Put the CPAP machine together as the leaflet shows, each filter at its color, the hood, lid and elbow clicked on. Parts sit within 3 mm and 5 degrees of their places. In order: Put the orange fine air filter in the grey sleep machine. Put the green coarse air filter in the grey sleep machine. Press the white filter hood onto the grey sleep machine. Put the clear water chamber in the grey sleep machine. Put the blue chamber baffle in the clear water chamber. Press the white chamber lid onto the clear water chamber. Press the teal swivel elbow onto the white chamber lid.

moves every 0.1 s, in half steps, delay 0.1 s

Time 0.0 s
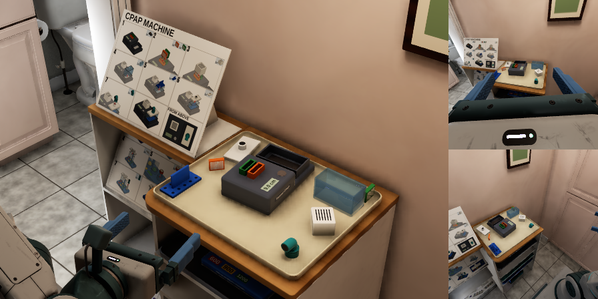C535 R473654421544512589590497456110e390602418

hold
B505500500
B518500500
B534500500
B543500499
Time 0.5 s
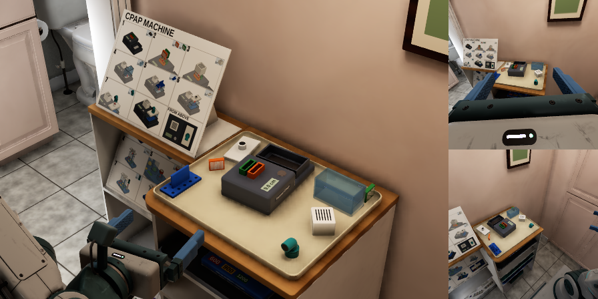C535 R476654424544512589590497456110e392602421

B542500499
B530500500
B514500500
hold
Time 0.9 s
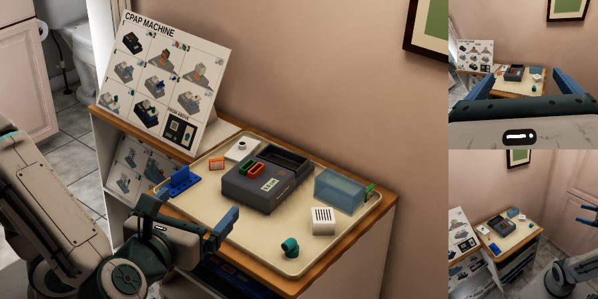C535 R488654436544512589590497456110e403602433

hold
hold
hold
hold
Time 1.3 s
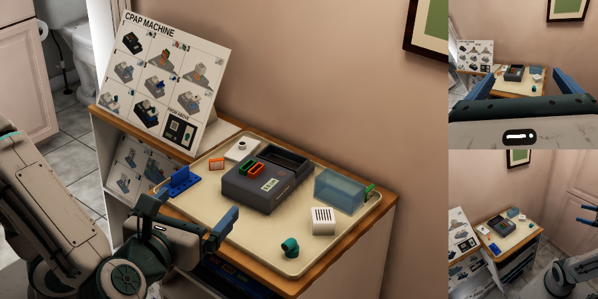C535 R487654435544512589590497456110e404602433

hold
R500488519496496501500
R499480542491488503492
R497488573485482506500
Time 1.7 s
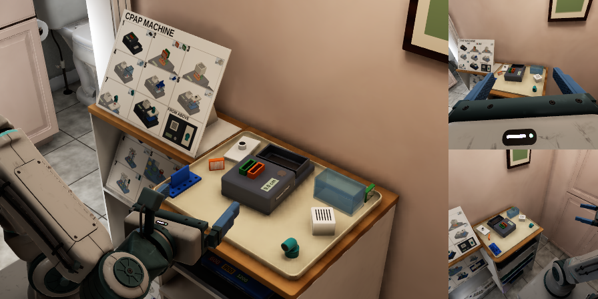C535 R487652438541514590591497459109e402603433

R502504597480476508491
R502512610476476509500
R501516612475478507490
R501520612475480505500
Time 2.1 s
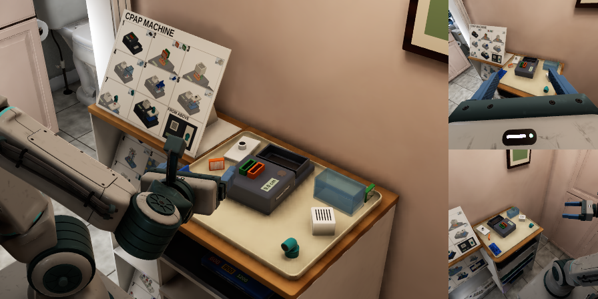C535 R487653459524531592597498475083e396604434

R504522611475480505491
R505526609475482505500
R503528608476484503490
R503532606477486501500
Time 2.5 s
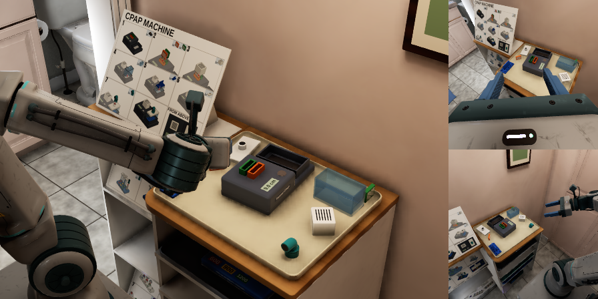C535 R488659482510548587599498490064e397604435

R505534607479488501493
R506538605479488501500
R506540605481488500500
R506544603481490500500
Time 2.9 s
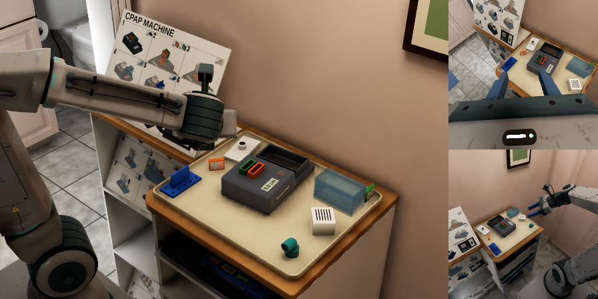C535 R489667505500562578600499500057e405601438

R505548602481492500500
R505552601484492499500
R506556599485492499500
R507560595485492499500
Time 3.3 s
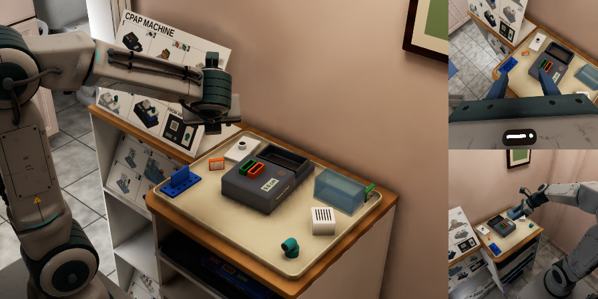C535 R489677527495572569600499508057e418599446

R508564593486492498500
R507570588488494498500
R506574586488496498500
R507580582488496498500
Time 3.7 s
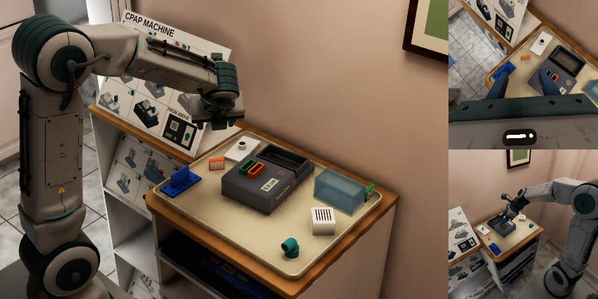C535 R491692546492579560599500513057e434600458

R506584578490496499500
R506588571490496499500
R505590563490496499500
R504582552492496498500
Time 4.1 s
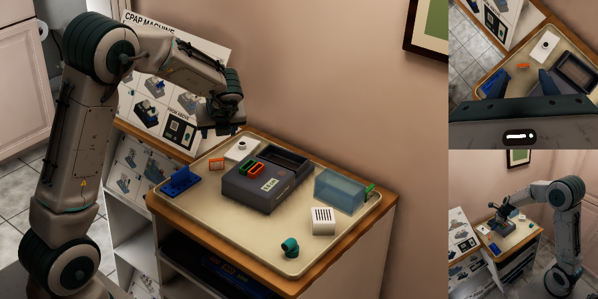C535 R492710562491584553599500517057e448606474

R504568539494498498500
R502540520
R502514507
hold
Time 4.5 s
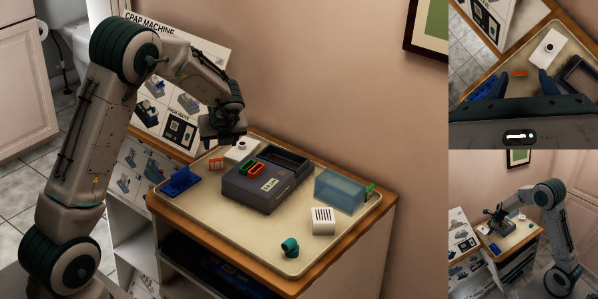C535 R492722569491586549598500518057e456613485

hold
hold
R496520501497502501500
R491538503
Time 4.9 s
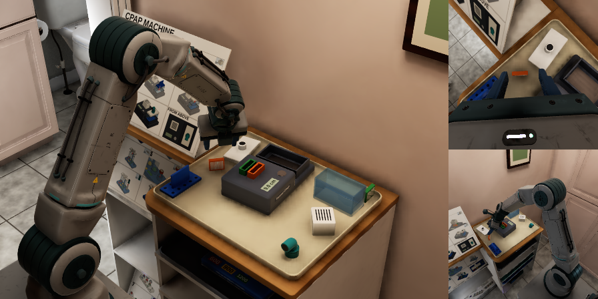C535 R492722569491586550598500518057e456613485

R489550507499504502500
R489550507499504502500
R493546508
R497536510
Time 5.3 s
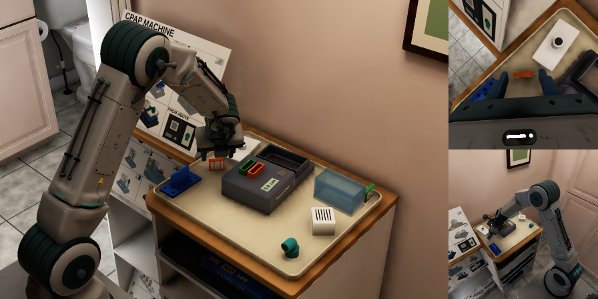C535 R490732570491587548599501515057e460617489

R498520506
R499506502
hold
R500500500500500500469
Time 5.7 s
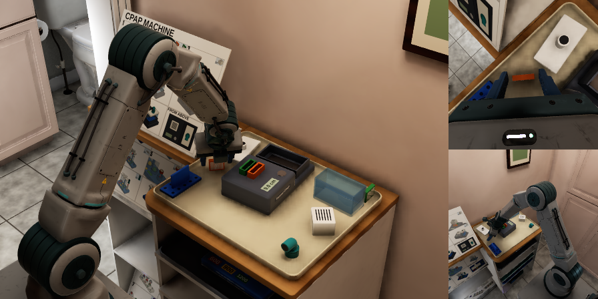C535 R489736571491587548599501516057e462619492

hold
hold
hold
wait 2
R503472499500504500500
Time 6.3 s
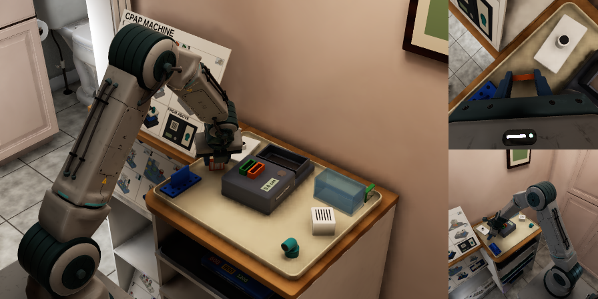C535 R489736571491587548599502516039e462619492

R503448499502510501500
R503446497506520500500
R507458498508530501500
R509468497510536501500
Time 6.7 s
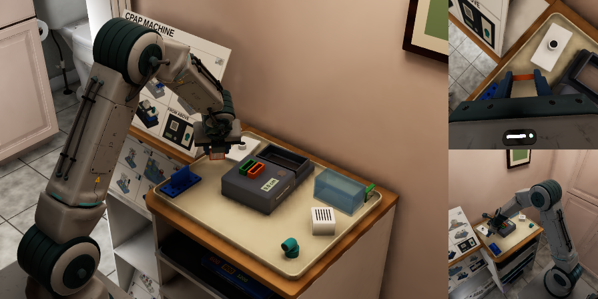C535 R490727571497586552600501504039e457615488

R509474497511536499500
R509480497511536499500
R512484495511536499500
R512484495511536497500
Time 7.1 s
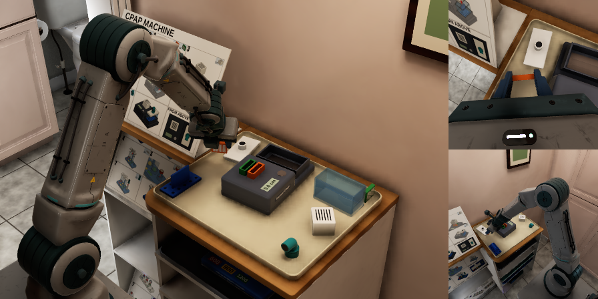C535 R492722570512582557597502477039e453611484

R513484494510536495500
R513486492508538496500
R513486492508538496500
R511486493508536496500
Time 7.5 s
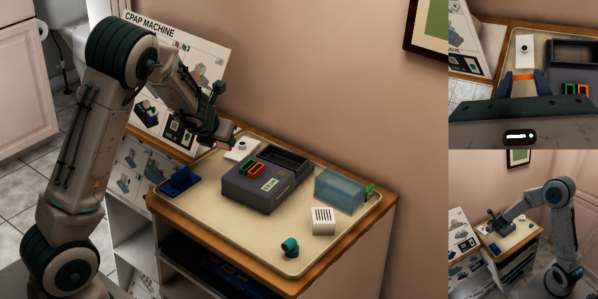C535 R495719568530577556587501451039e456610477

R513488492505538497500
R511488491504538499500
R509490490503538499500
R513490487500538500500
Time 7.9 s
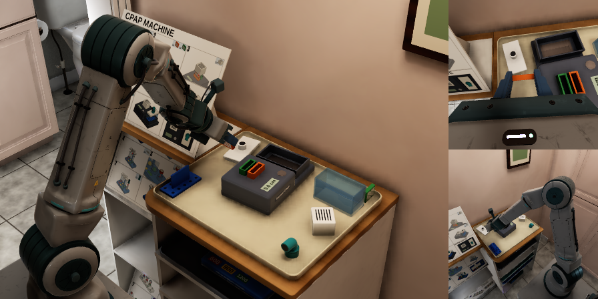C535 R498716567546575547570502429039e454609478

R513492485500538500500
R513492485499538502500
R511492485499538502500e507506511
R511494485499538504500
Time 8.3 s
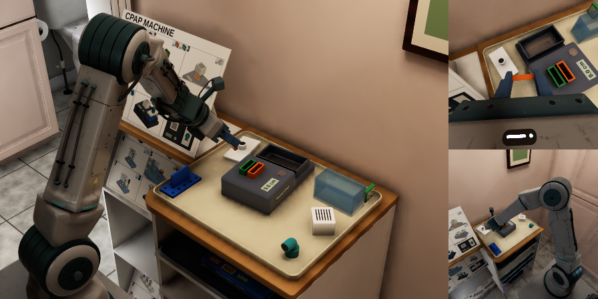C535 R501714564558575532547501412039e453610480

R514496483498538506500
R512494483498536506500
R512494483498536506500
R512496483499538508500
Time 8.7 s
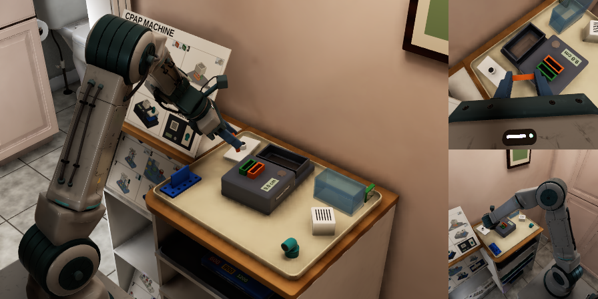C535 R503713560561578514521501402039e454611483

R513498481499538508500
R513496481499536508500
R513498479499536508500
R513498479501538509500
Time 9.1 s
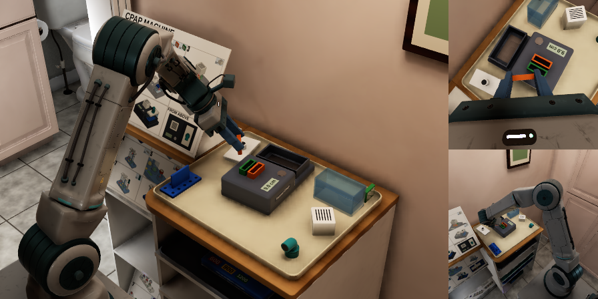C535 R506712556558581497493501400039e457614486

R513500479502538507500
R516500478502536507500
R516500478502536507500
R518502476502538507500
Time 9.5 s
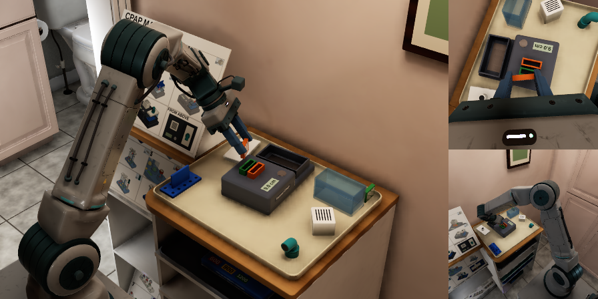C535 R509712552551584482466501406039e460616488

R518504476503536505500
R516504478503530505500
R512504483501522503500
R507502492500512500500
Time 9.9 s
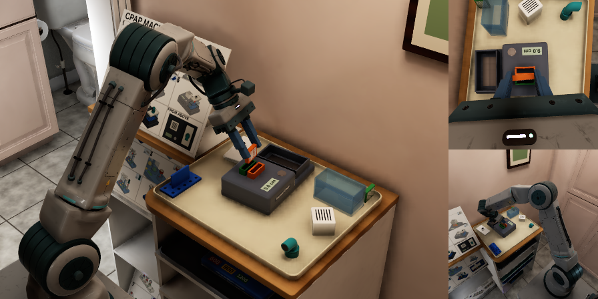C535 R512713547542587472444500417039e463618490

R503502499500504500500
hold
hold
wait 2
R506506494499500504500
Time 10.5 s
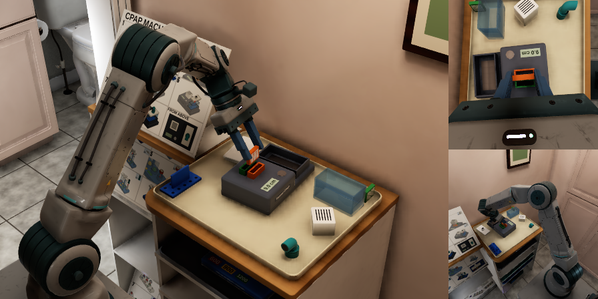C535 R513713546541586470441500419039e464619490

R513514487496500505500
R513518492
R505518497
R500518500
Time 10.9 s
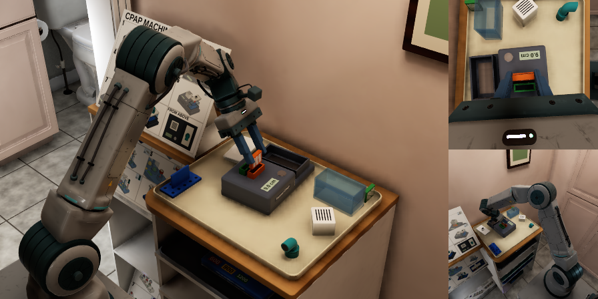C535 R515716545538587469441497419039e465620490

R500518500
R500520500
R500520500
R500514500
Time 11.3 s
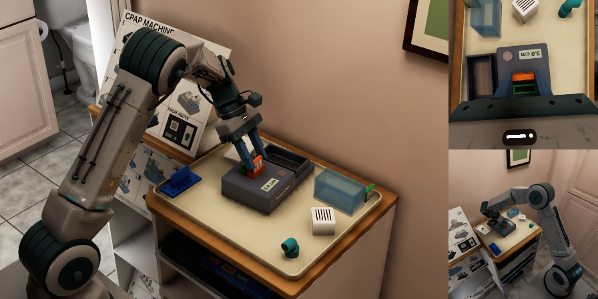C535 R515720545539587469441497419039e467621492

hold
R500500500
hold
R500500500500500500510
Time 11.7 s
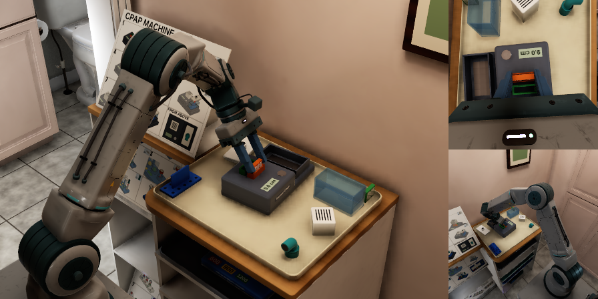C535 R515722544539587469441497419039e467622492

R500500500500500500506
hold
hold
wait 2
R504476499500498500500
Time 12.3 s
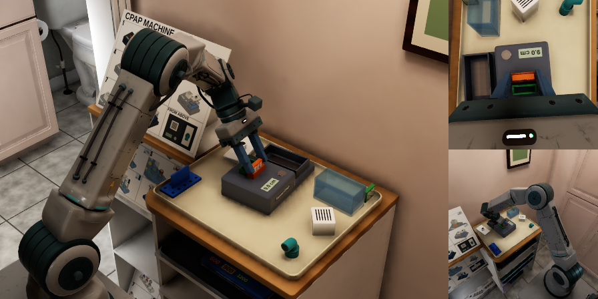C535 R515722544539587469441497419045e467622492

R511454497500494500497
R529458495502482501497
R549478493501470503500
R559490492501464503500
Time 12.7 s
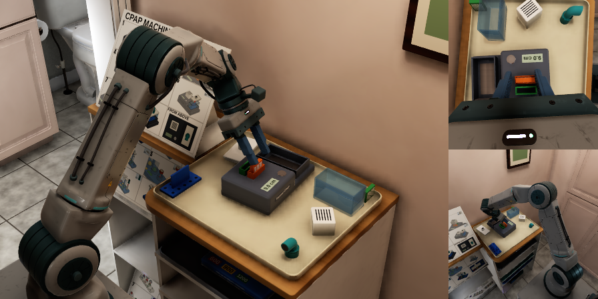C535 R518715544540587472446498416042e466619489

R559494492501462503494
R557496493499462502500e524498466
R559498494499462502496
R559500494501462503500
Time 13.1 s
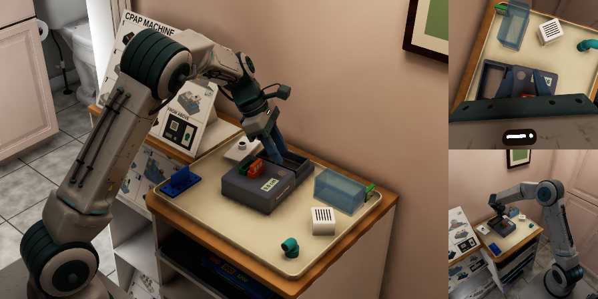C535 R530713543544588485472497404036e470618482

R557498493501462503497
R555500493501464503500
R556502491499464502497
R555504493499462502500
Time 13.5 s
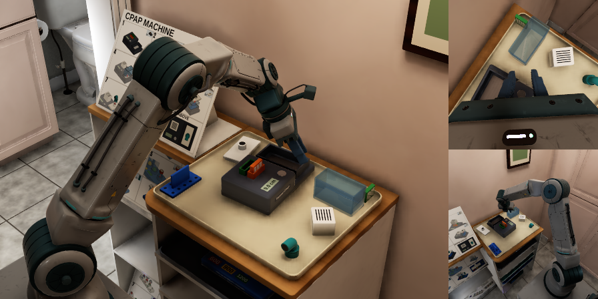C535 R542714541544590498499498400029e475619475

R555504493499462504500
R555506493499464504500
R556506491499464502500
R556508491499462502500
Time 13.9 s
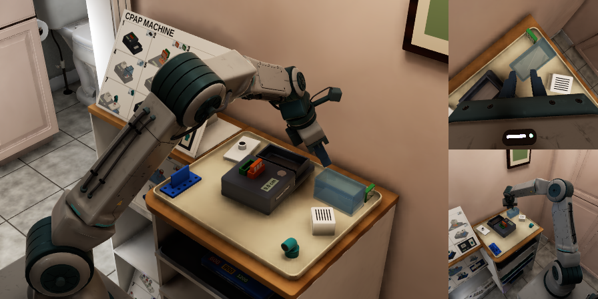C535 R554715540541591510527498404026e484624468

R556508491499462504500
R555512493499462504500
R553514492499464504500
R552514490499464504500
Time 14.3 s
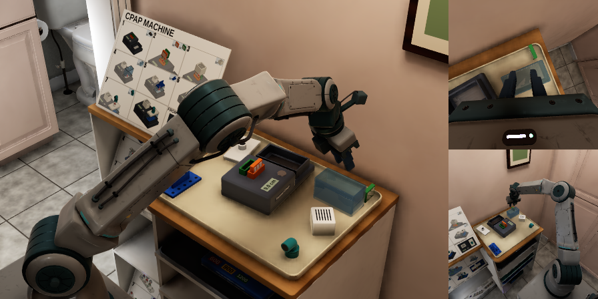C535 R566716538534592520553499415026e494632461

R550516489497464503500
R543516491497470501500
R531514495500478500500
R518508497500488500500
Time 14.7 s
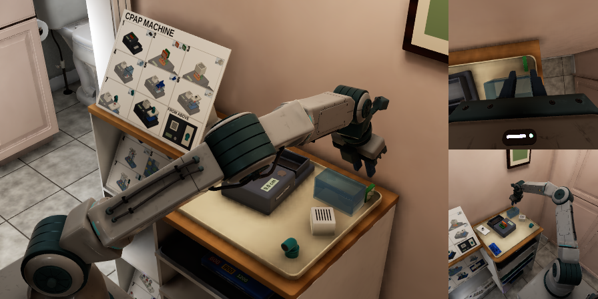C535 R577720537526593527573500431026e503645457

hold
R499500502500498500500
hold
hold
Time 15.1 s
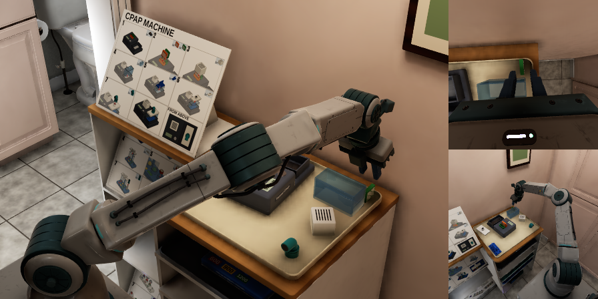C535 R579721536524593529577500436026e505648456

R506510513499500502500
R513522523497500501500
R513534523497500501500
R508536513
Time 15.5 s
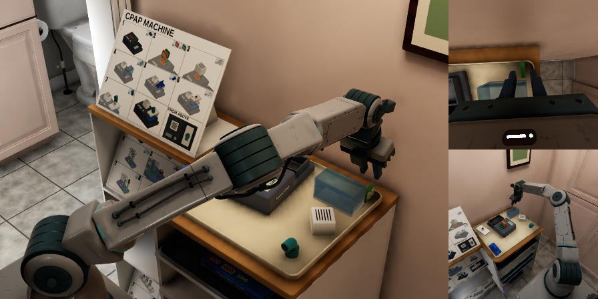C535 R580723539523593528577500436026e507651459

R506536506
R505538504
R503536503
R503532503
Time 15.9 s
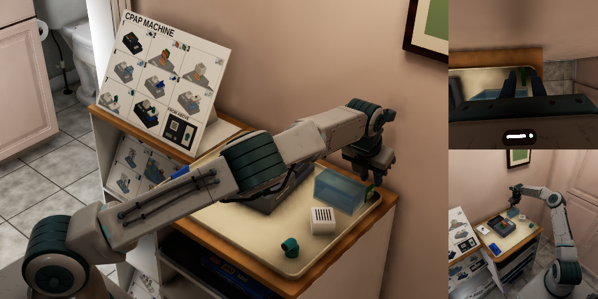C535 R582731541523593528577500436026e509656462

R501518503
hold
hold
R500500500500500500474
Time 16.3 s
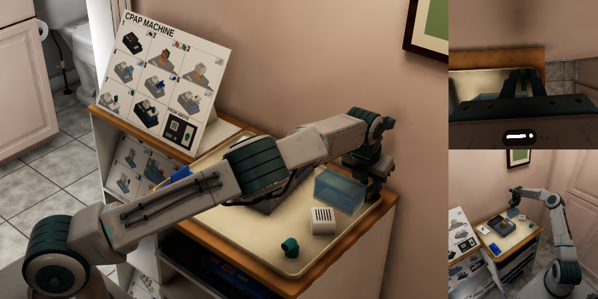C535 R582736541523593528577500436026e510658463

hold
hold
hold
hold
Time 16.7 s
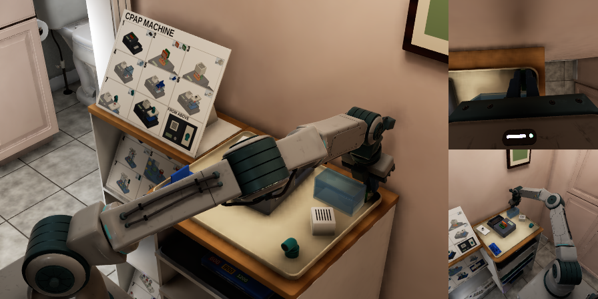C535 R582736541523593528577500436009e510658463

hold
R498476499
R498450499
R499430497
R496422499
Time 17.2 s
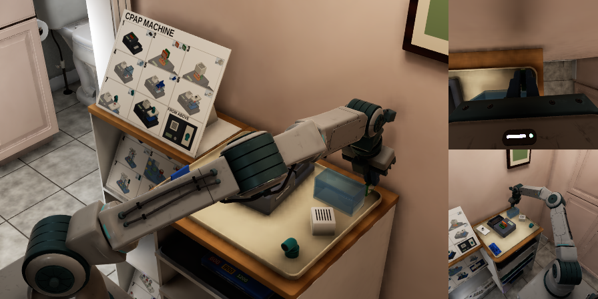C535 R582729541523593528577500436009e509656463

R480414502
R463408505
R439418506
R422438508500498500500
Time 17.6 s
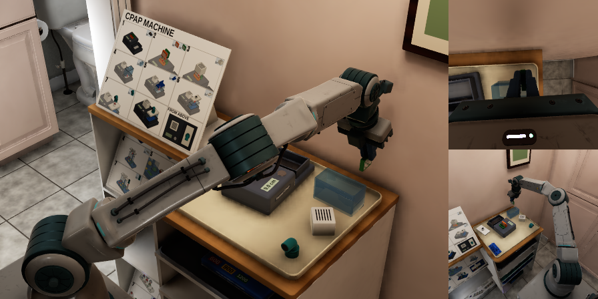C535 R577710542523593528577500436009e504647461

R406456510500496500500
R400470511500496500500
R395482512500496500500
R395492512
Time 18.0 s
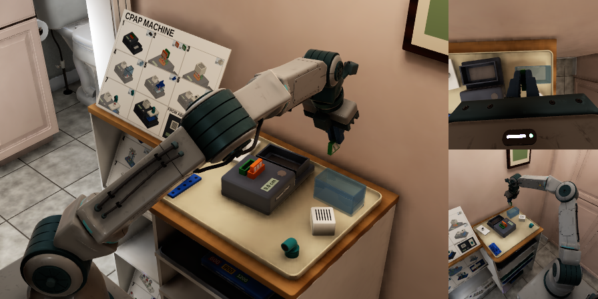C535 R557701544523593528578499438009e494632456

R396502510499496502500
R394508510501496503500
R396518510502496501500
R398524511
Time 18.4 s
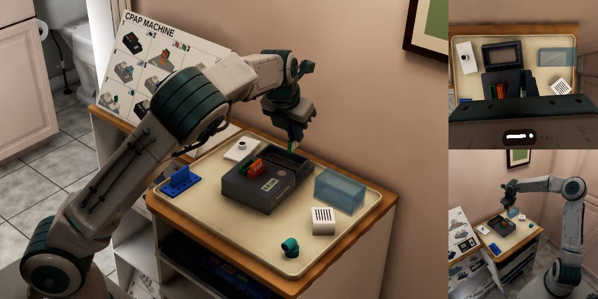C535 R534702546522593530580500439009e483621453

R401534512500496500500
R408542510
R428542508
R449534507500498500500
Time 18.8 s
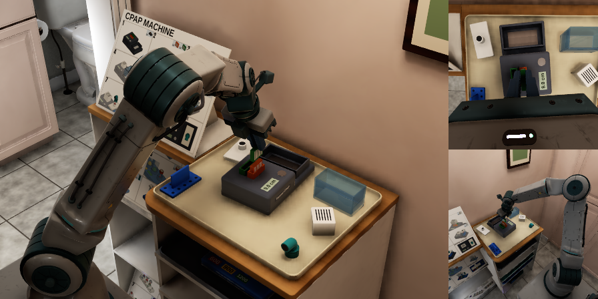C535 R513709548522593530581500441009e474614456

R473520504
hold
hold
R500500500
hold
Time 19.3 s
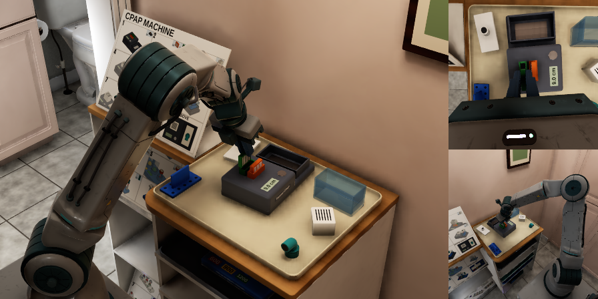C535 R508713549522593530581500441009e472613458

hold
R506508508499500502500
R510518516
R508520513499500502500
R504516506
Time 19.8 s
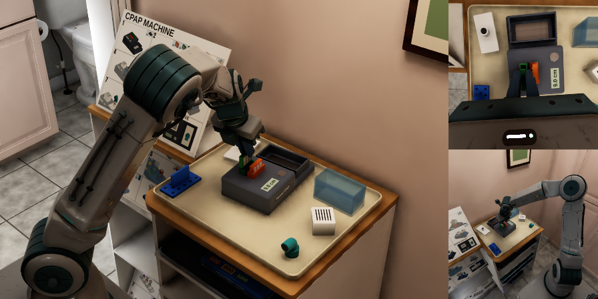C535 R509715550521593530581500441009e474615460

R502516501
R502526501
R500534500
R500540500499498502500
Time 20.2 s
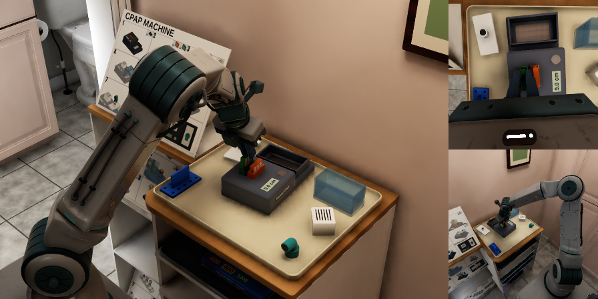C535 R510716551522593530581500441009e475616461

R497534497
hold
hold
R492516491497500503500
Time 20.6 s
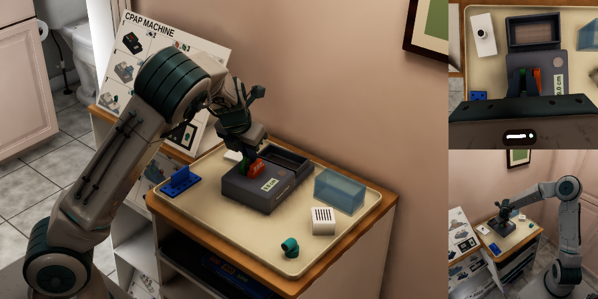C535 R511720552522593531581501442009e477617462

R492514491499500502500
R496506494505500497500
R499500497511500493500
R501500498514500490500
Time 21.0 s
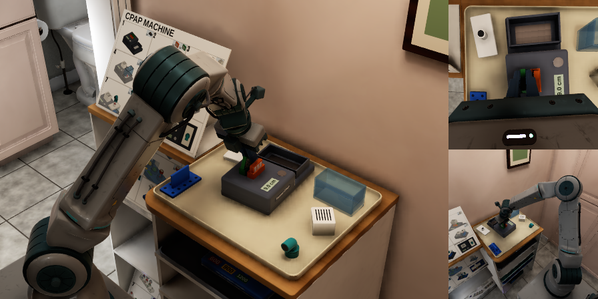C535 R511720552523592533581501442009e476616462

R499504497514500490500
R499506497513500492500
R497508497511500493500
R497510497509500492500
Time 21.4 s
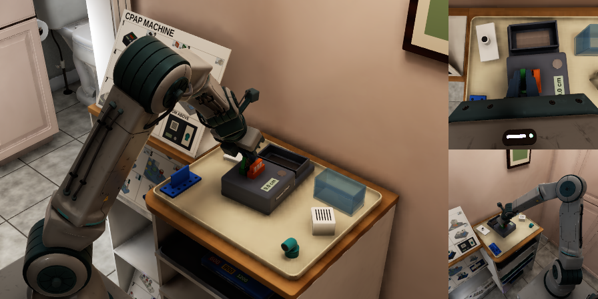C535 R511719552530586542581501441009e469612463

R497510497508500496500
R497510497504500499500
hold
hold
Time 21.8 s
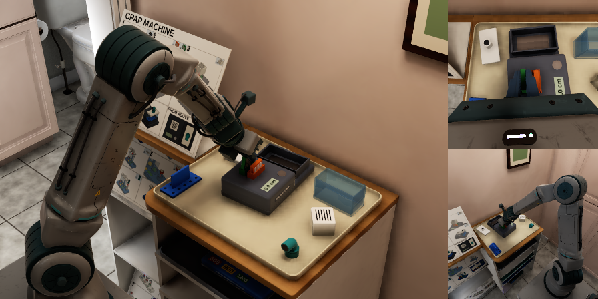C535 R511719552533582547581501441009e462609467

hold
R497512497
Re515508492
Re529512482
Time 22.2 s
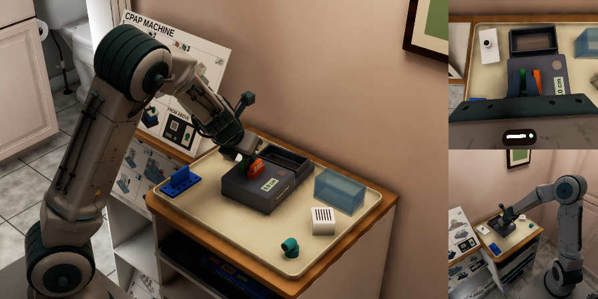C535 R511719552534582547581501441009e462609467

Re537514478
Re540518475
R499514497e545522472
R499514496e550526470
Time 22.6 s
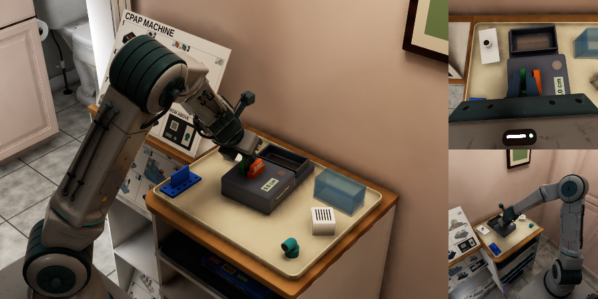C535 R510719552533582547581501441009e468612462

R499510496e545524471
R501502498500500500500e525514481
R503492499
R500482500
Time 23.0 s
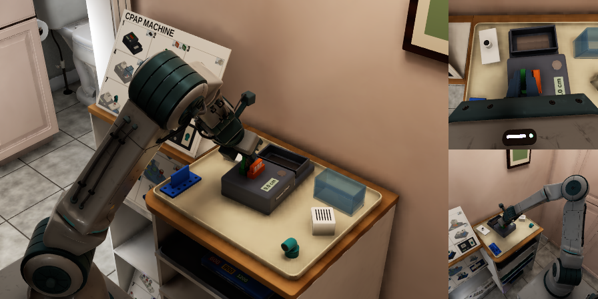C535 R510718552533582547581501441009e476616456

R500476500501500498500
R499478497503500497500
R497482495506500496500
R497488495508500494500
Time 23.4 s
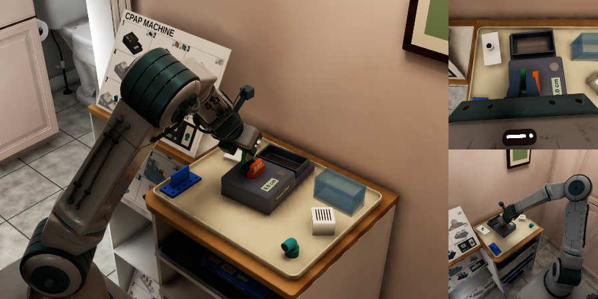C535 R510714551534580549581501442009e473614454

R496496492511500493500
R496500492512500489500e484490499
R494502492514500490500e502500488
R494504492514500490500e528516473
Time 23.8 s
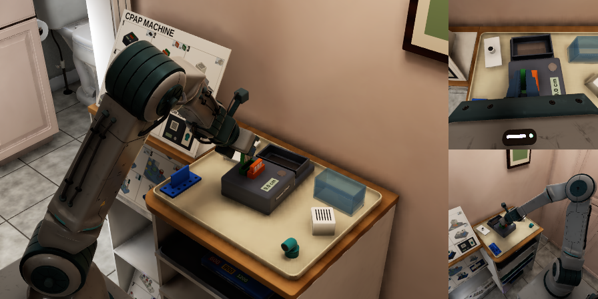C535 R509713550539574554581500441009e468611454

R497502495514500490500e543524466
R500498500510500495500
R499498502
hold
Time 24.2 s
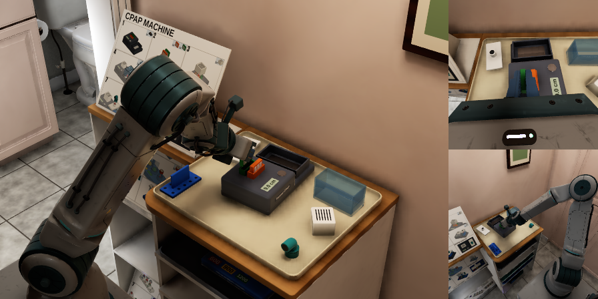C535 R509713549543568560581501441009e474614449

hold
R506506508503500499500
R510510516503500497500
R508512513503500499500
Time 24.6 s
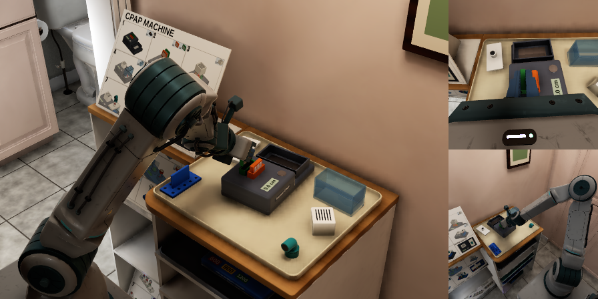C535 R509714550543567561581501441009e476615449

R503512505
R500512500
R500512500
R500514500
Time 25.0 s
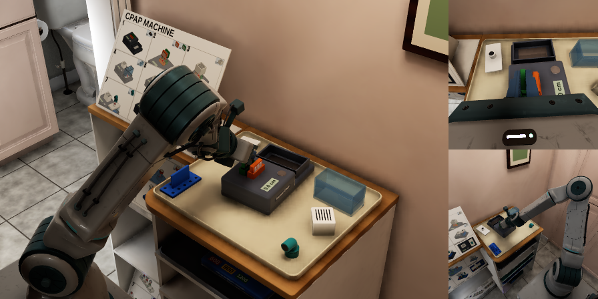C535 R510717551544566561581501441009e480619450

R500514500
R502518501
R502514501
R500508500
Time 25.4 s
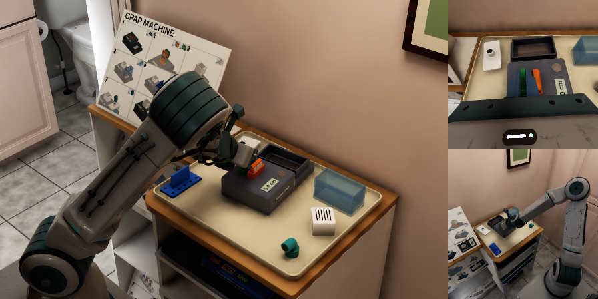C535 R510720551544566561581501441009e483621450

hold
hold
R500500500500500500510
R500502500500500500506
hold
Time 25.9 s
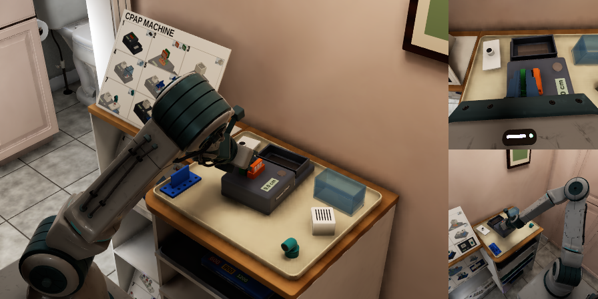C535 R510720551544566561581501441017e484622450

hold
hold
hold
R500476500
R501454496500502500506
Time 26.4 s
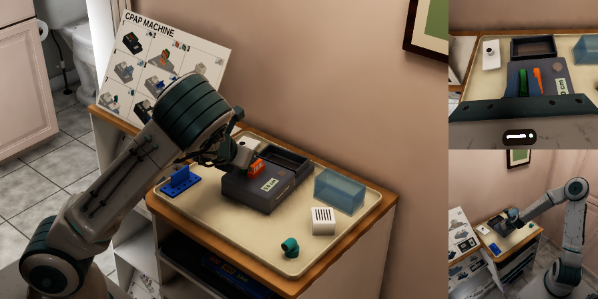C535 R510720551543566561581501441015e485622450

R512456483497510503500
R529472469492520506515
R540486460491528508500
R541496457491532510515
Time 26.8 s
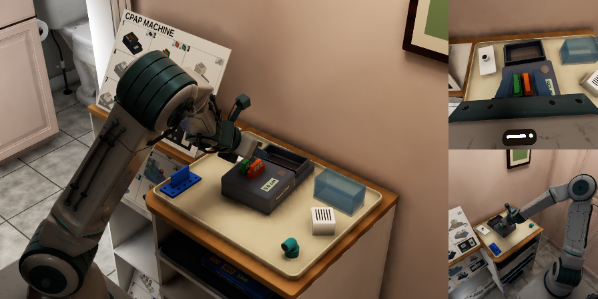C535 R515712547548569554574501433036e472613451

R545504454490532511500
R545506452490532511516
R545508452492534510500
R544512449495534509505
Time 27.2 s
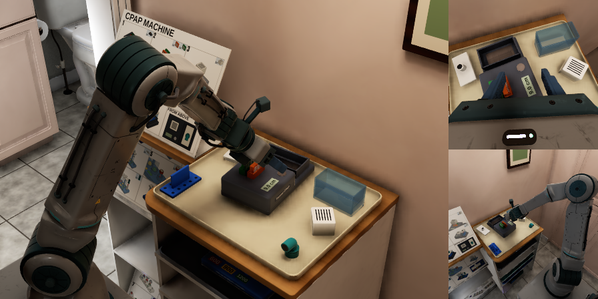C535 R524713537553577537556501417067e464609455

R546514450496534507500
R546516450496536505500e527514496
R546518450498536506500
R548522450499536504500
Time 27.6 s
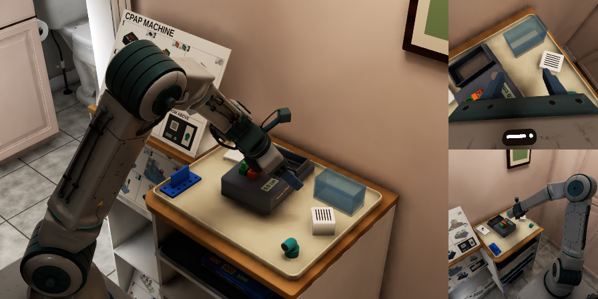C535 R533716526556580520533500406072e468611455

R548526450499536502500
R543532453500534500500
R536532461500528500500
R526528471499520502500
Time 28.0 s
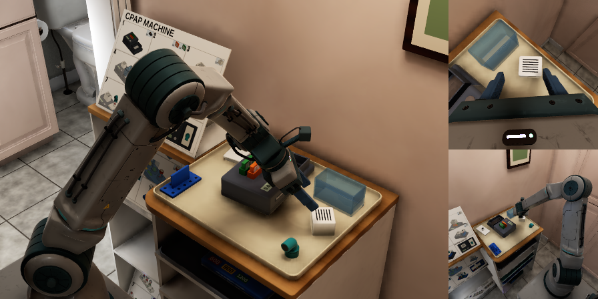C535 R543723516558581505508500400072e475615456

R515518486499510502500
R506506496500504500500
hold
hold
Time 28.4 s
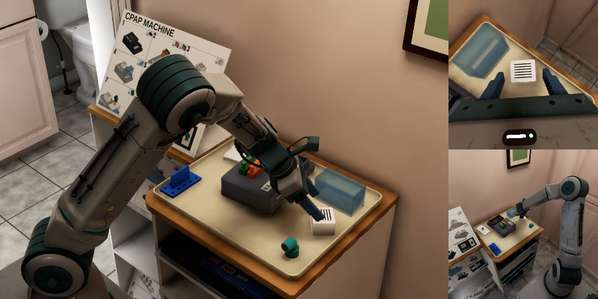C535 R546726513557582500501500400072e478618457

hold
R510514501500502500500
R518528502499504502500
R520536502
R516536501
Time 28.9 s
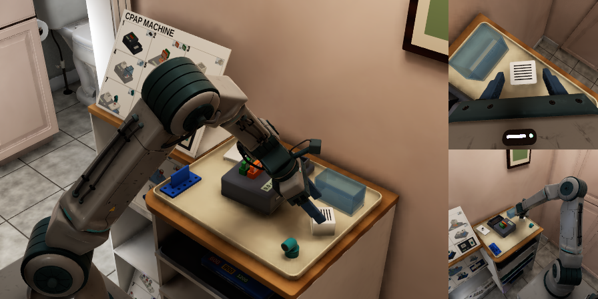C535 R548729513557582499499500400072e481620458

R513532500
R510528501e523520501
R504518499
hold
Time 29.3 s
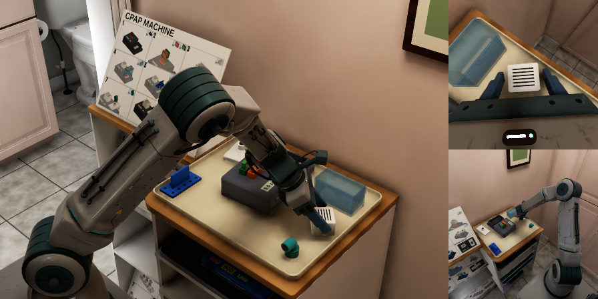C535 R551736513557582499499499400072e487625459

hold
R500500500500500500470
R500500500
hold
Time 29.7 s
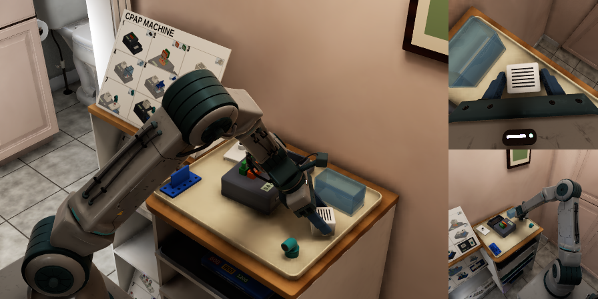C535 R551737513557582499499500400055e487625459

hold
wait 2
R498474499
R495444503500502500500
R481422513500508500500
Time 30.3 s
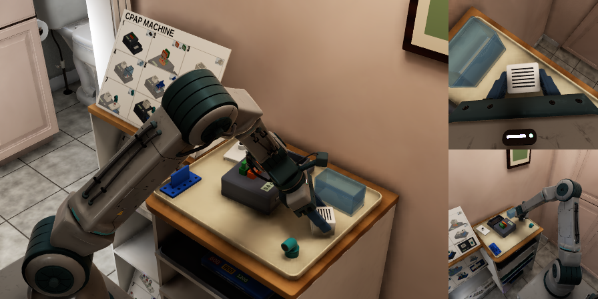C535 R551735513557582499499499400056e486624458

R469414526500514500500
R452422543502520501500e459474516
R438438554502526501500e471484531
R430456559500530500500e479494546
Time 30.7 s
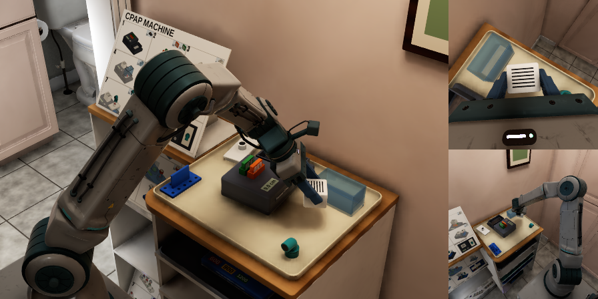C535 R545718519556582494489500401056e476617460

R424468566500532500500e486502554
R421480567500534500500
R421486567500534500500
R421494567502534501500
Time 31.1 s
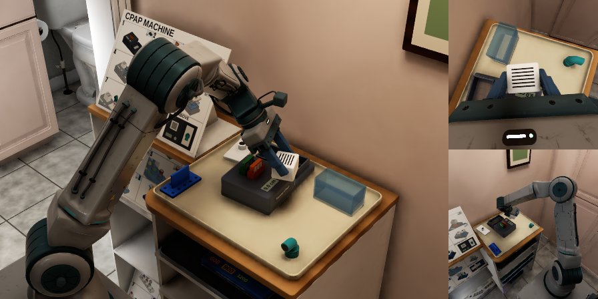C535 R529710532554582481466500406056e473617471

R423500563502532501500
R436504553500526500500
R453506540500520500500
R477504520500512500500
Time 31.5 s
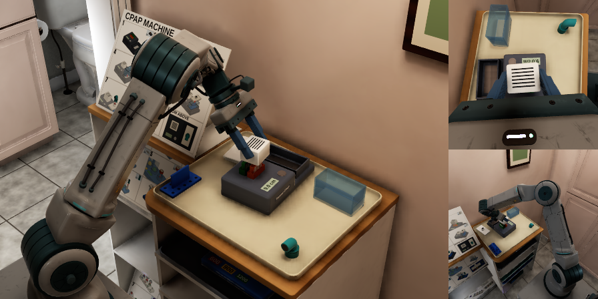C535 R513709546548582469446500416056e472622485

R494500506
R500500500
hold
hold
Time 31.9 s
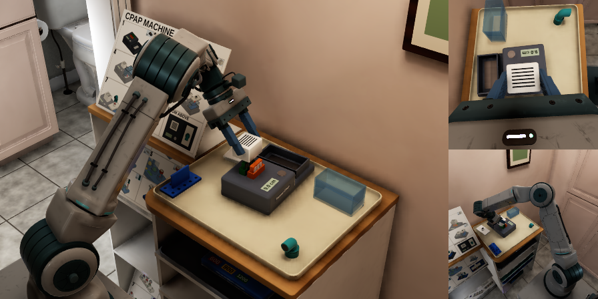C535 R510710548546582466441500419056e472623489

hold
R511506493499500502500e513506494
R519514487496498505500
R517518487
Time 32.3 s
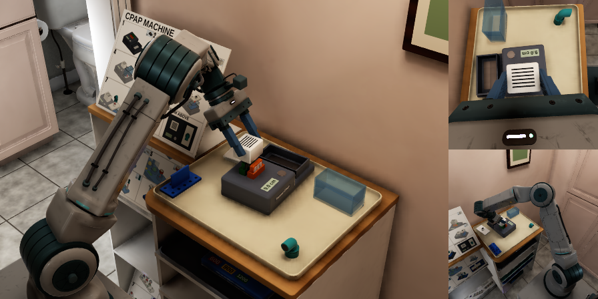C535 R511711547546582466441499419056e473624488

R506518496
R500520500
R500524500
R501526498
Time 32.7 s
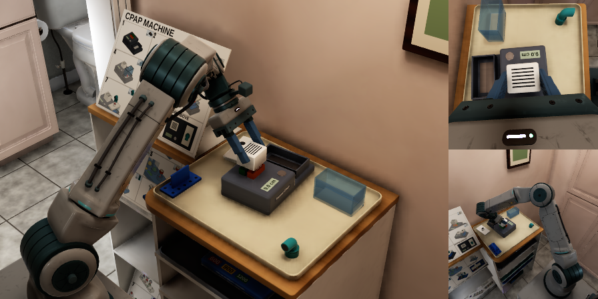C535 R513715546545582465442497419056e475626488

R500526500
R499526502
R499526502
R500516500
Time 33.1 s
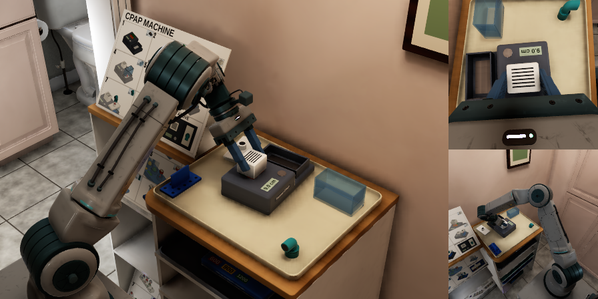C535 R513721546545582465442497419056e477628490

hold
hold
R500514500
R500518500
R502522501
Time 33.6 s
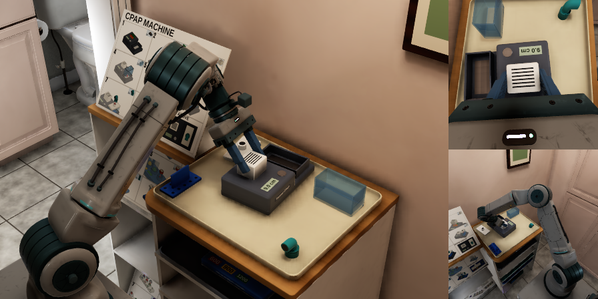C535 R513721546546581465442498419056e477628491

R502526501
hold
R502522501
R502510501
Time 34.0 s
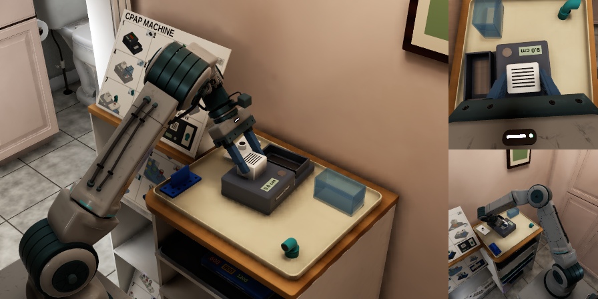C535 R513722546546581465442498419056e477629491

R502498501
R502496501
hold
hold
R499498502501500503510
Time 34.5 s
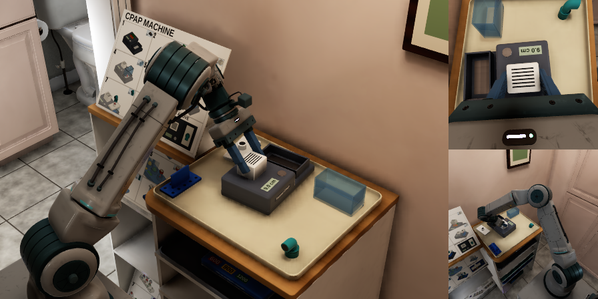C535 R513722546546582465442497419056e476628491

R499500502
hold
hold
hold
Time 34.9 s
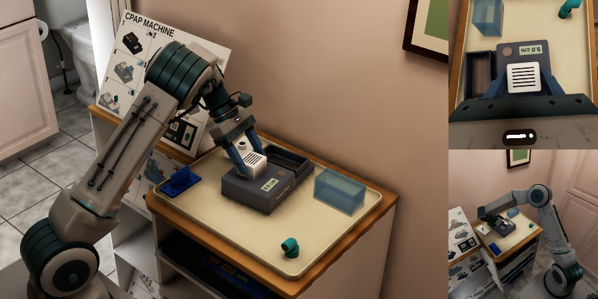C535 R512722546545582465442497419066e477628491

hold
R501474498
R505450497500500500503
R534444492500504500500e502490480
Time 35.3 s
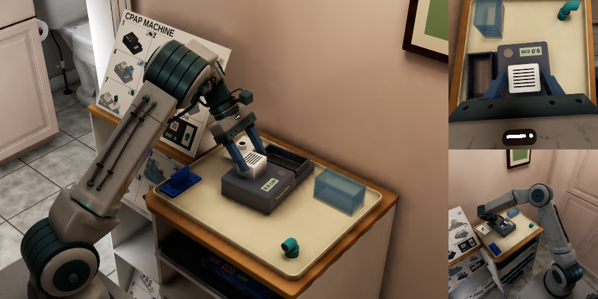C535 R513718546545582465442497419066e476627490

R568458486500506500505
R594480482501506498500
R603494481501508498500
R607506482501508498500
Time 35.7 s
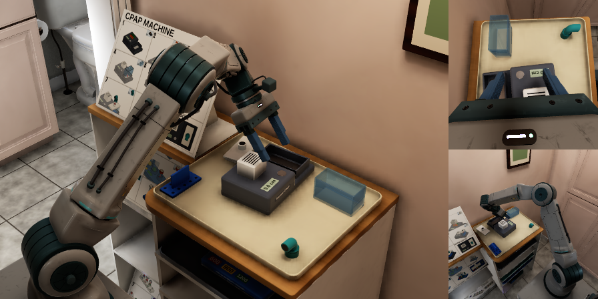C535 R528711543544582464439498421072e478627486

R609516481501508498500
R604526479501506496500
R596532483501506496503
R578534487501506498500
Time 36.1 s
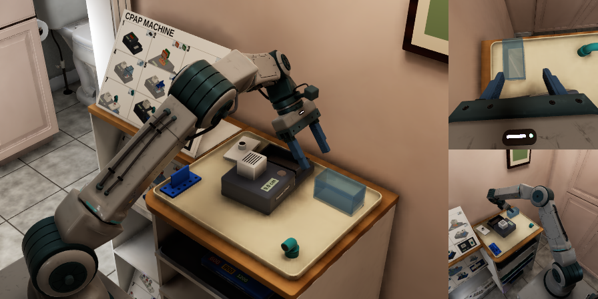C535 R551715539543582462434499425072e487635487

R553532492
R527520494
R509506499501500498500
hold
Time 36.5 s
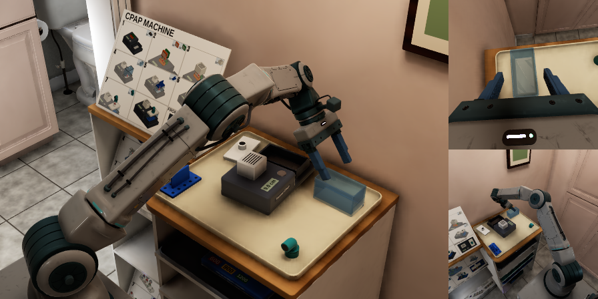C535 R561720538542582461433499426075e493643489

hold
hold
hold
R507516492499498502500
R515532486
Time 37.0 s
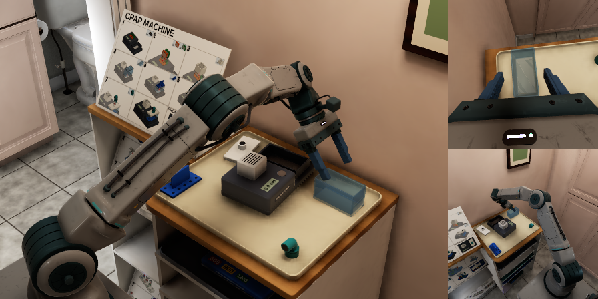C535 R561720538542582461433500426075e492643489

R516540484499498502500e520520492
R509540490499498502500
R506538494
R506534496
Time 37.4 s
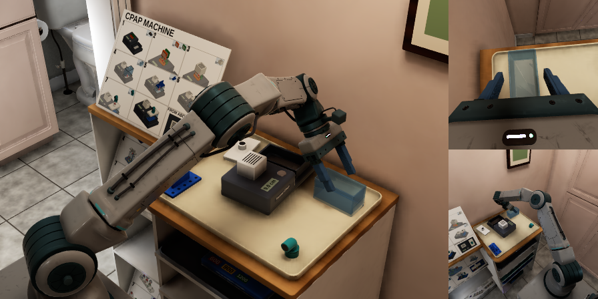C535 R563728535542582461434498425075e496647487

R503520499
R500506500
hold
R500500500500500500467
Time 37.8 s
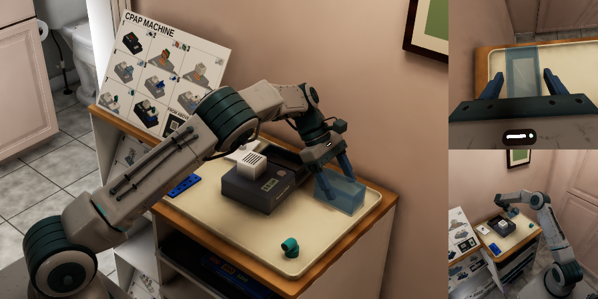C535 R564733535542582461434498425075e497649488

hold
hold
hold
hold
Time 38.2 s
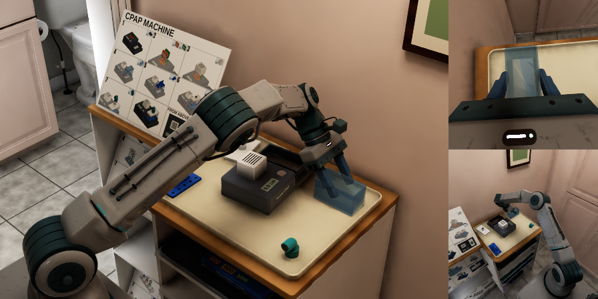C535 R564733535542582461434498425055e497649488

hold
R500472500
R494442504
R477422518500498500500
R459420537
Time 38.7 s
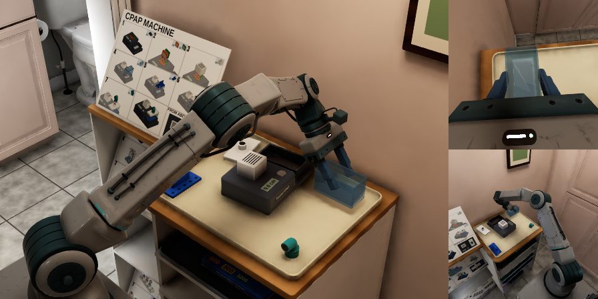C535 R563725535542582461434498425055e495646487

R442434555501496498500
R432456568501494498500
R425476575500494500500
R423492576500494500500
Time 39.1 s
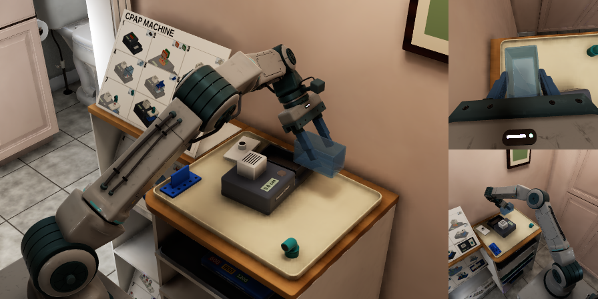C535 R550712548544582463437499422055e488640491

R423508576501494498500
R428518571501494498500
R443524557502494501500e486518536
R460524539502496501500e494518525
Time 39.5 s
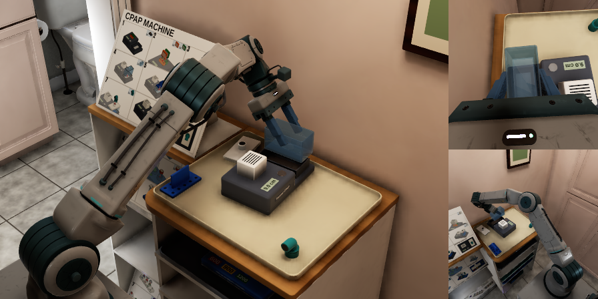C535 R534715564546582465440500420055e482642501

R479514518
R491506508
hold
hold
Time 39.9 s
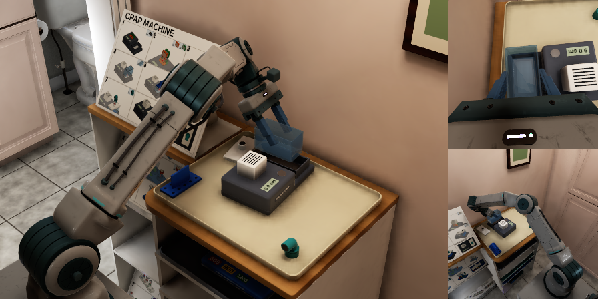C535 R530717568546582466441500419055e481644505

hold
hold
R510508495497500501500
R520516490496500505500
R518520491
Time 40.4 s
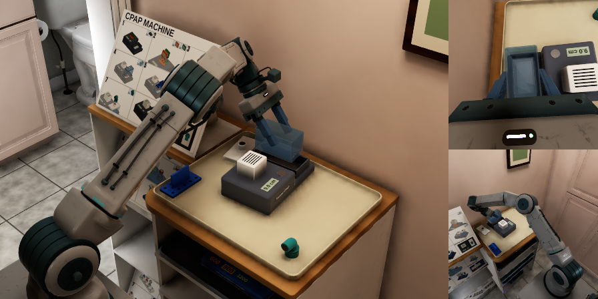C535 R531718567546582466441499419055e482645505

R506518496
R498522499
R499526502
R502528501
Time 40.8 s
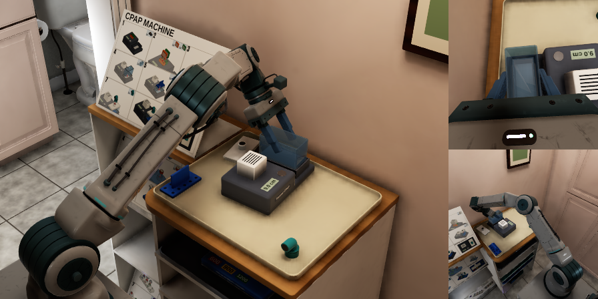C535 R533722566545582465441498419055e483647505

R500524500
R500514500
hold
R500502500
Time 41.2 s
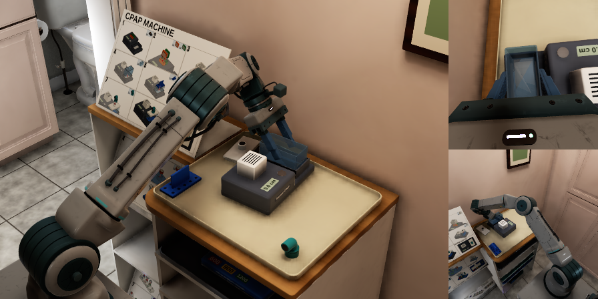C535 R533727566545582465441498419055e484649506

hold
R500502500499500502511
hold
R500498500
hold
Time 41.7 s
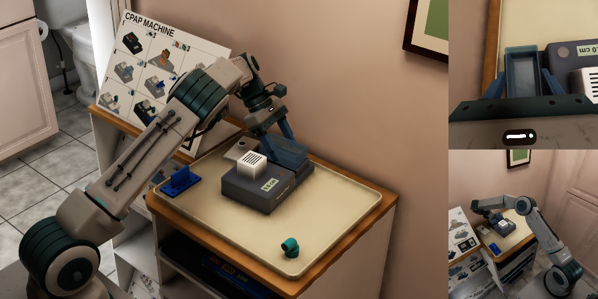C535 R533727566544582465442497419066e484649506

hold
hold
R500476500
R498452499
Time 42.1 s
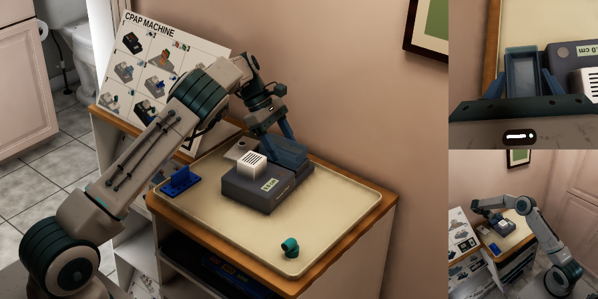C535 R533727566544582465441497419066e484649506

R492436498500496500500
R487434496500490500494
R471452493501480498500
R453476489501470498492
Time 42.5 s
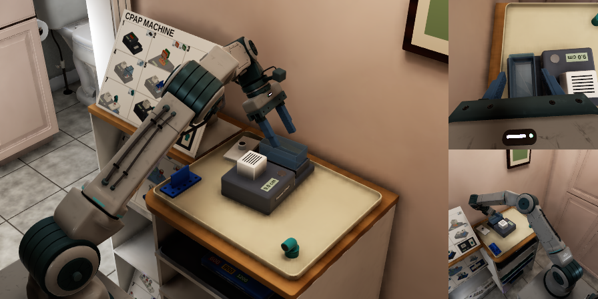C535 R532715566545583467444497417060e481643503

R446492486500466500500
R445496488500464500492
R446498486498464499500e483454456
R443500488500464500492e482458458
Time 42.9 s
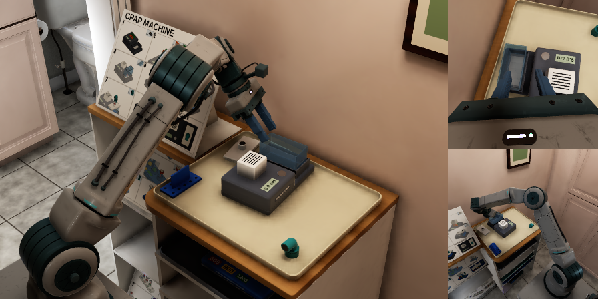C535 R521712563553582479466498406044e477630494

R443502488500464500500e479462460
R443504488500464500491
R443506488500464500500
R442506490500464500495
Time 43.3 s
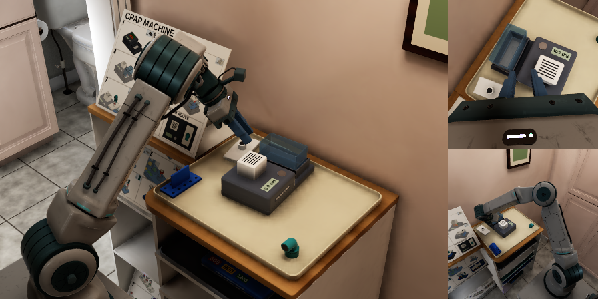C535 R509712560557582494493498400027e472622485

R441508487500464500500
R441508487500464500500
R441510487500464500500
R440512489500464500500
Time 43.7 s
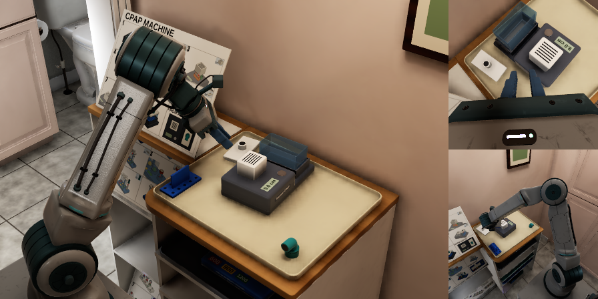C535 R496713558556582511520499402022e466615478

R440514489500464500500e478482476
R440516489500464500500e482484477
R441518487500464500500
R441520487500464500500
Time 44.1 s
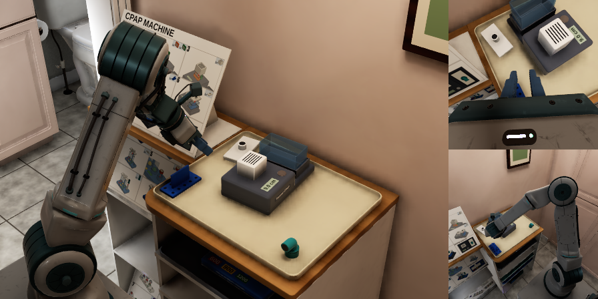C535 R483716555551582526545499411022e461610473

R439526487500466500500
R441528487499466502500
R451526490499472502500
R465522493500478500500
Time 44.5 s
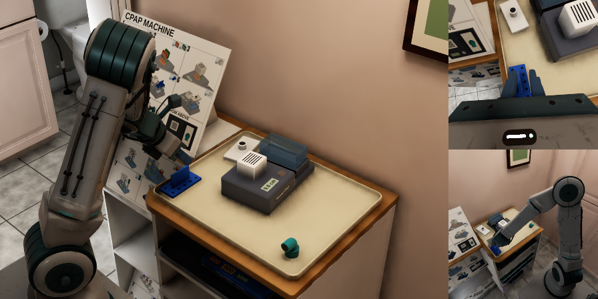C535 R470721552543582538567500426022e456608470

R480516498
R494506500500496500500
hold
hold
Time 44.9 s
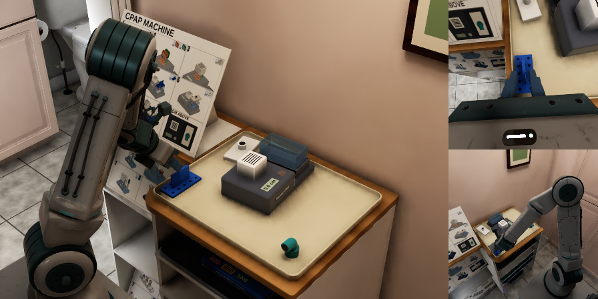C535 R465724551539582543574500433022e457608471

R510516509497500501500
R517532518495500503500
R519540519
R511536510
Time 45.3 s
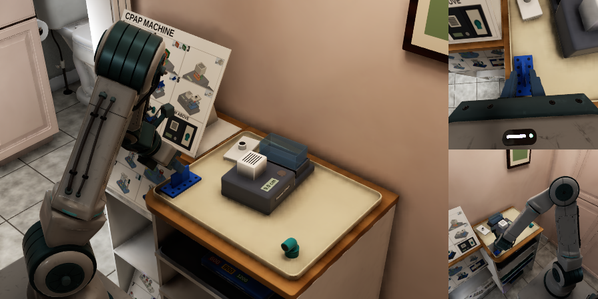C535 R467728553538583541574499433022e461611474

R503520503
hold
R500500500
R500500500500500500478
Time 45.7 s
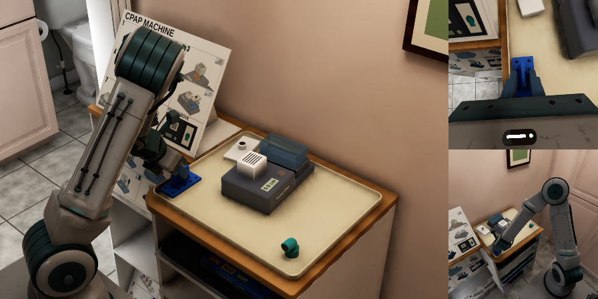C535 R468733554538583541574499433022e467615478

hold
hold
hold
hold
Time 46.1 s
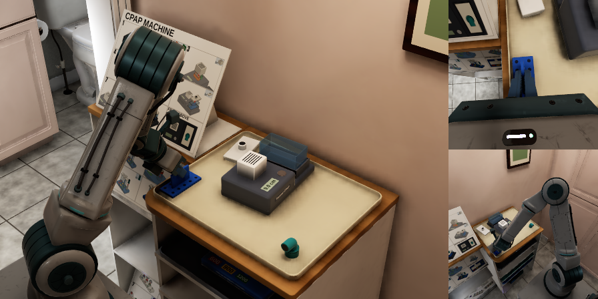C535 R468733554538583541574499433005e467615478

hold
R500472500e483484480
R504442499500504500500e459466459
R519420500500514500500e441458454
R534414507500522500500e444466459
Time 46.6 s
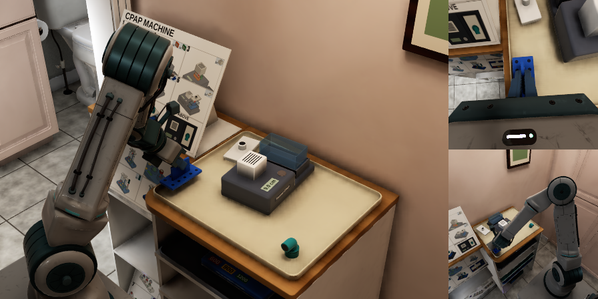C535 R469725554539583540573499431005e462612474

R547424511500530500500e470482476
R555442512502536501500
R560458511502538501500
R559468513501538498500
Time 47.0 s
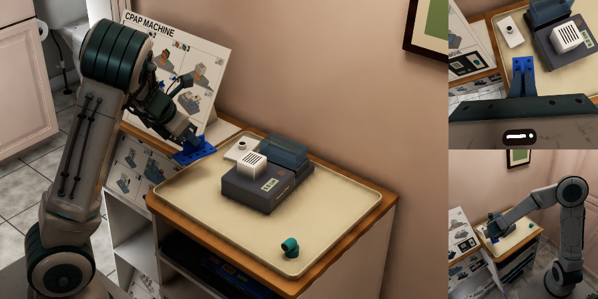C535 R480710557547583530555500416005e455607468

R557476512501538498500
R557480512503538499500
R558484510502538501500
R558488510500538500500
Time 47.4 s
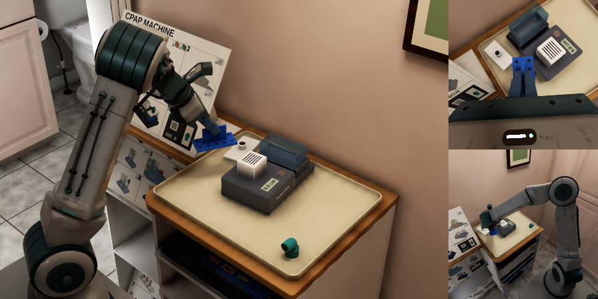C535 R492705560554583516529500404005e460610473

R556492510501538498500
R555494512503536499500
R555496512503536499500
R556498510500538500500
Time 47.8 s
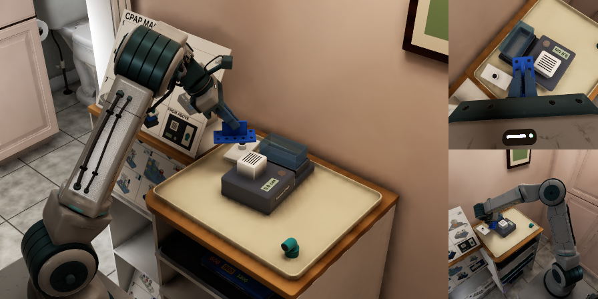C535 R504703562556583501501500400005e466616481

R553502511500538500500
R553504511501538498500
R553506511501536498500
R553508511501536498500
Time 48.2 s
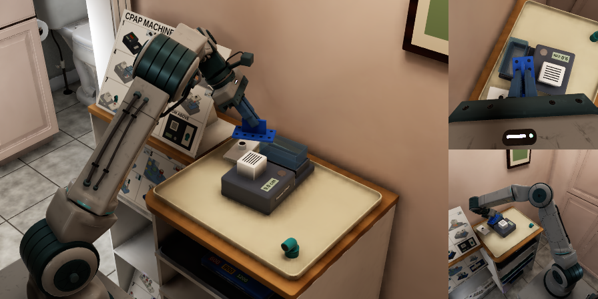C535 R516704565555582484473499404005e472624490

R554512509501538498500
R549514510502536501500
R541516509502530501500
R532512506501522498500
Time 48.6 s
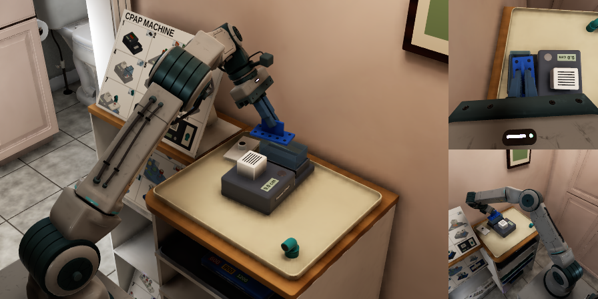C535 R527707567548582470448500414005e477635500

R518508504501512498500
hold
R500498500500500500500
hold
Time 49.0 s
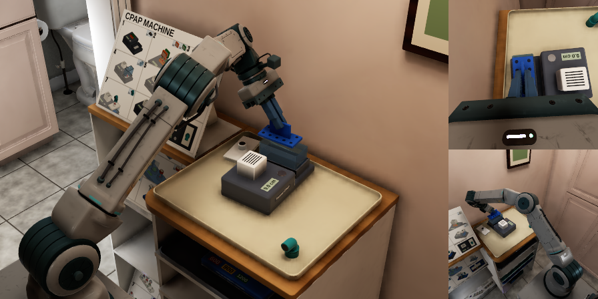C535 R530709568547582467442500419005e478640504

hold
hold
R510508495494500513500
R519514494488500523500
R518518495492500518500
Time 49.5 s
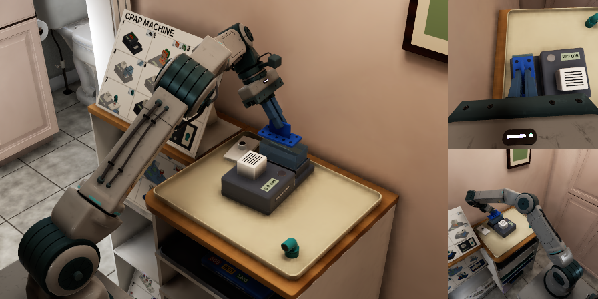C535 R531709568544583465442497419005e479642505

R507514498
R503508499
R506508500501500498500
R503512499502500492500
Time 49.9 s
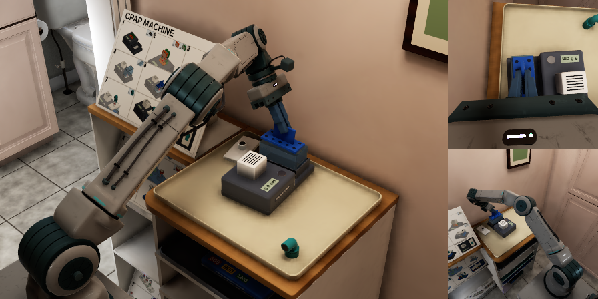C535 R533712567537585462442489419005e481647507

R494512498506500487500
R494506498506498489500
hold
hold
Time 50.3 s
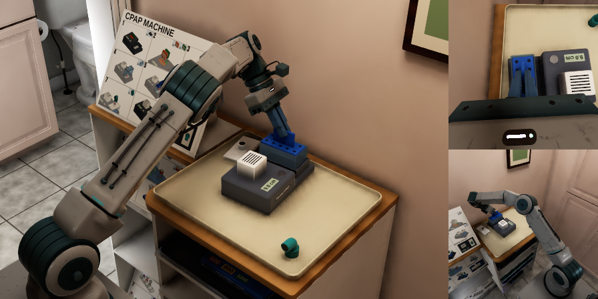C535 R533714567543583465442496418005e481644505

hold
R500516500
R500534500501500498500e513516504
R500544500e511516504
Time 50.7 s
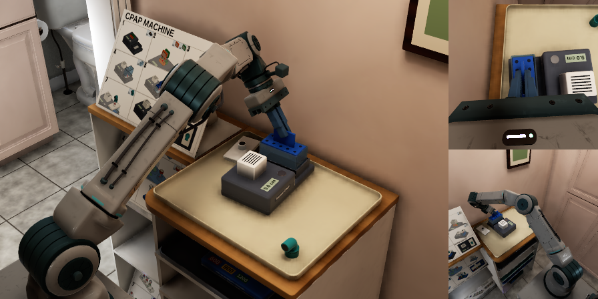C535 R533715567543583465442496418005e481644505

R500544500501500498500e508516507
R499540502501500498500
R499534502
R500520500
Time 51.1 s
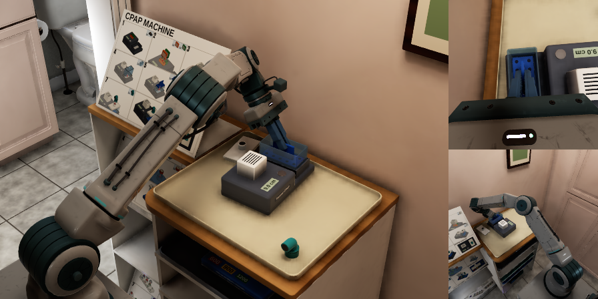C535 R533725567544583465442497419005e483648506

hold
hold
R502502501500500500510
R502500501500500500508
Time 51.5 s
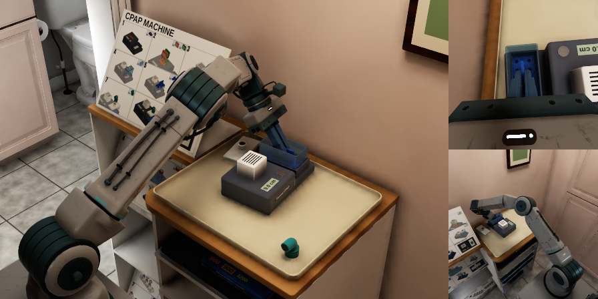C535 R533727567545582465442497419005e483649507

hold
hold
hold
hold
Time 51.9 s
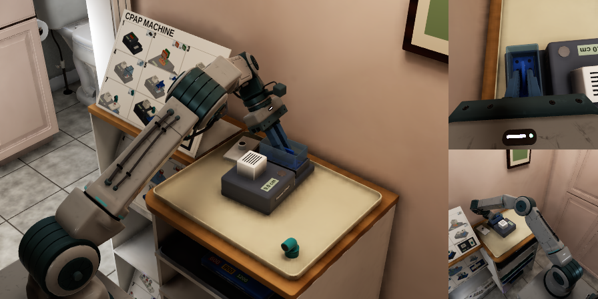C535 R533727567545582465442497419013e483649507

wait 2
R498472499
R498444499500498500500
R492432504500486500500
R487438508500474500506
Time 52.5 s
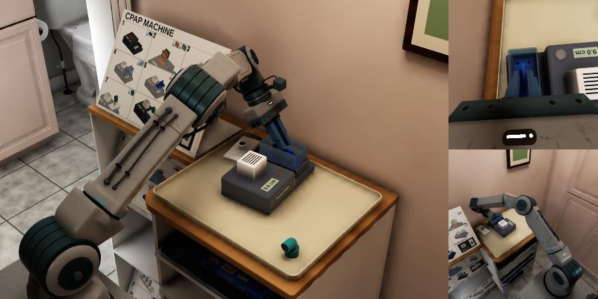C535 R533721567545582465443497418013e482646506

R483454513500468500500
R481470515500464500505
R480484515500462500500
R480490515501460498505
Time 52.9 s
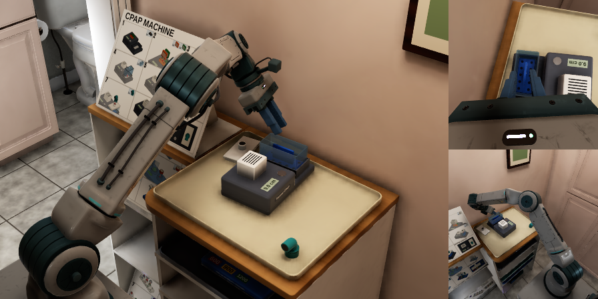C535 R530711569551583477462497407023e479638500

R480494517501460498500
R480498517500462500505
R478500516500462500500
R478502516500462500504e505484472
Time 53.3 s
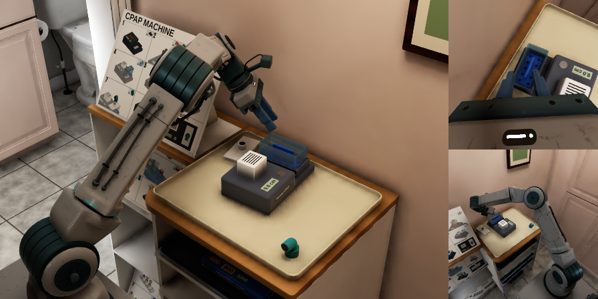C535 R525710573556582493491498400033e478631494

R478504516500460500500
R480508517500460500503
R478510516500462500500
R475512517500462500500
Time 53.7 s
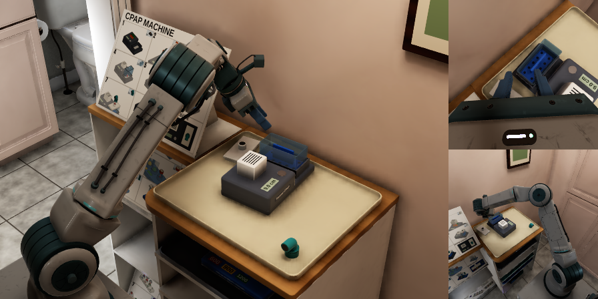C535 R521711576556582510520498402040e478628489

R476514515499462502500
R476516515499462502500
R477520513500462500500
R476524515500460500500
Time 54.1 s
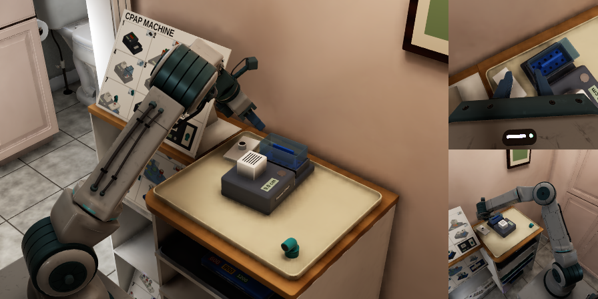C535 R515714580550583525547499412040e480627485

R476526515500460500500
R476530515500462500500e524516485
R475538513499462502500
R475542513499462502500
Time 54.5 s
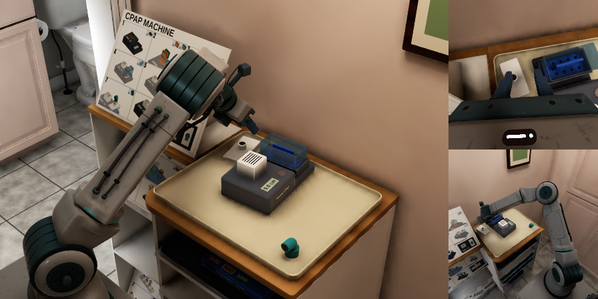C535 R510719583541583539571499429040e483629482

R482540511500468500500
R484536510500476500500
R491522503500486500500
R497508501
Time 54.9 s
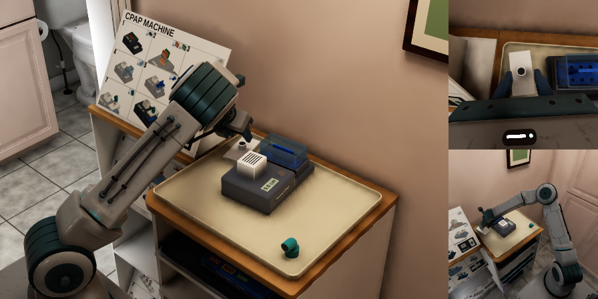C535 R505728585530583547585499448040e488634481

hold
hold
R507514511499502504500
R510530520498502506500
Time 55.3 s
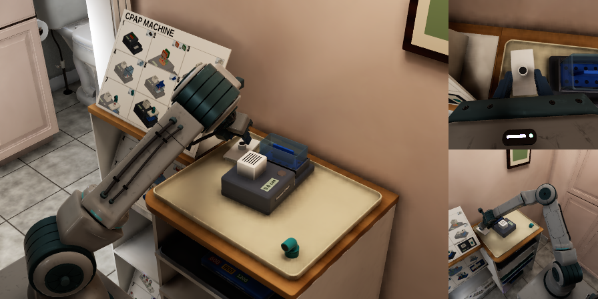C535 R505729586528583548587499450040e489634481

R512538521
R508534515499500502500
R504518508
hold
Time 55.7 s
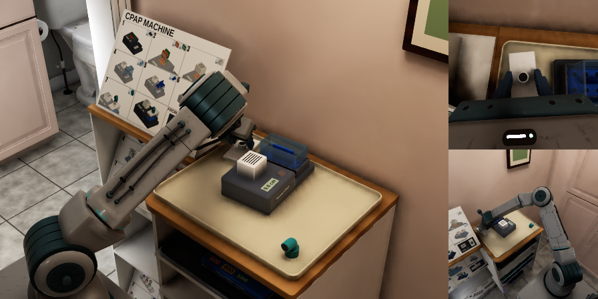C535 R507736589526584547586501449040e492640486

hold
R499500497500500500460
hold
R500500500
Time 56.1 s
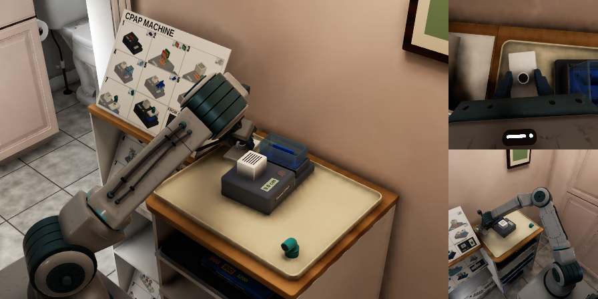C535 R507737590526584547586502449035e492641486

hold
hold
hold
R500470500
R501440498500504500500
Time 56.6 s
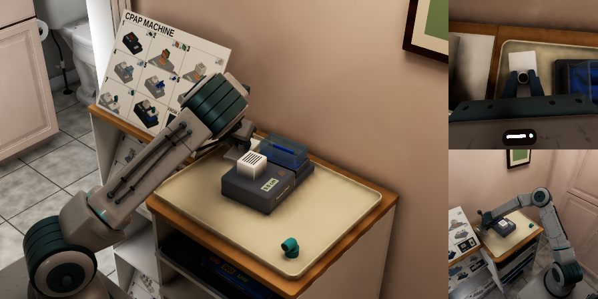C535 R507736590526584547586502449020e492641486

R507416492500514500500
R515412486502526501500e475460481
R518426485502534501500e472464489
R520448483500538500500
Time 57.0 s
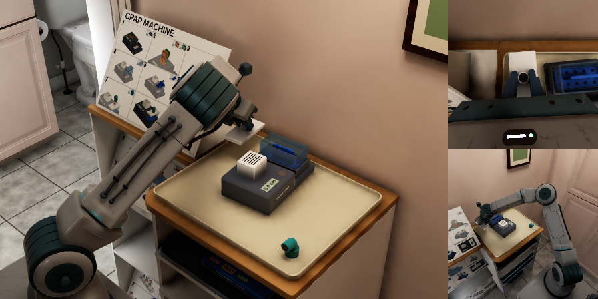C535 R509719588532584544578502438020e488634482

R520462483501538498500
R522470484501538498500
R521476482500538500500
R520480483500538500500
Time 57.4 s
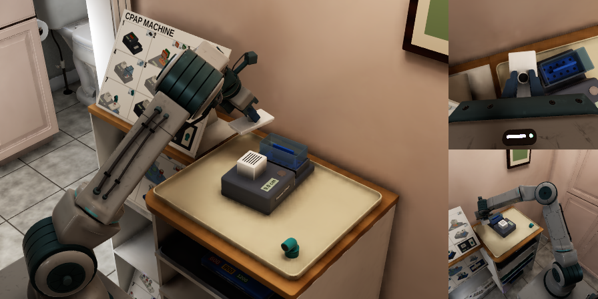C535 R514711584544584533558501418020e482628483

R521484482501538498500
R521488482501540498500
R519490481500540500500
R519492481500538500500
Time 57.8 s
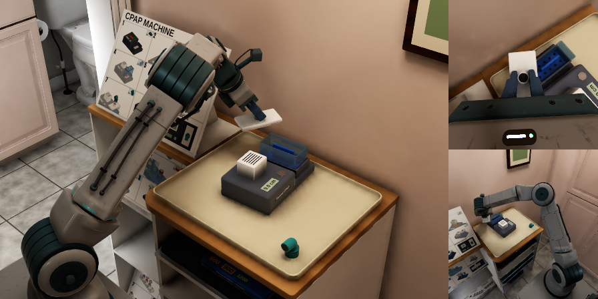C535 R518708580552584518532501405020e478627487

R519494481500538500500
R519498481500538500500
R519500481501538498500
R517502480501538498500
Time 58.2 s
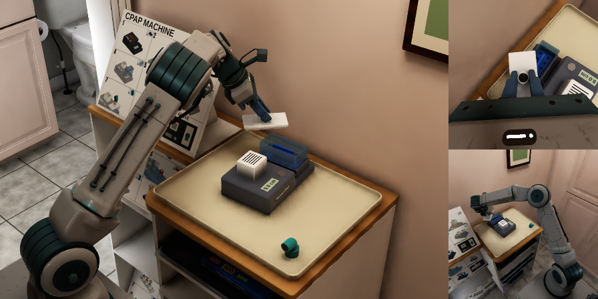C535 R523707576555583502504501400020e477629491

R517504480500538500500
R516504482500538500500
R516508482500538500500
R517510480500538500500
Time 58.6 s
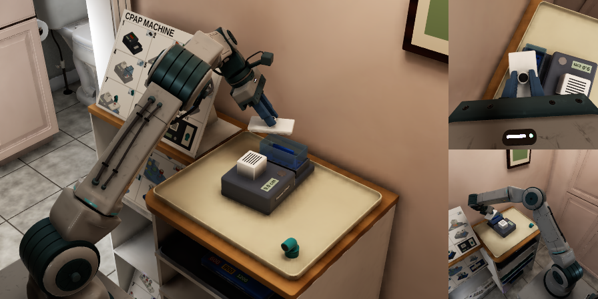C535 R526708572554583486475500403020e477632497

R516512482500538500500
R516514482500538500500
R511514485500532500500
R508512488500524500500
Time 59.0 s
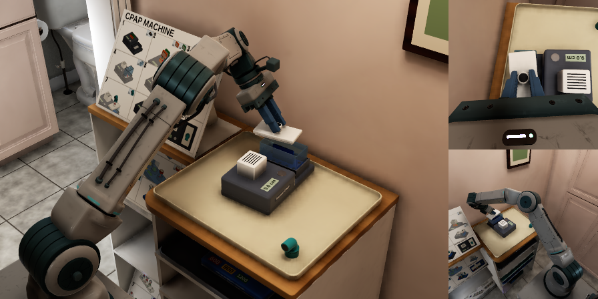C535 R530711568548583471449500414020e478638502

R504508493500512500500
R503502497500504500500
hold
hold
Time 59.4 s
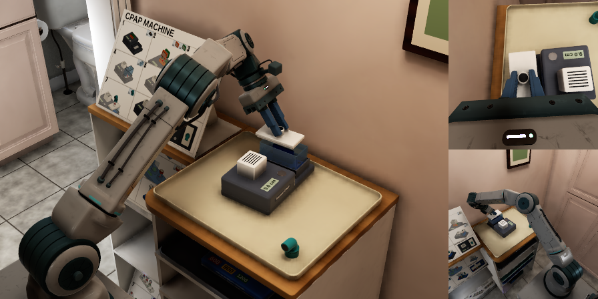C535 R531712567546583467442500419020e479641504

R500500500
hold
R500500500499500502500
R509506497494500513500
R516512495489500522500
R514514496493500516500
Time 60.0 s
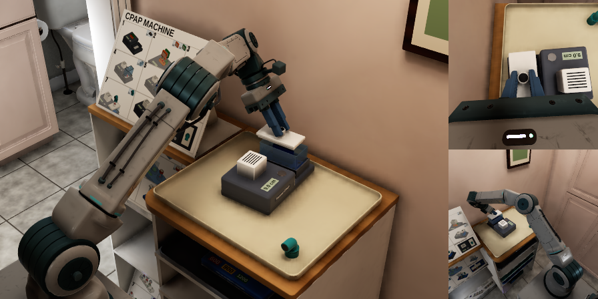C535 R532713567540584465442494419020e480643505

R506512500
R502508501
R506510502501500498500
R502512501505500491500
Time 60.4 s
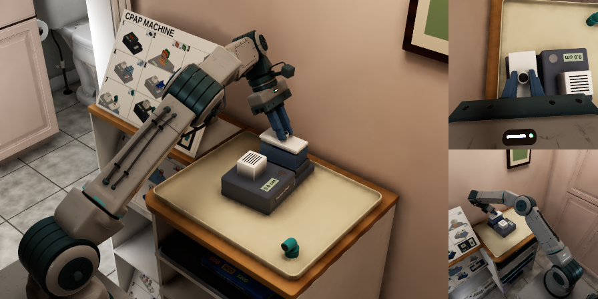C535 R533716567536586463443490419020e482647507

R496512499507500484500e499480485
R497506497506500487500
hold
R500504500500500500500
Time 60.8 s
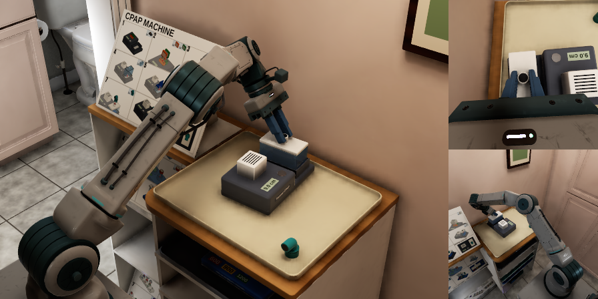C535 R533717566543584467442498419020e482644505

hold
R500506500
R500512500
R500518500
R501520503
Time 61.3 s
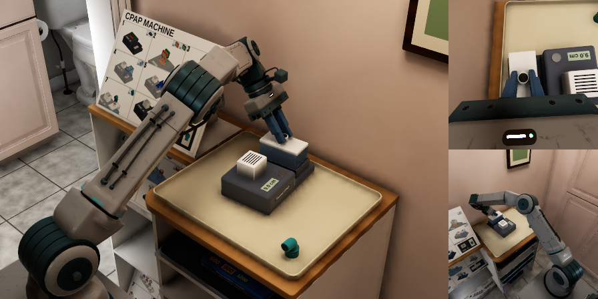C535 R533718566544583466442498419020e482644505

R501522503
hold
hold
R502510501
R502500501
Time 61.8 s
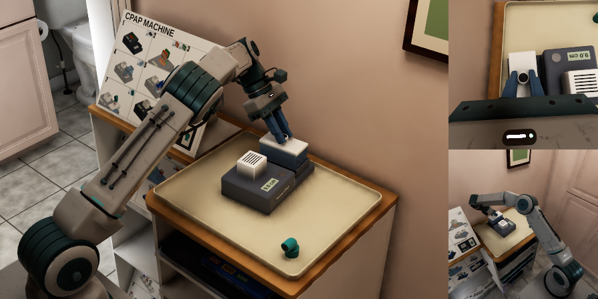C535 R533718566544583466442498419020e482645505

R502496501
R500494500
R500500500
R500506500
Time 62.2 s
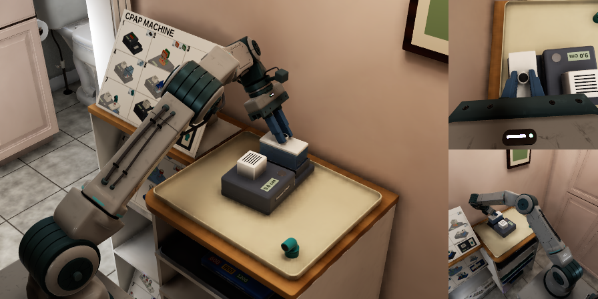C535 R533717566543584466442497419020e482644505

hold
R500504500
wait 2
R500502500500500500512
R500500500
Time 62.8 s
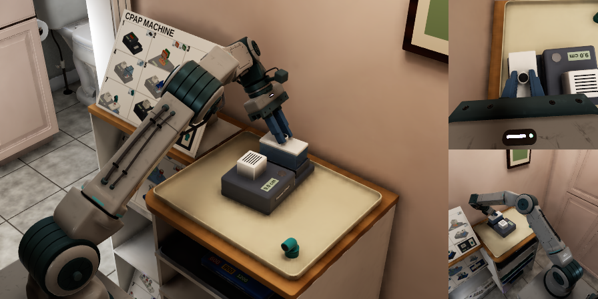C535 R533718566543584466442497419020e482644505

hold
hold
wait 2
R500474500
R498450493500500500504
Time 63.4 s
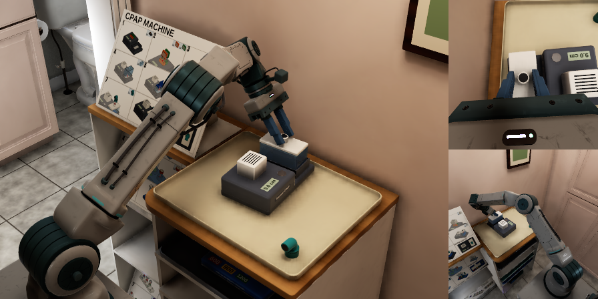C535 R533717566543584466442497419032e482644505

R496452461501502498500
R495474425499504497507
R495490399497506495500
R491500392497508495507
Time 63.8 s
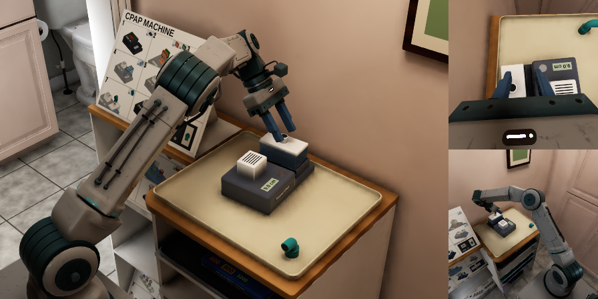C535 R532709556544583465440498420043e480636497

R492508390497508497500
R493512391499508497504e486454432
R493516393499508497500e483458436
R491518392497506497500e479462443
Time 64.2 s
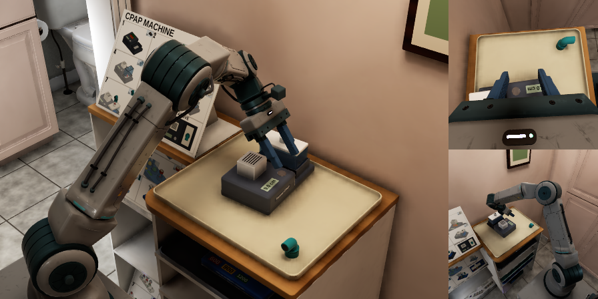C535 R531711532545581462436499423054e477623482

R490522394497506497500
R492528394497508497500
R494536397497508497500
R494542403499506497500
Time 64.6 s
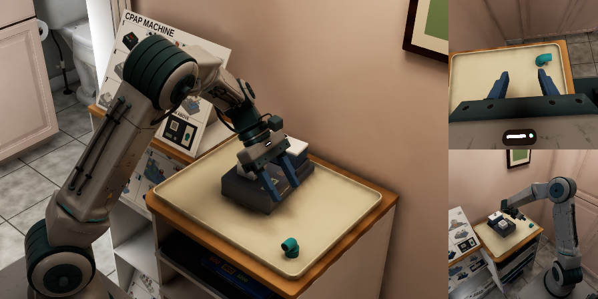C535 R528716508545579458432500427054e472616471

R496540423499504497500
R496534446498504499500
R499522472
hold
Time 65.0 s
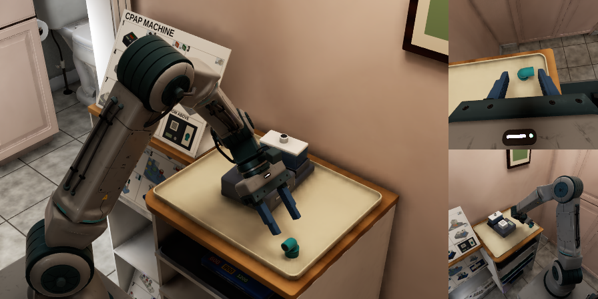C535 R527724493544578456429500429054e470614466

hold
hold
R507512492499496502500
R514526483497492503500
R516534484
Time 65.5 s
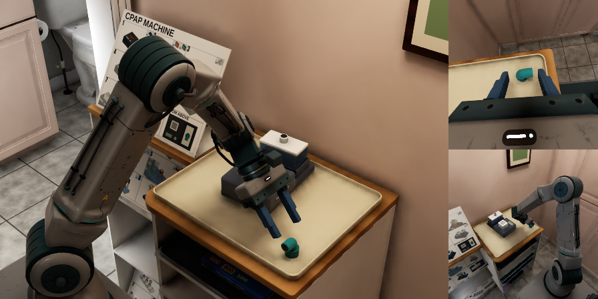C535 R528725493544578456430499428054e471614466

R511536491499496502500
R506534496e527518500
R504528495
R503516497
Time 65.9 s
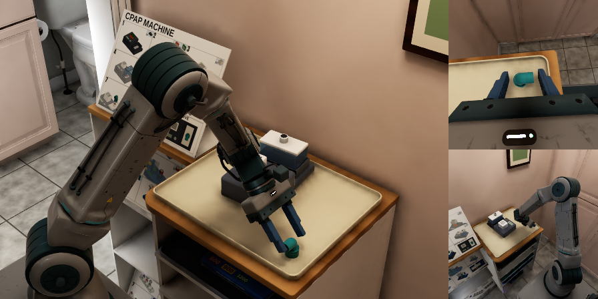C535 R530733490545578457433497426054e476618466

R502506501
R500500500
R501500498500500500468
hold
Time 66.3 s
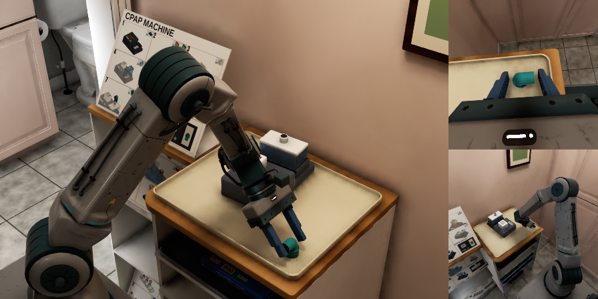C535 R530735490545578457433498426054e478619467

hold
hold
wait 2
R500472500
R499444502500498500500
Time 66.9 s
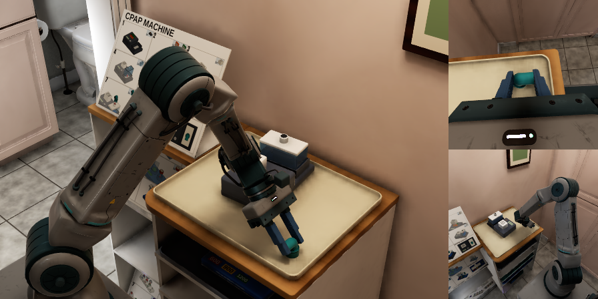C535 R530735490545578457433497426035e478619467

R498424512500488500500
R500422525498476499500
R503434535498470499500
R503450541500466500500
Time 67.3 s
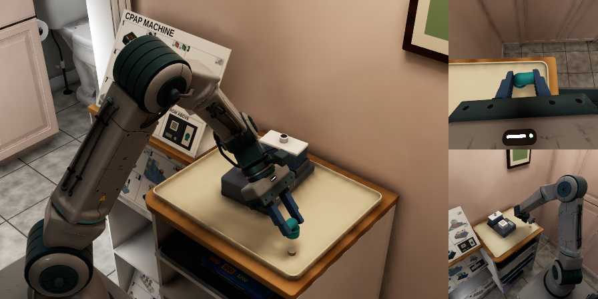C535 R531721492549578461440498420035e468612463

R505464544500464500500
R503472543501464498500
R502476545501464498500
R504478547498462499500e485492489
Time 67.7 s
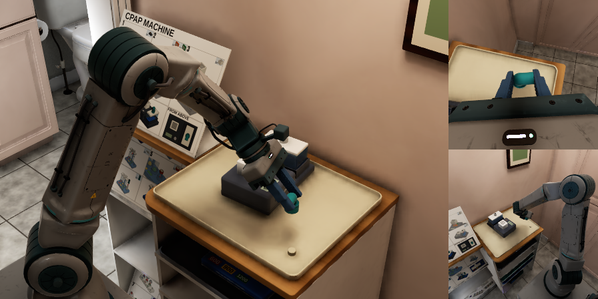C535 R532712501557578475462498407035e460608461

R504480547498462499500e491496489
R504482547500464500500
R500484551500464500500
R502486553500464500500
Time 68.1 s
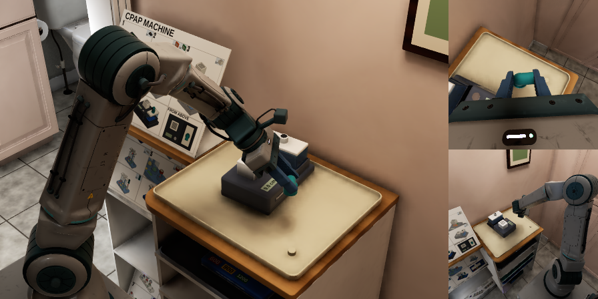C535 R532708512562578492489498401035e457606459

R502488553500464500500
R502490553500464500500
R500492557500464500500
R500492559502464501500
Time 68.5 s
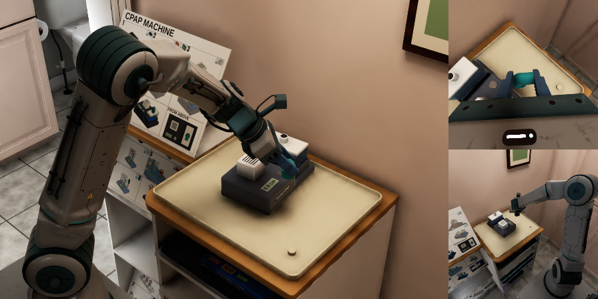C535 R533705523562578509516498401035e457606459

R499494561502464501500
R499494561500464500500
R500496563500464500500
R500496565500462500500
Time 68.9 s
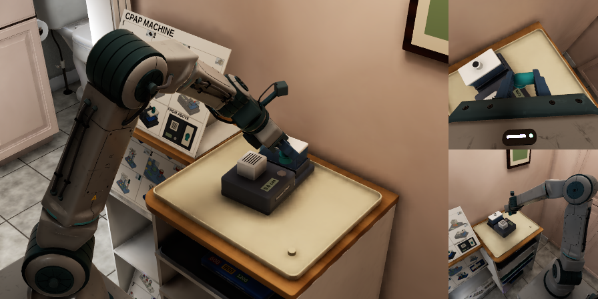C535 R533704536557578525542499409035e461608458

R499498567500462500500e551524493
R499500569500464500500e557530493
R501502570502466501500
R499502569502466501500
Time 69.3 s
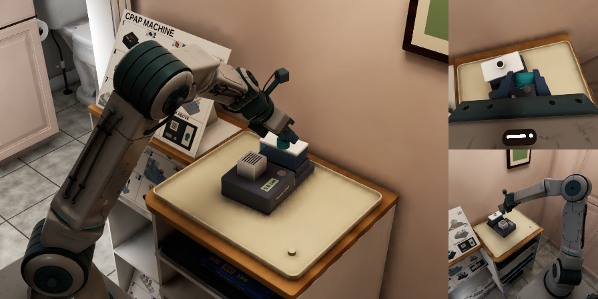C535 R533703551548578540566499424035e472613458

R498502558500470500500
R498504544500478500500
R498502527502488501500
hold
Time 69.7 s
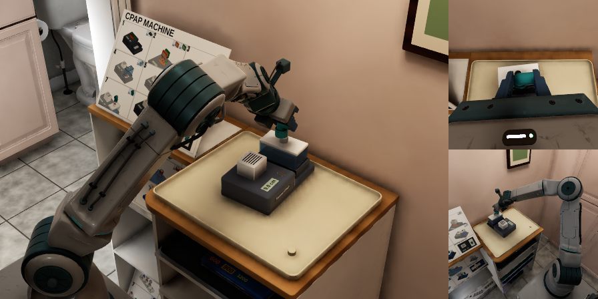C535 R532704564538578550580500440035e483621458

hold
hold
hold
R508506509497500501500
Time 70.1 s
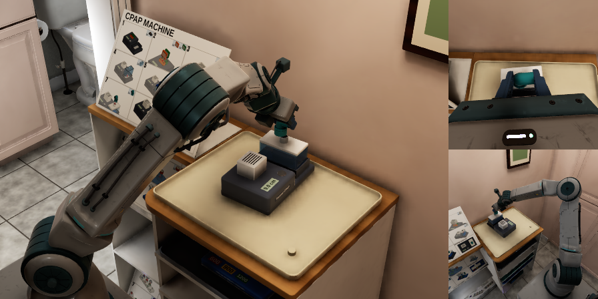C535 R532704565537578551581500442035e484622458

R515512519497500503500
R513516517
R508516509
R501514503500502500500
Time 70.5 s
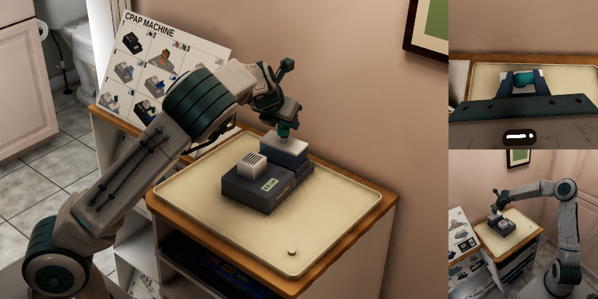C535 R534706568535579550581501442035e487626461

R500518500
R500522500
R500520500
R500512500
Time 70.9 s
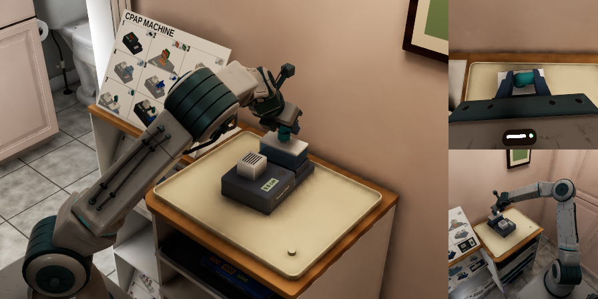C535 R534710568536579550581501441035e488626463

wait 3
R500504500
hold
hold
R500512500
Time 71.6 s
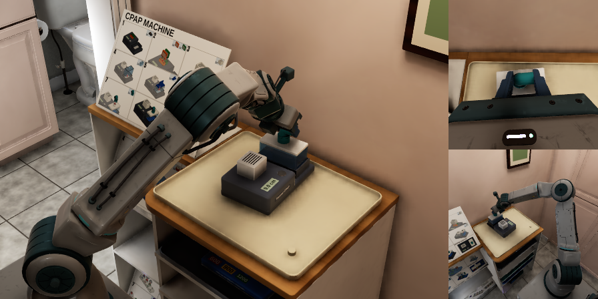C535 R534712568536579550581501441035e488627463

R502516501
R502520501
R502522501
R502522501
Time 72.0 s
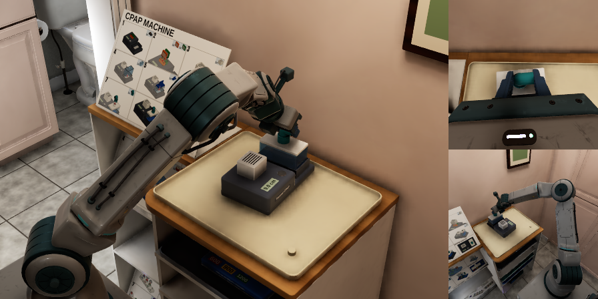C535 R534712568536578551581501441035e488627464

R502520501
R502510501
R500500500
R500496500
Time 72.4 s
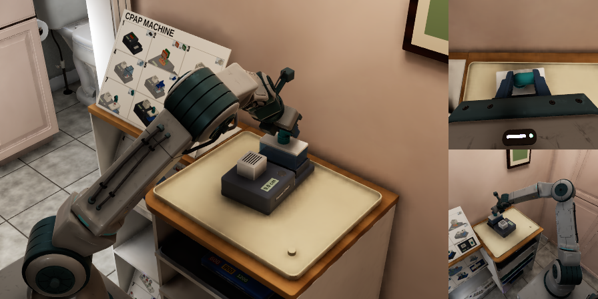C535 R534712568536578551581501441035e488627463

hold
R500500500
R500506500
R500506500
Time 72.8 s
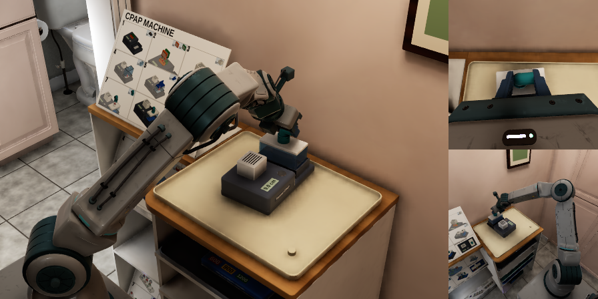C535 R534712568536579550581501441035e488627463

hold
hold
R502504501498500499511
R502502501
R502500501
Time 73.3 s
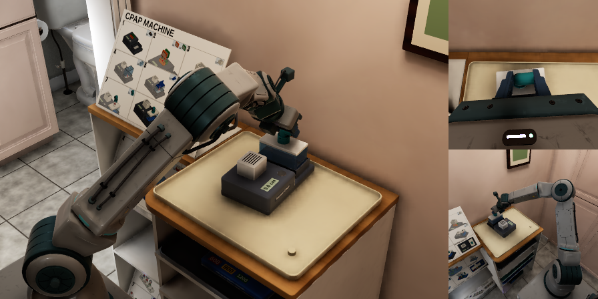C535 R534712568536579550581501441037e488627463

hold
hold
hold
hold
R498474499
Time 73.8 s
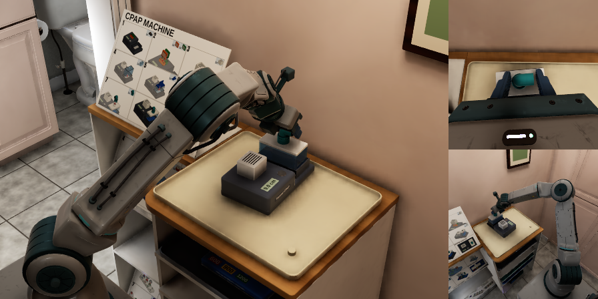C535 R535712568536579550581500441046e488627463

R497446497500500500504
R489424488
R480418479500502500522
R462426460500508500500
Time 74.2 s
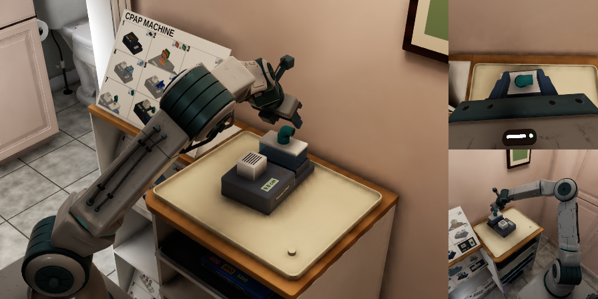C535 R534702567536579550581501441050e486624460

R445444442500510500508e431446452
R434466430500510500500e417444452
R433488428499512502500
R443502442499510502500
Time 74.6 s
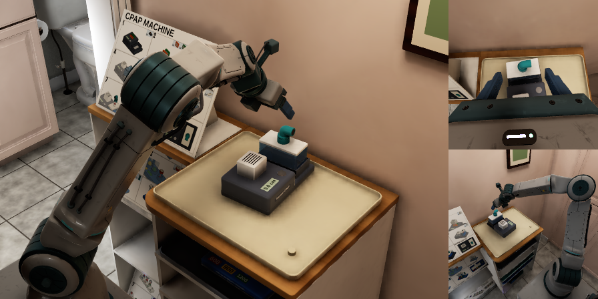C535 R523689556539579548577501436080e471612450

R459508457499508502500
R480508477
R492504491
R498502499498500499500
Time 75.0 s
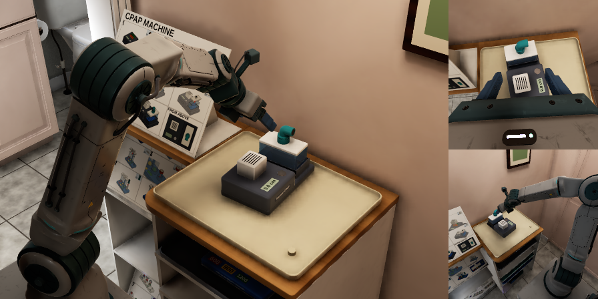C535 R514689546542579545572501431080e457606447

hold
hold
hold
hold
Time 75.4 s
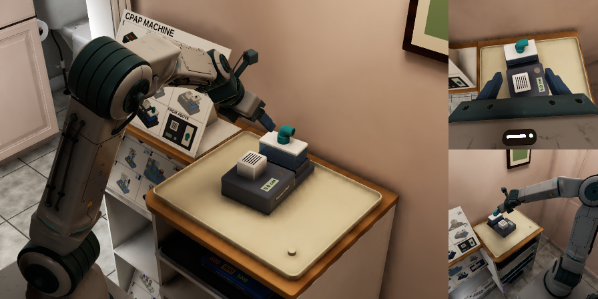C535 R514689546542579545572500431080e456605447

hold
hold
hold
hold
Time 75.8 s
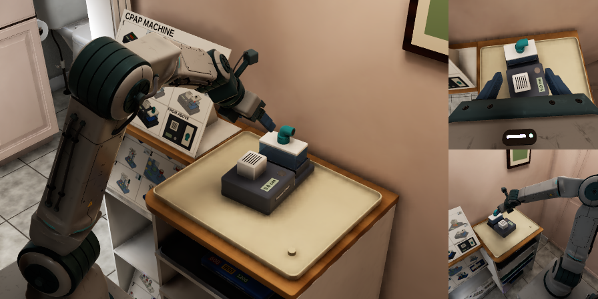C535 R514689546542579545573500431080e456606447

hold
hold
hold
hold
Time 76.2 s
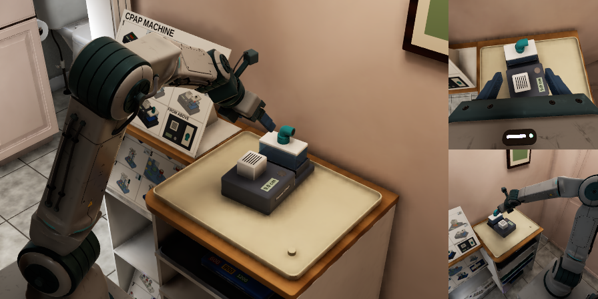C535 R514689546542579545573500431080e456606447

done
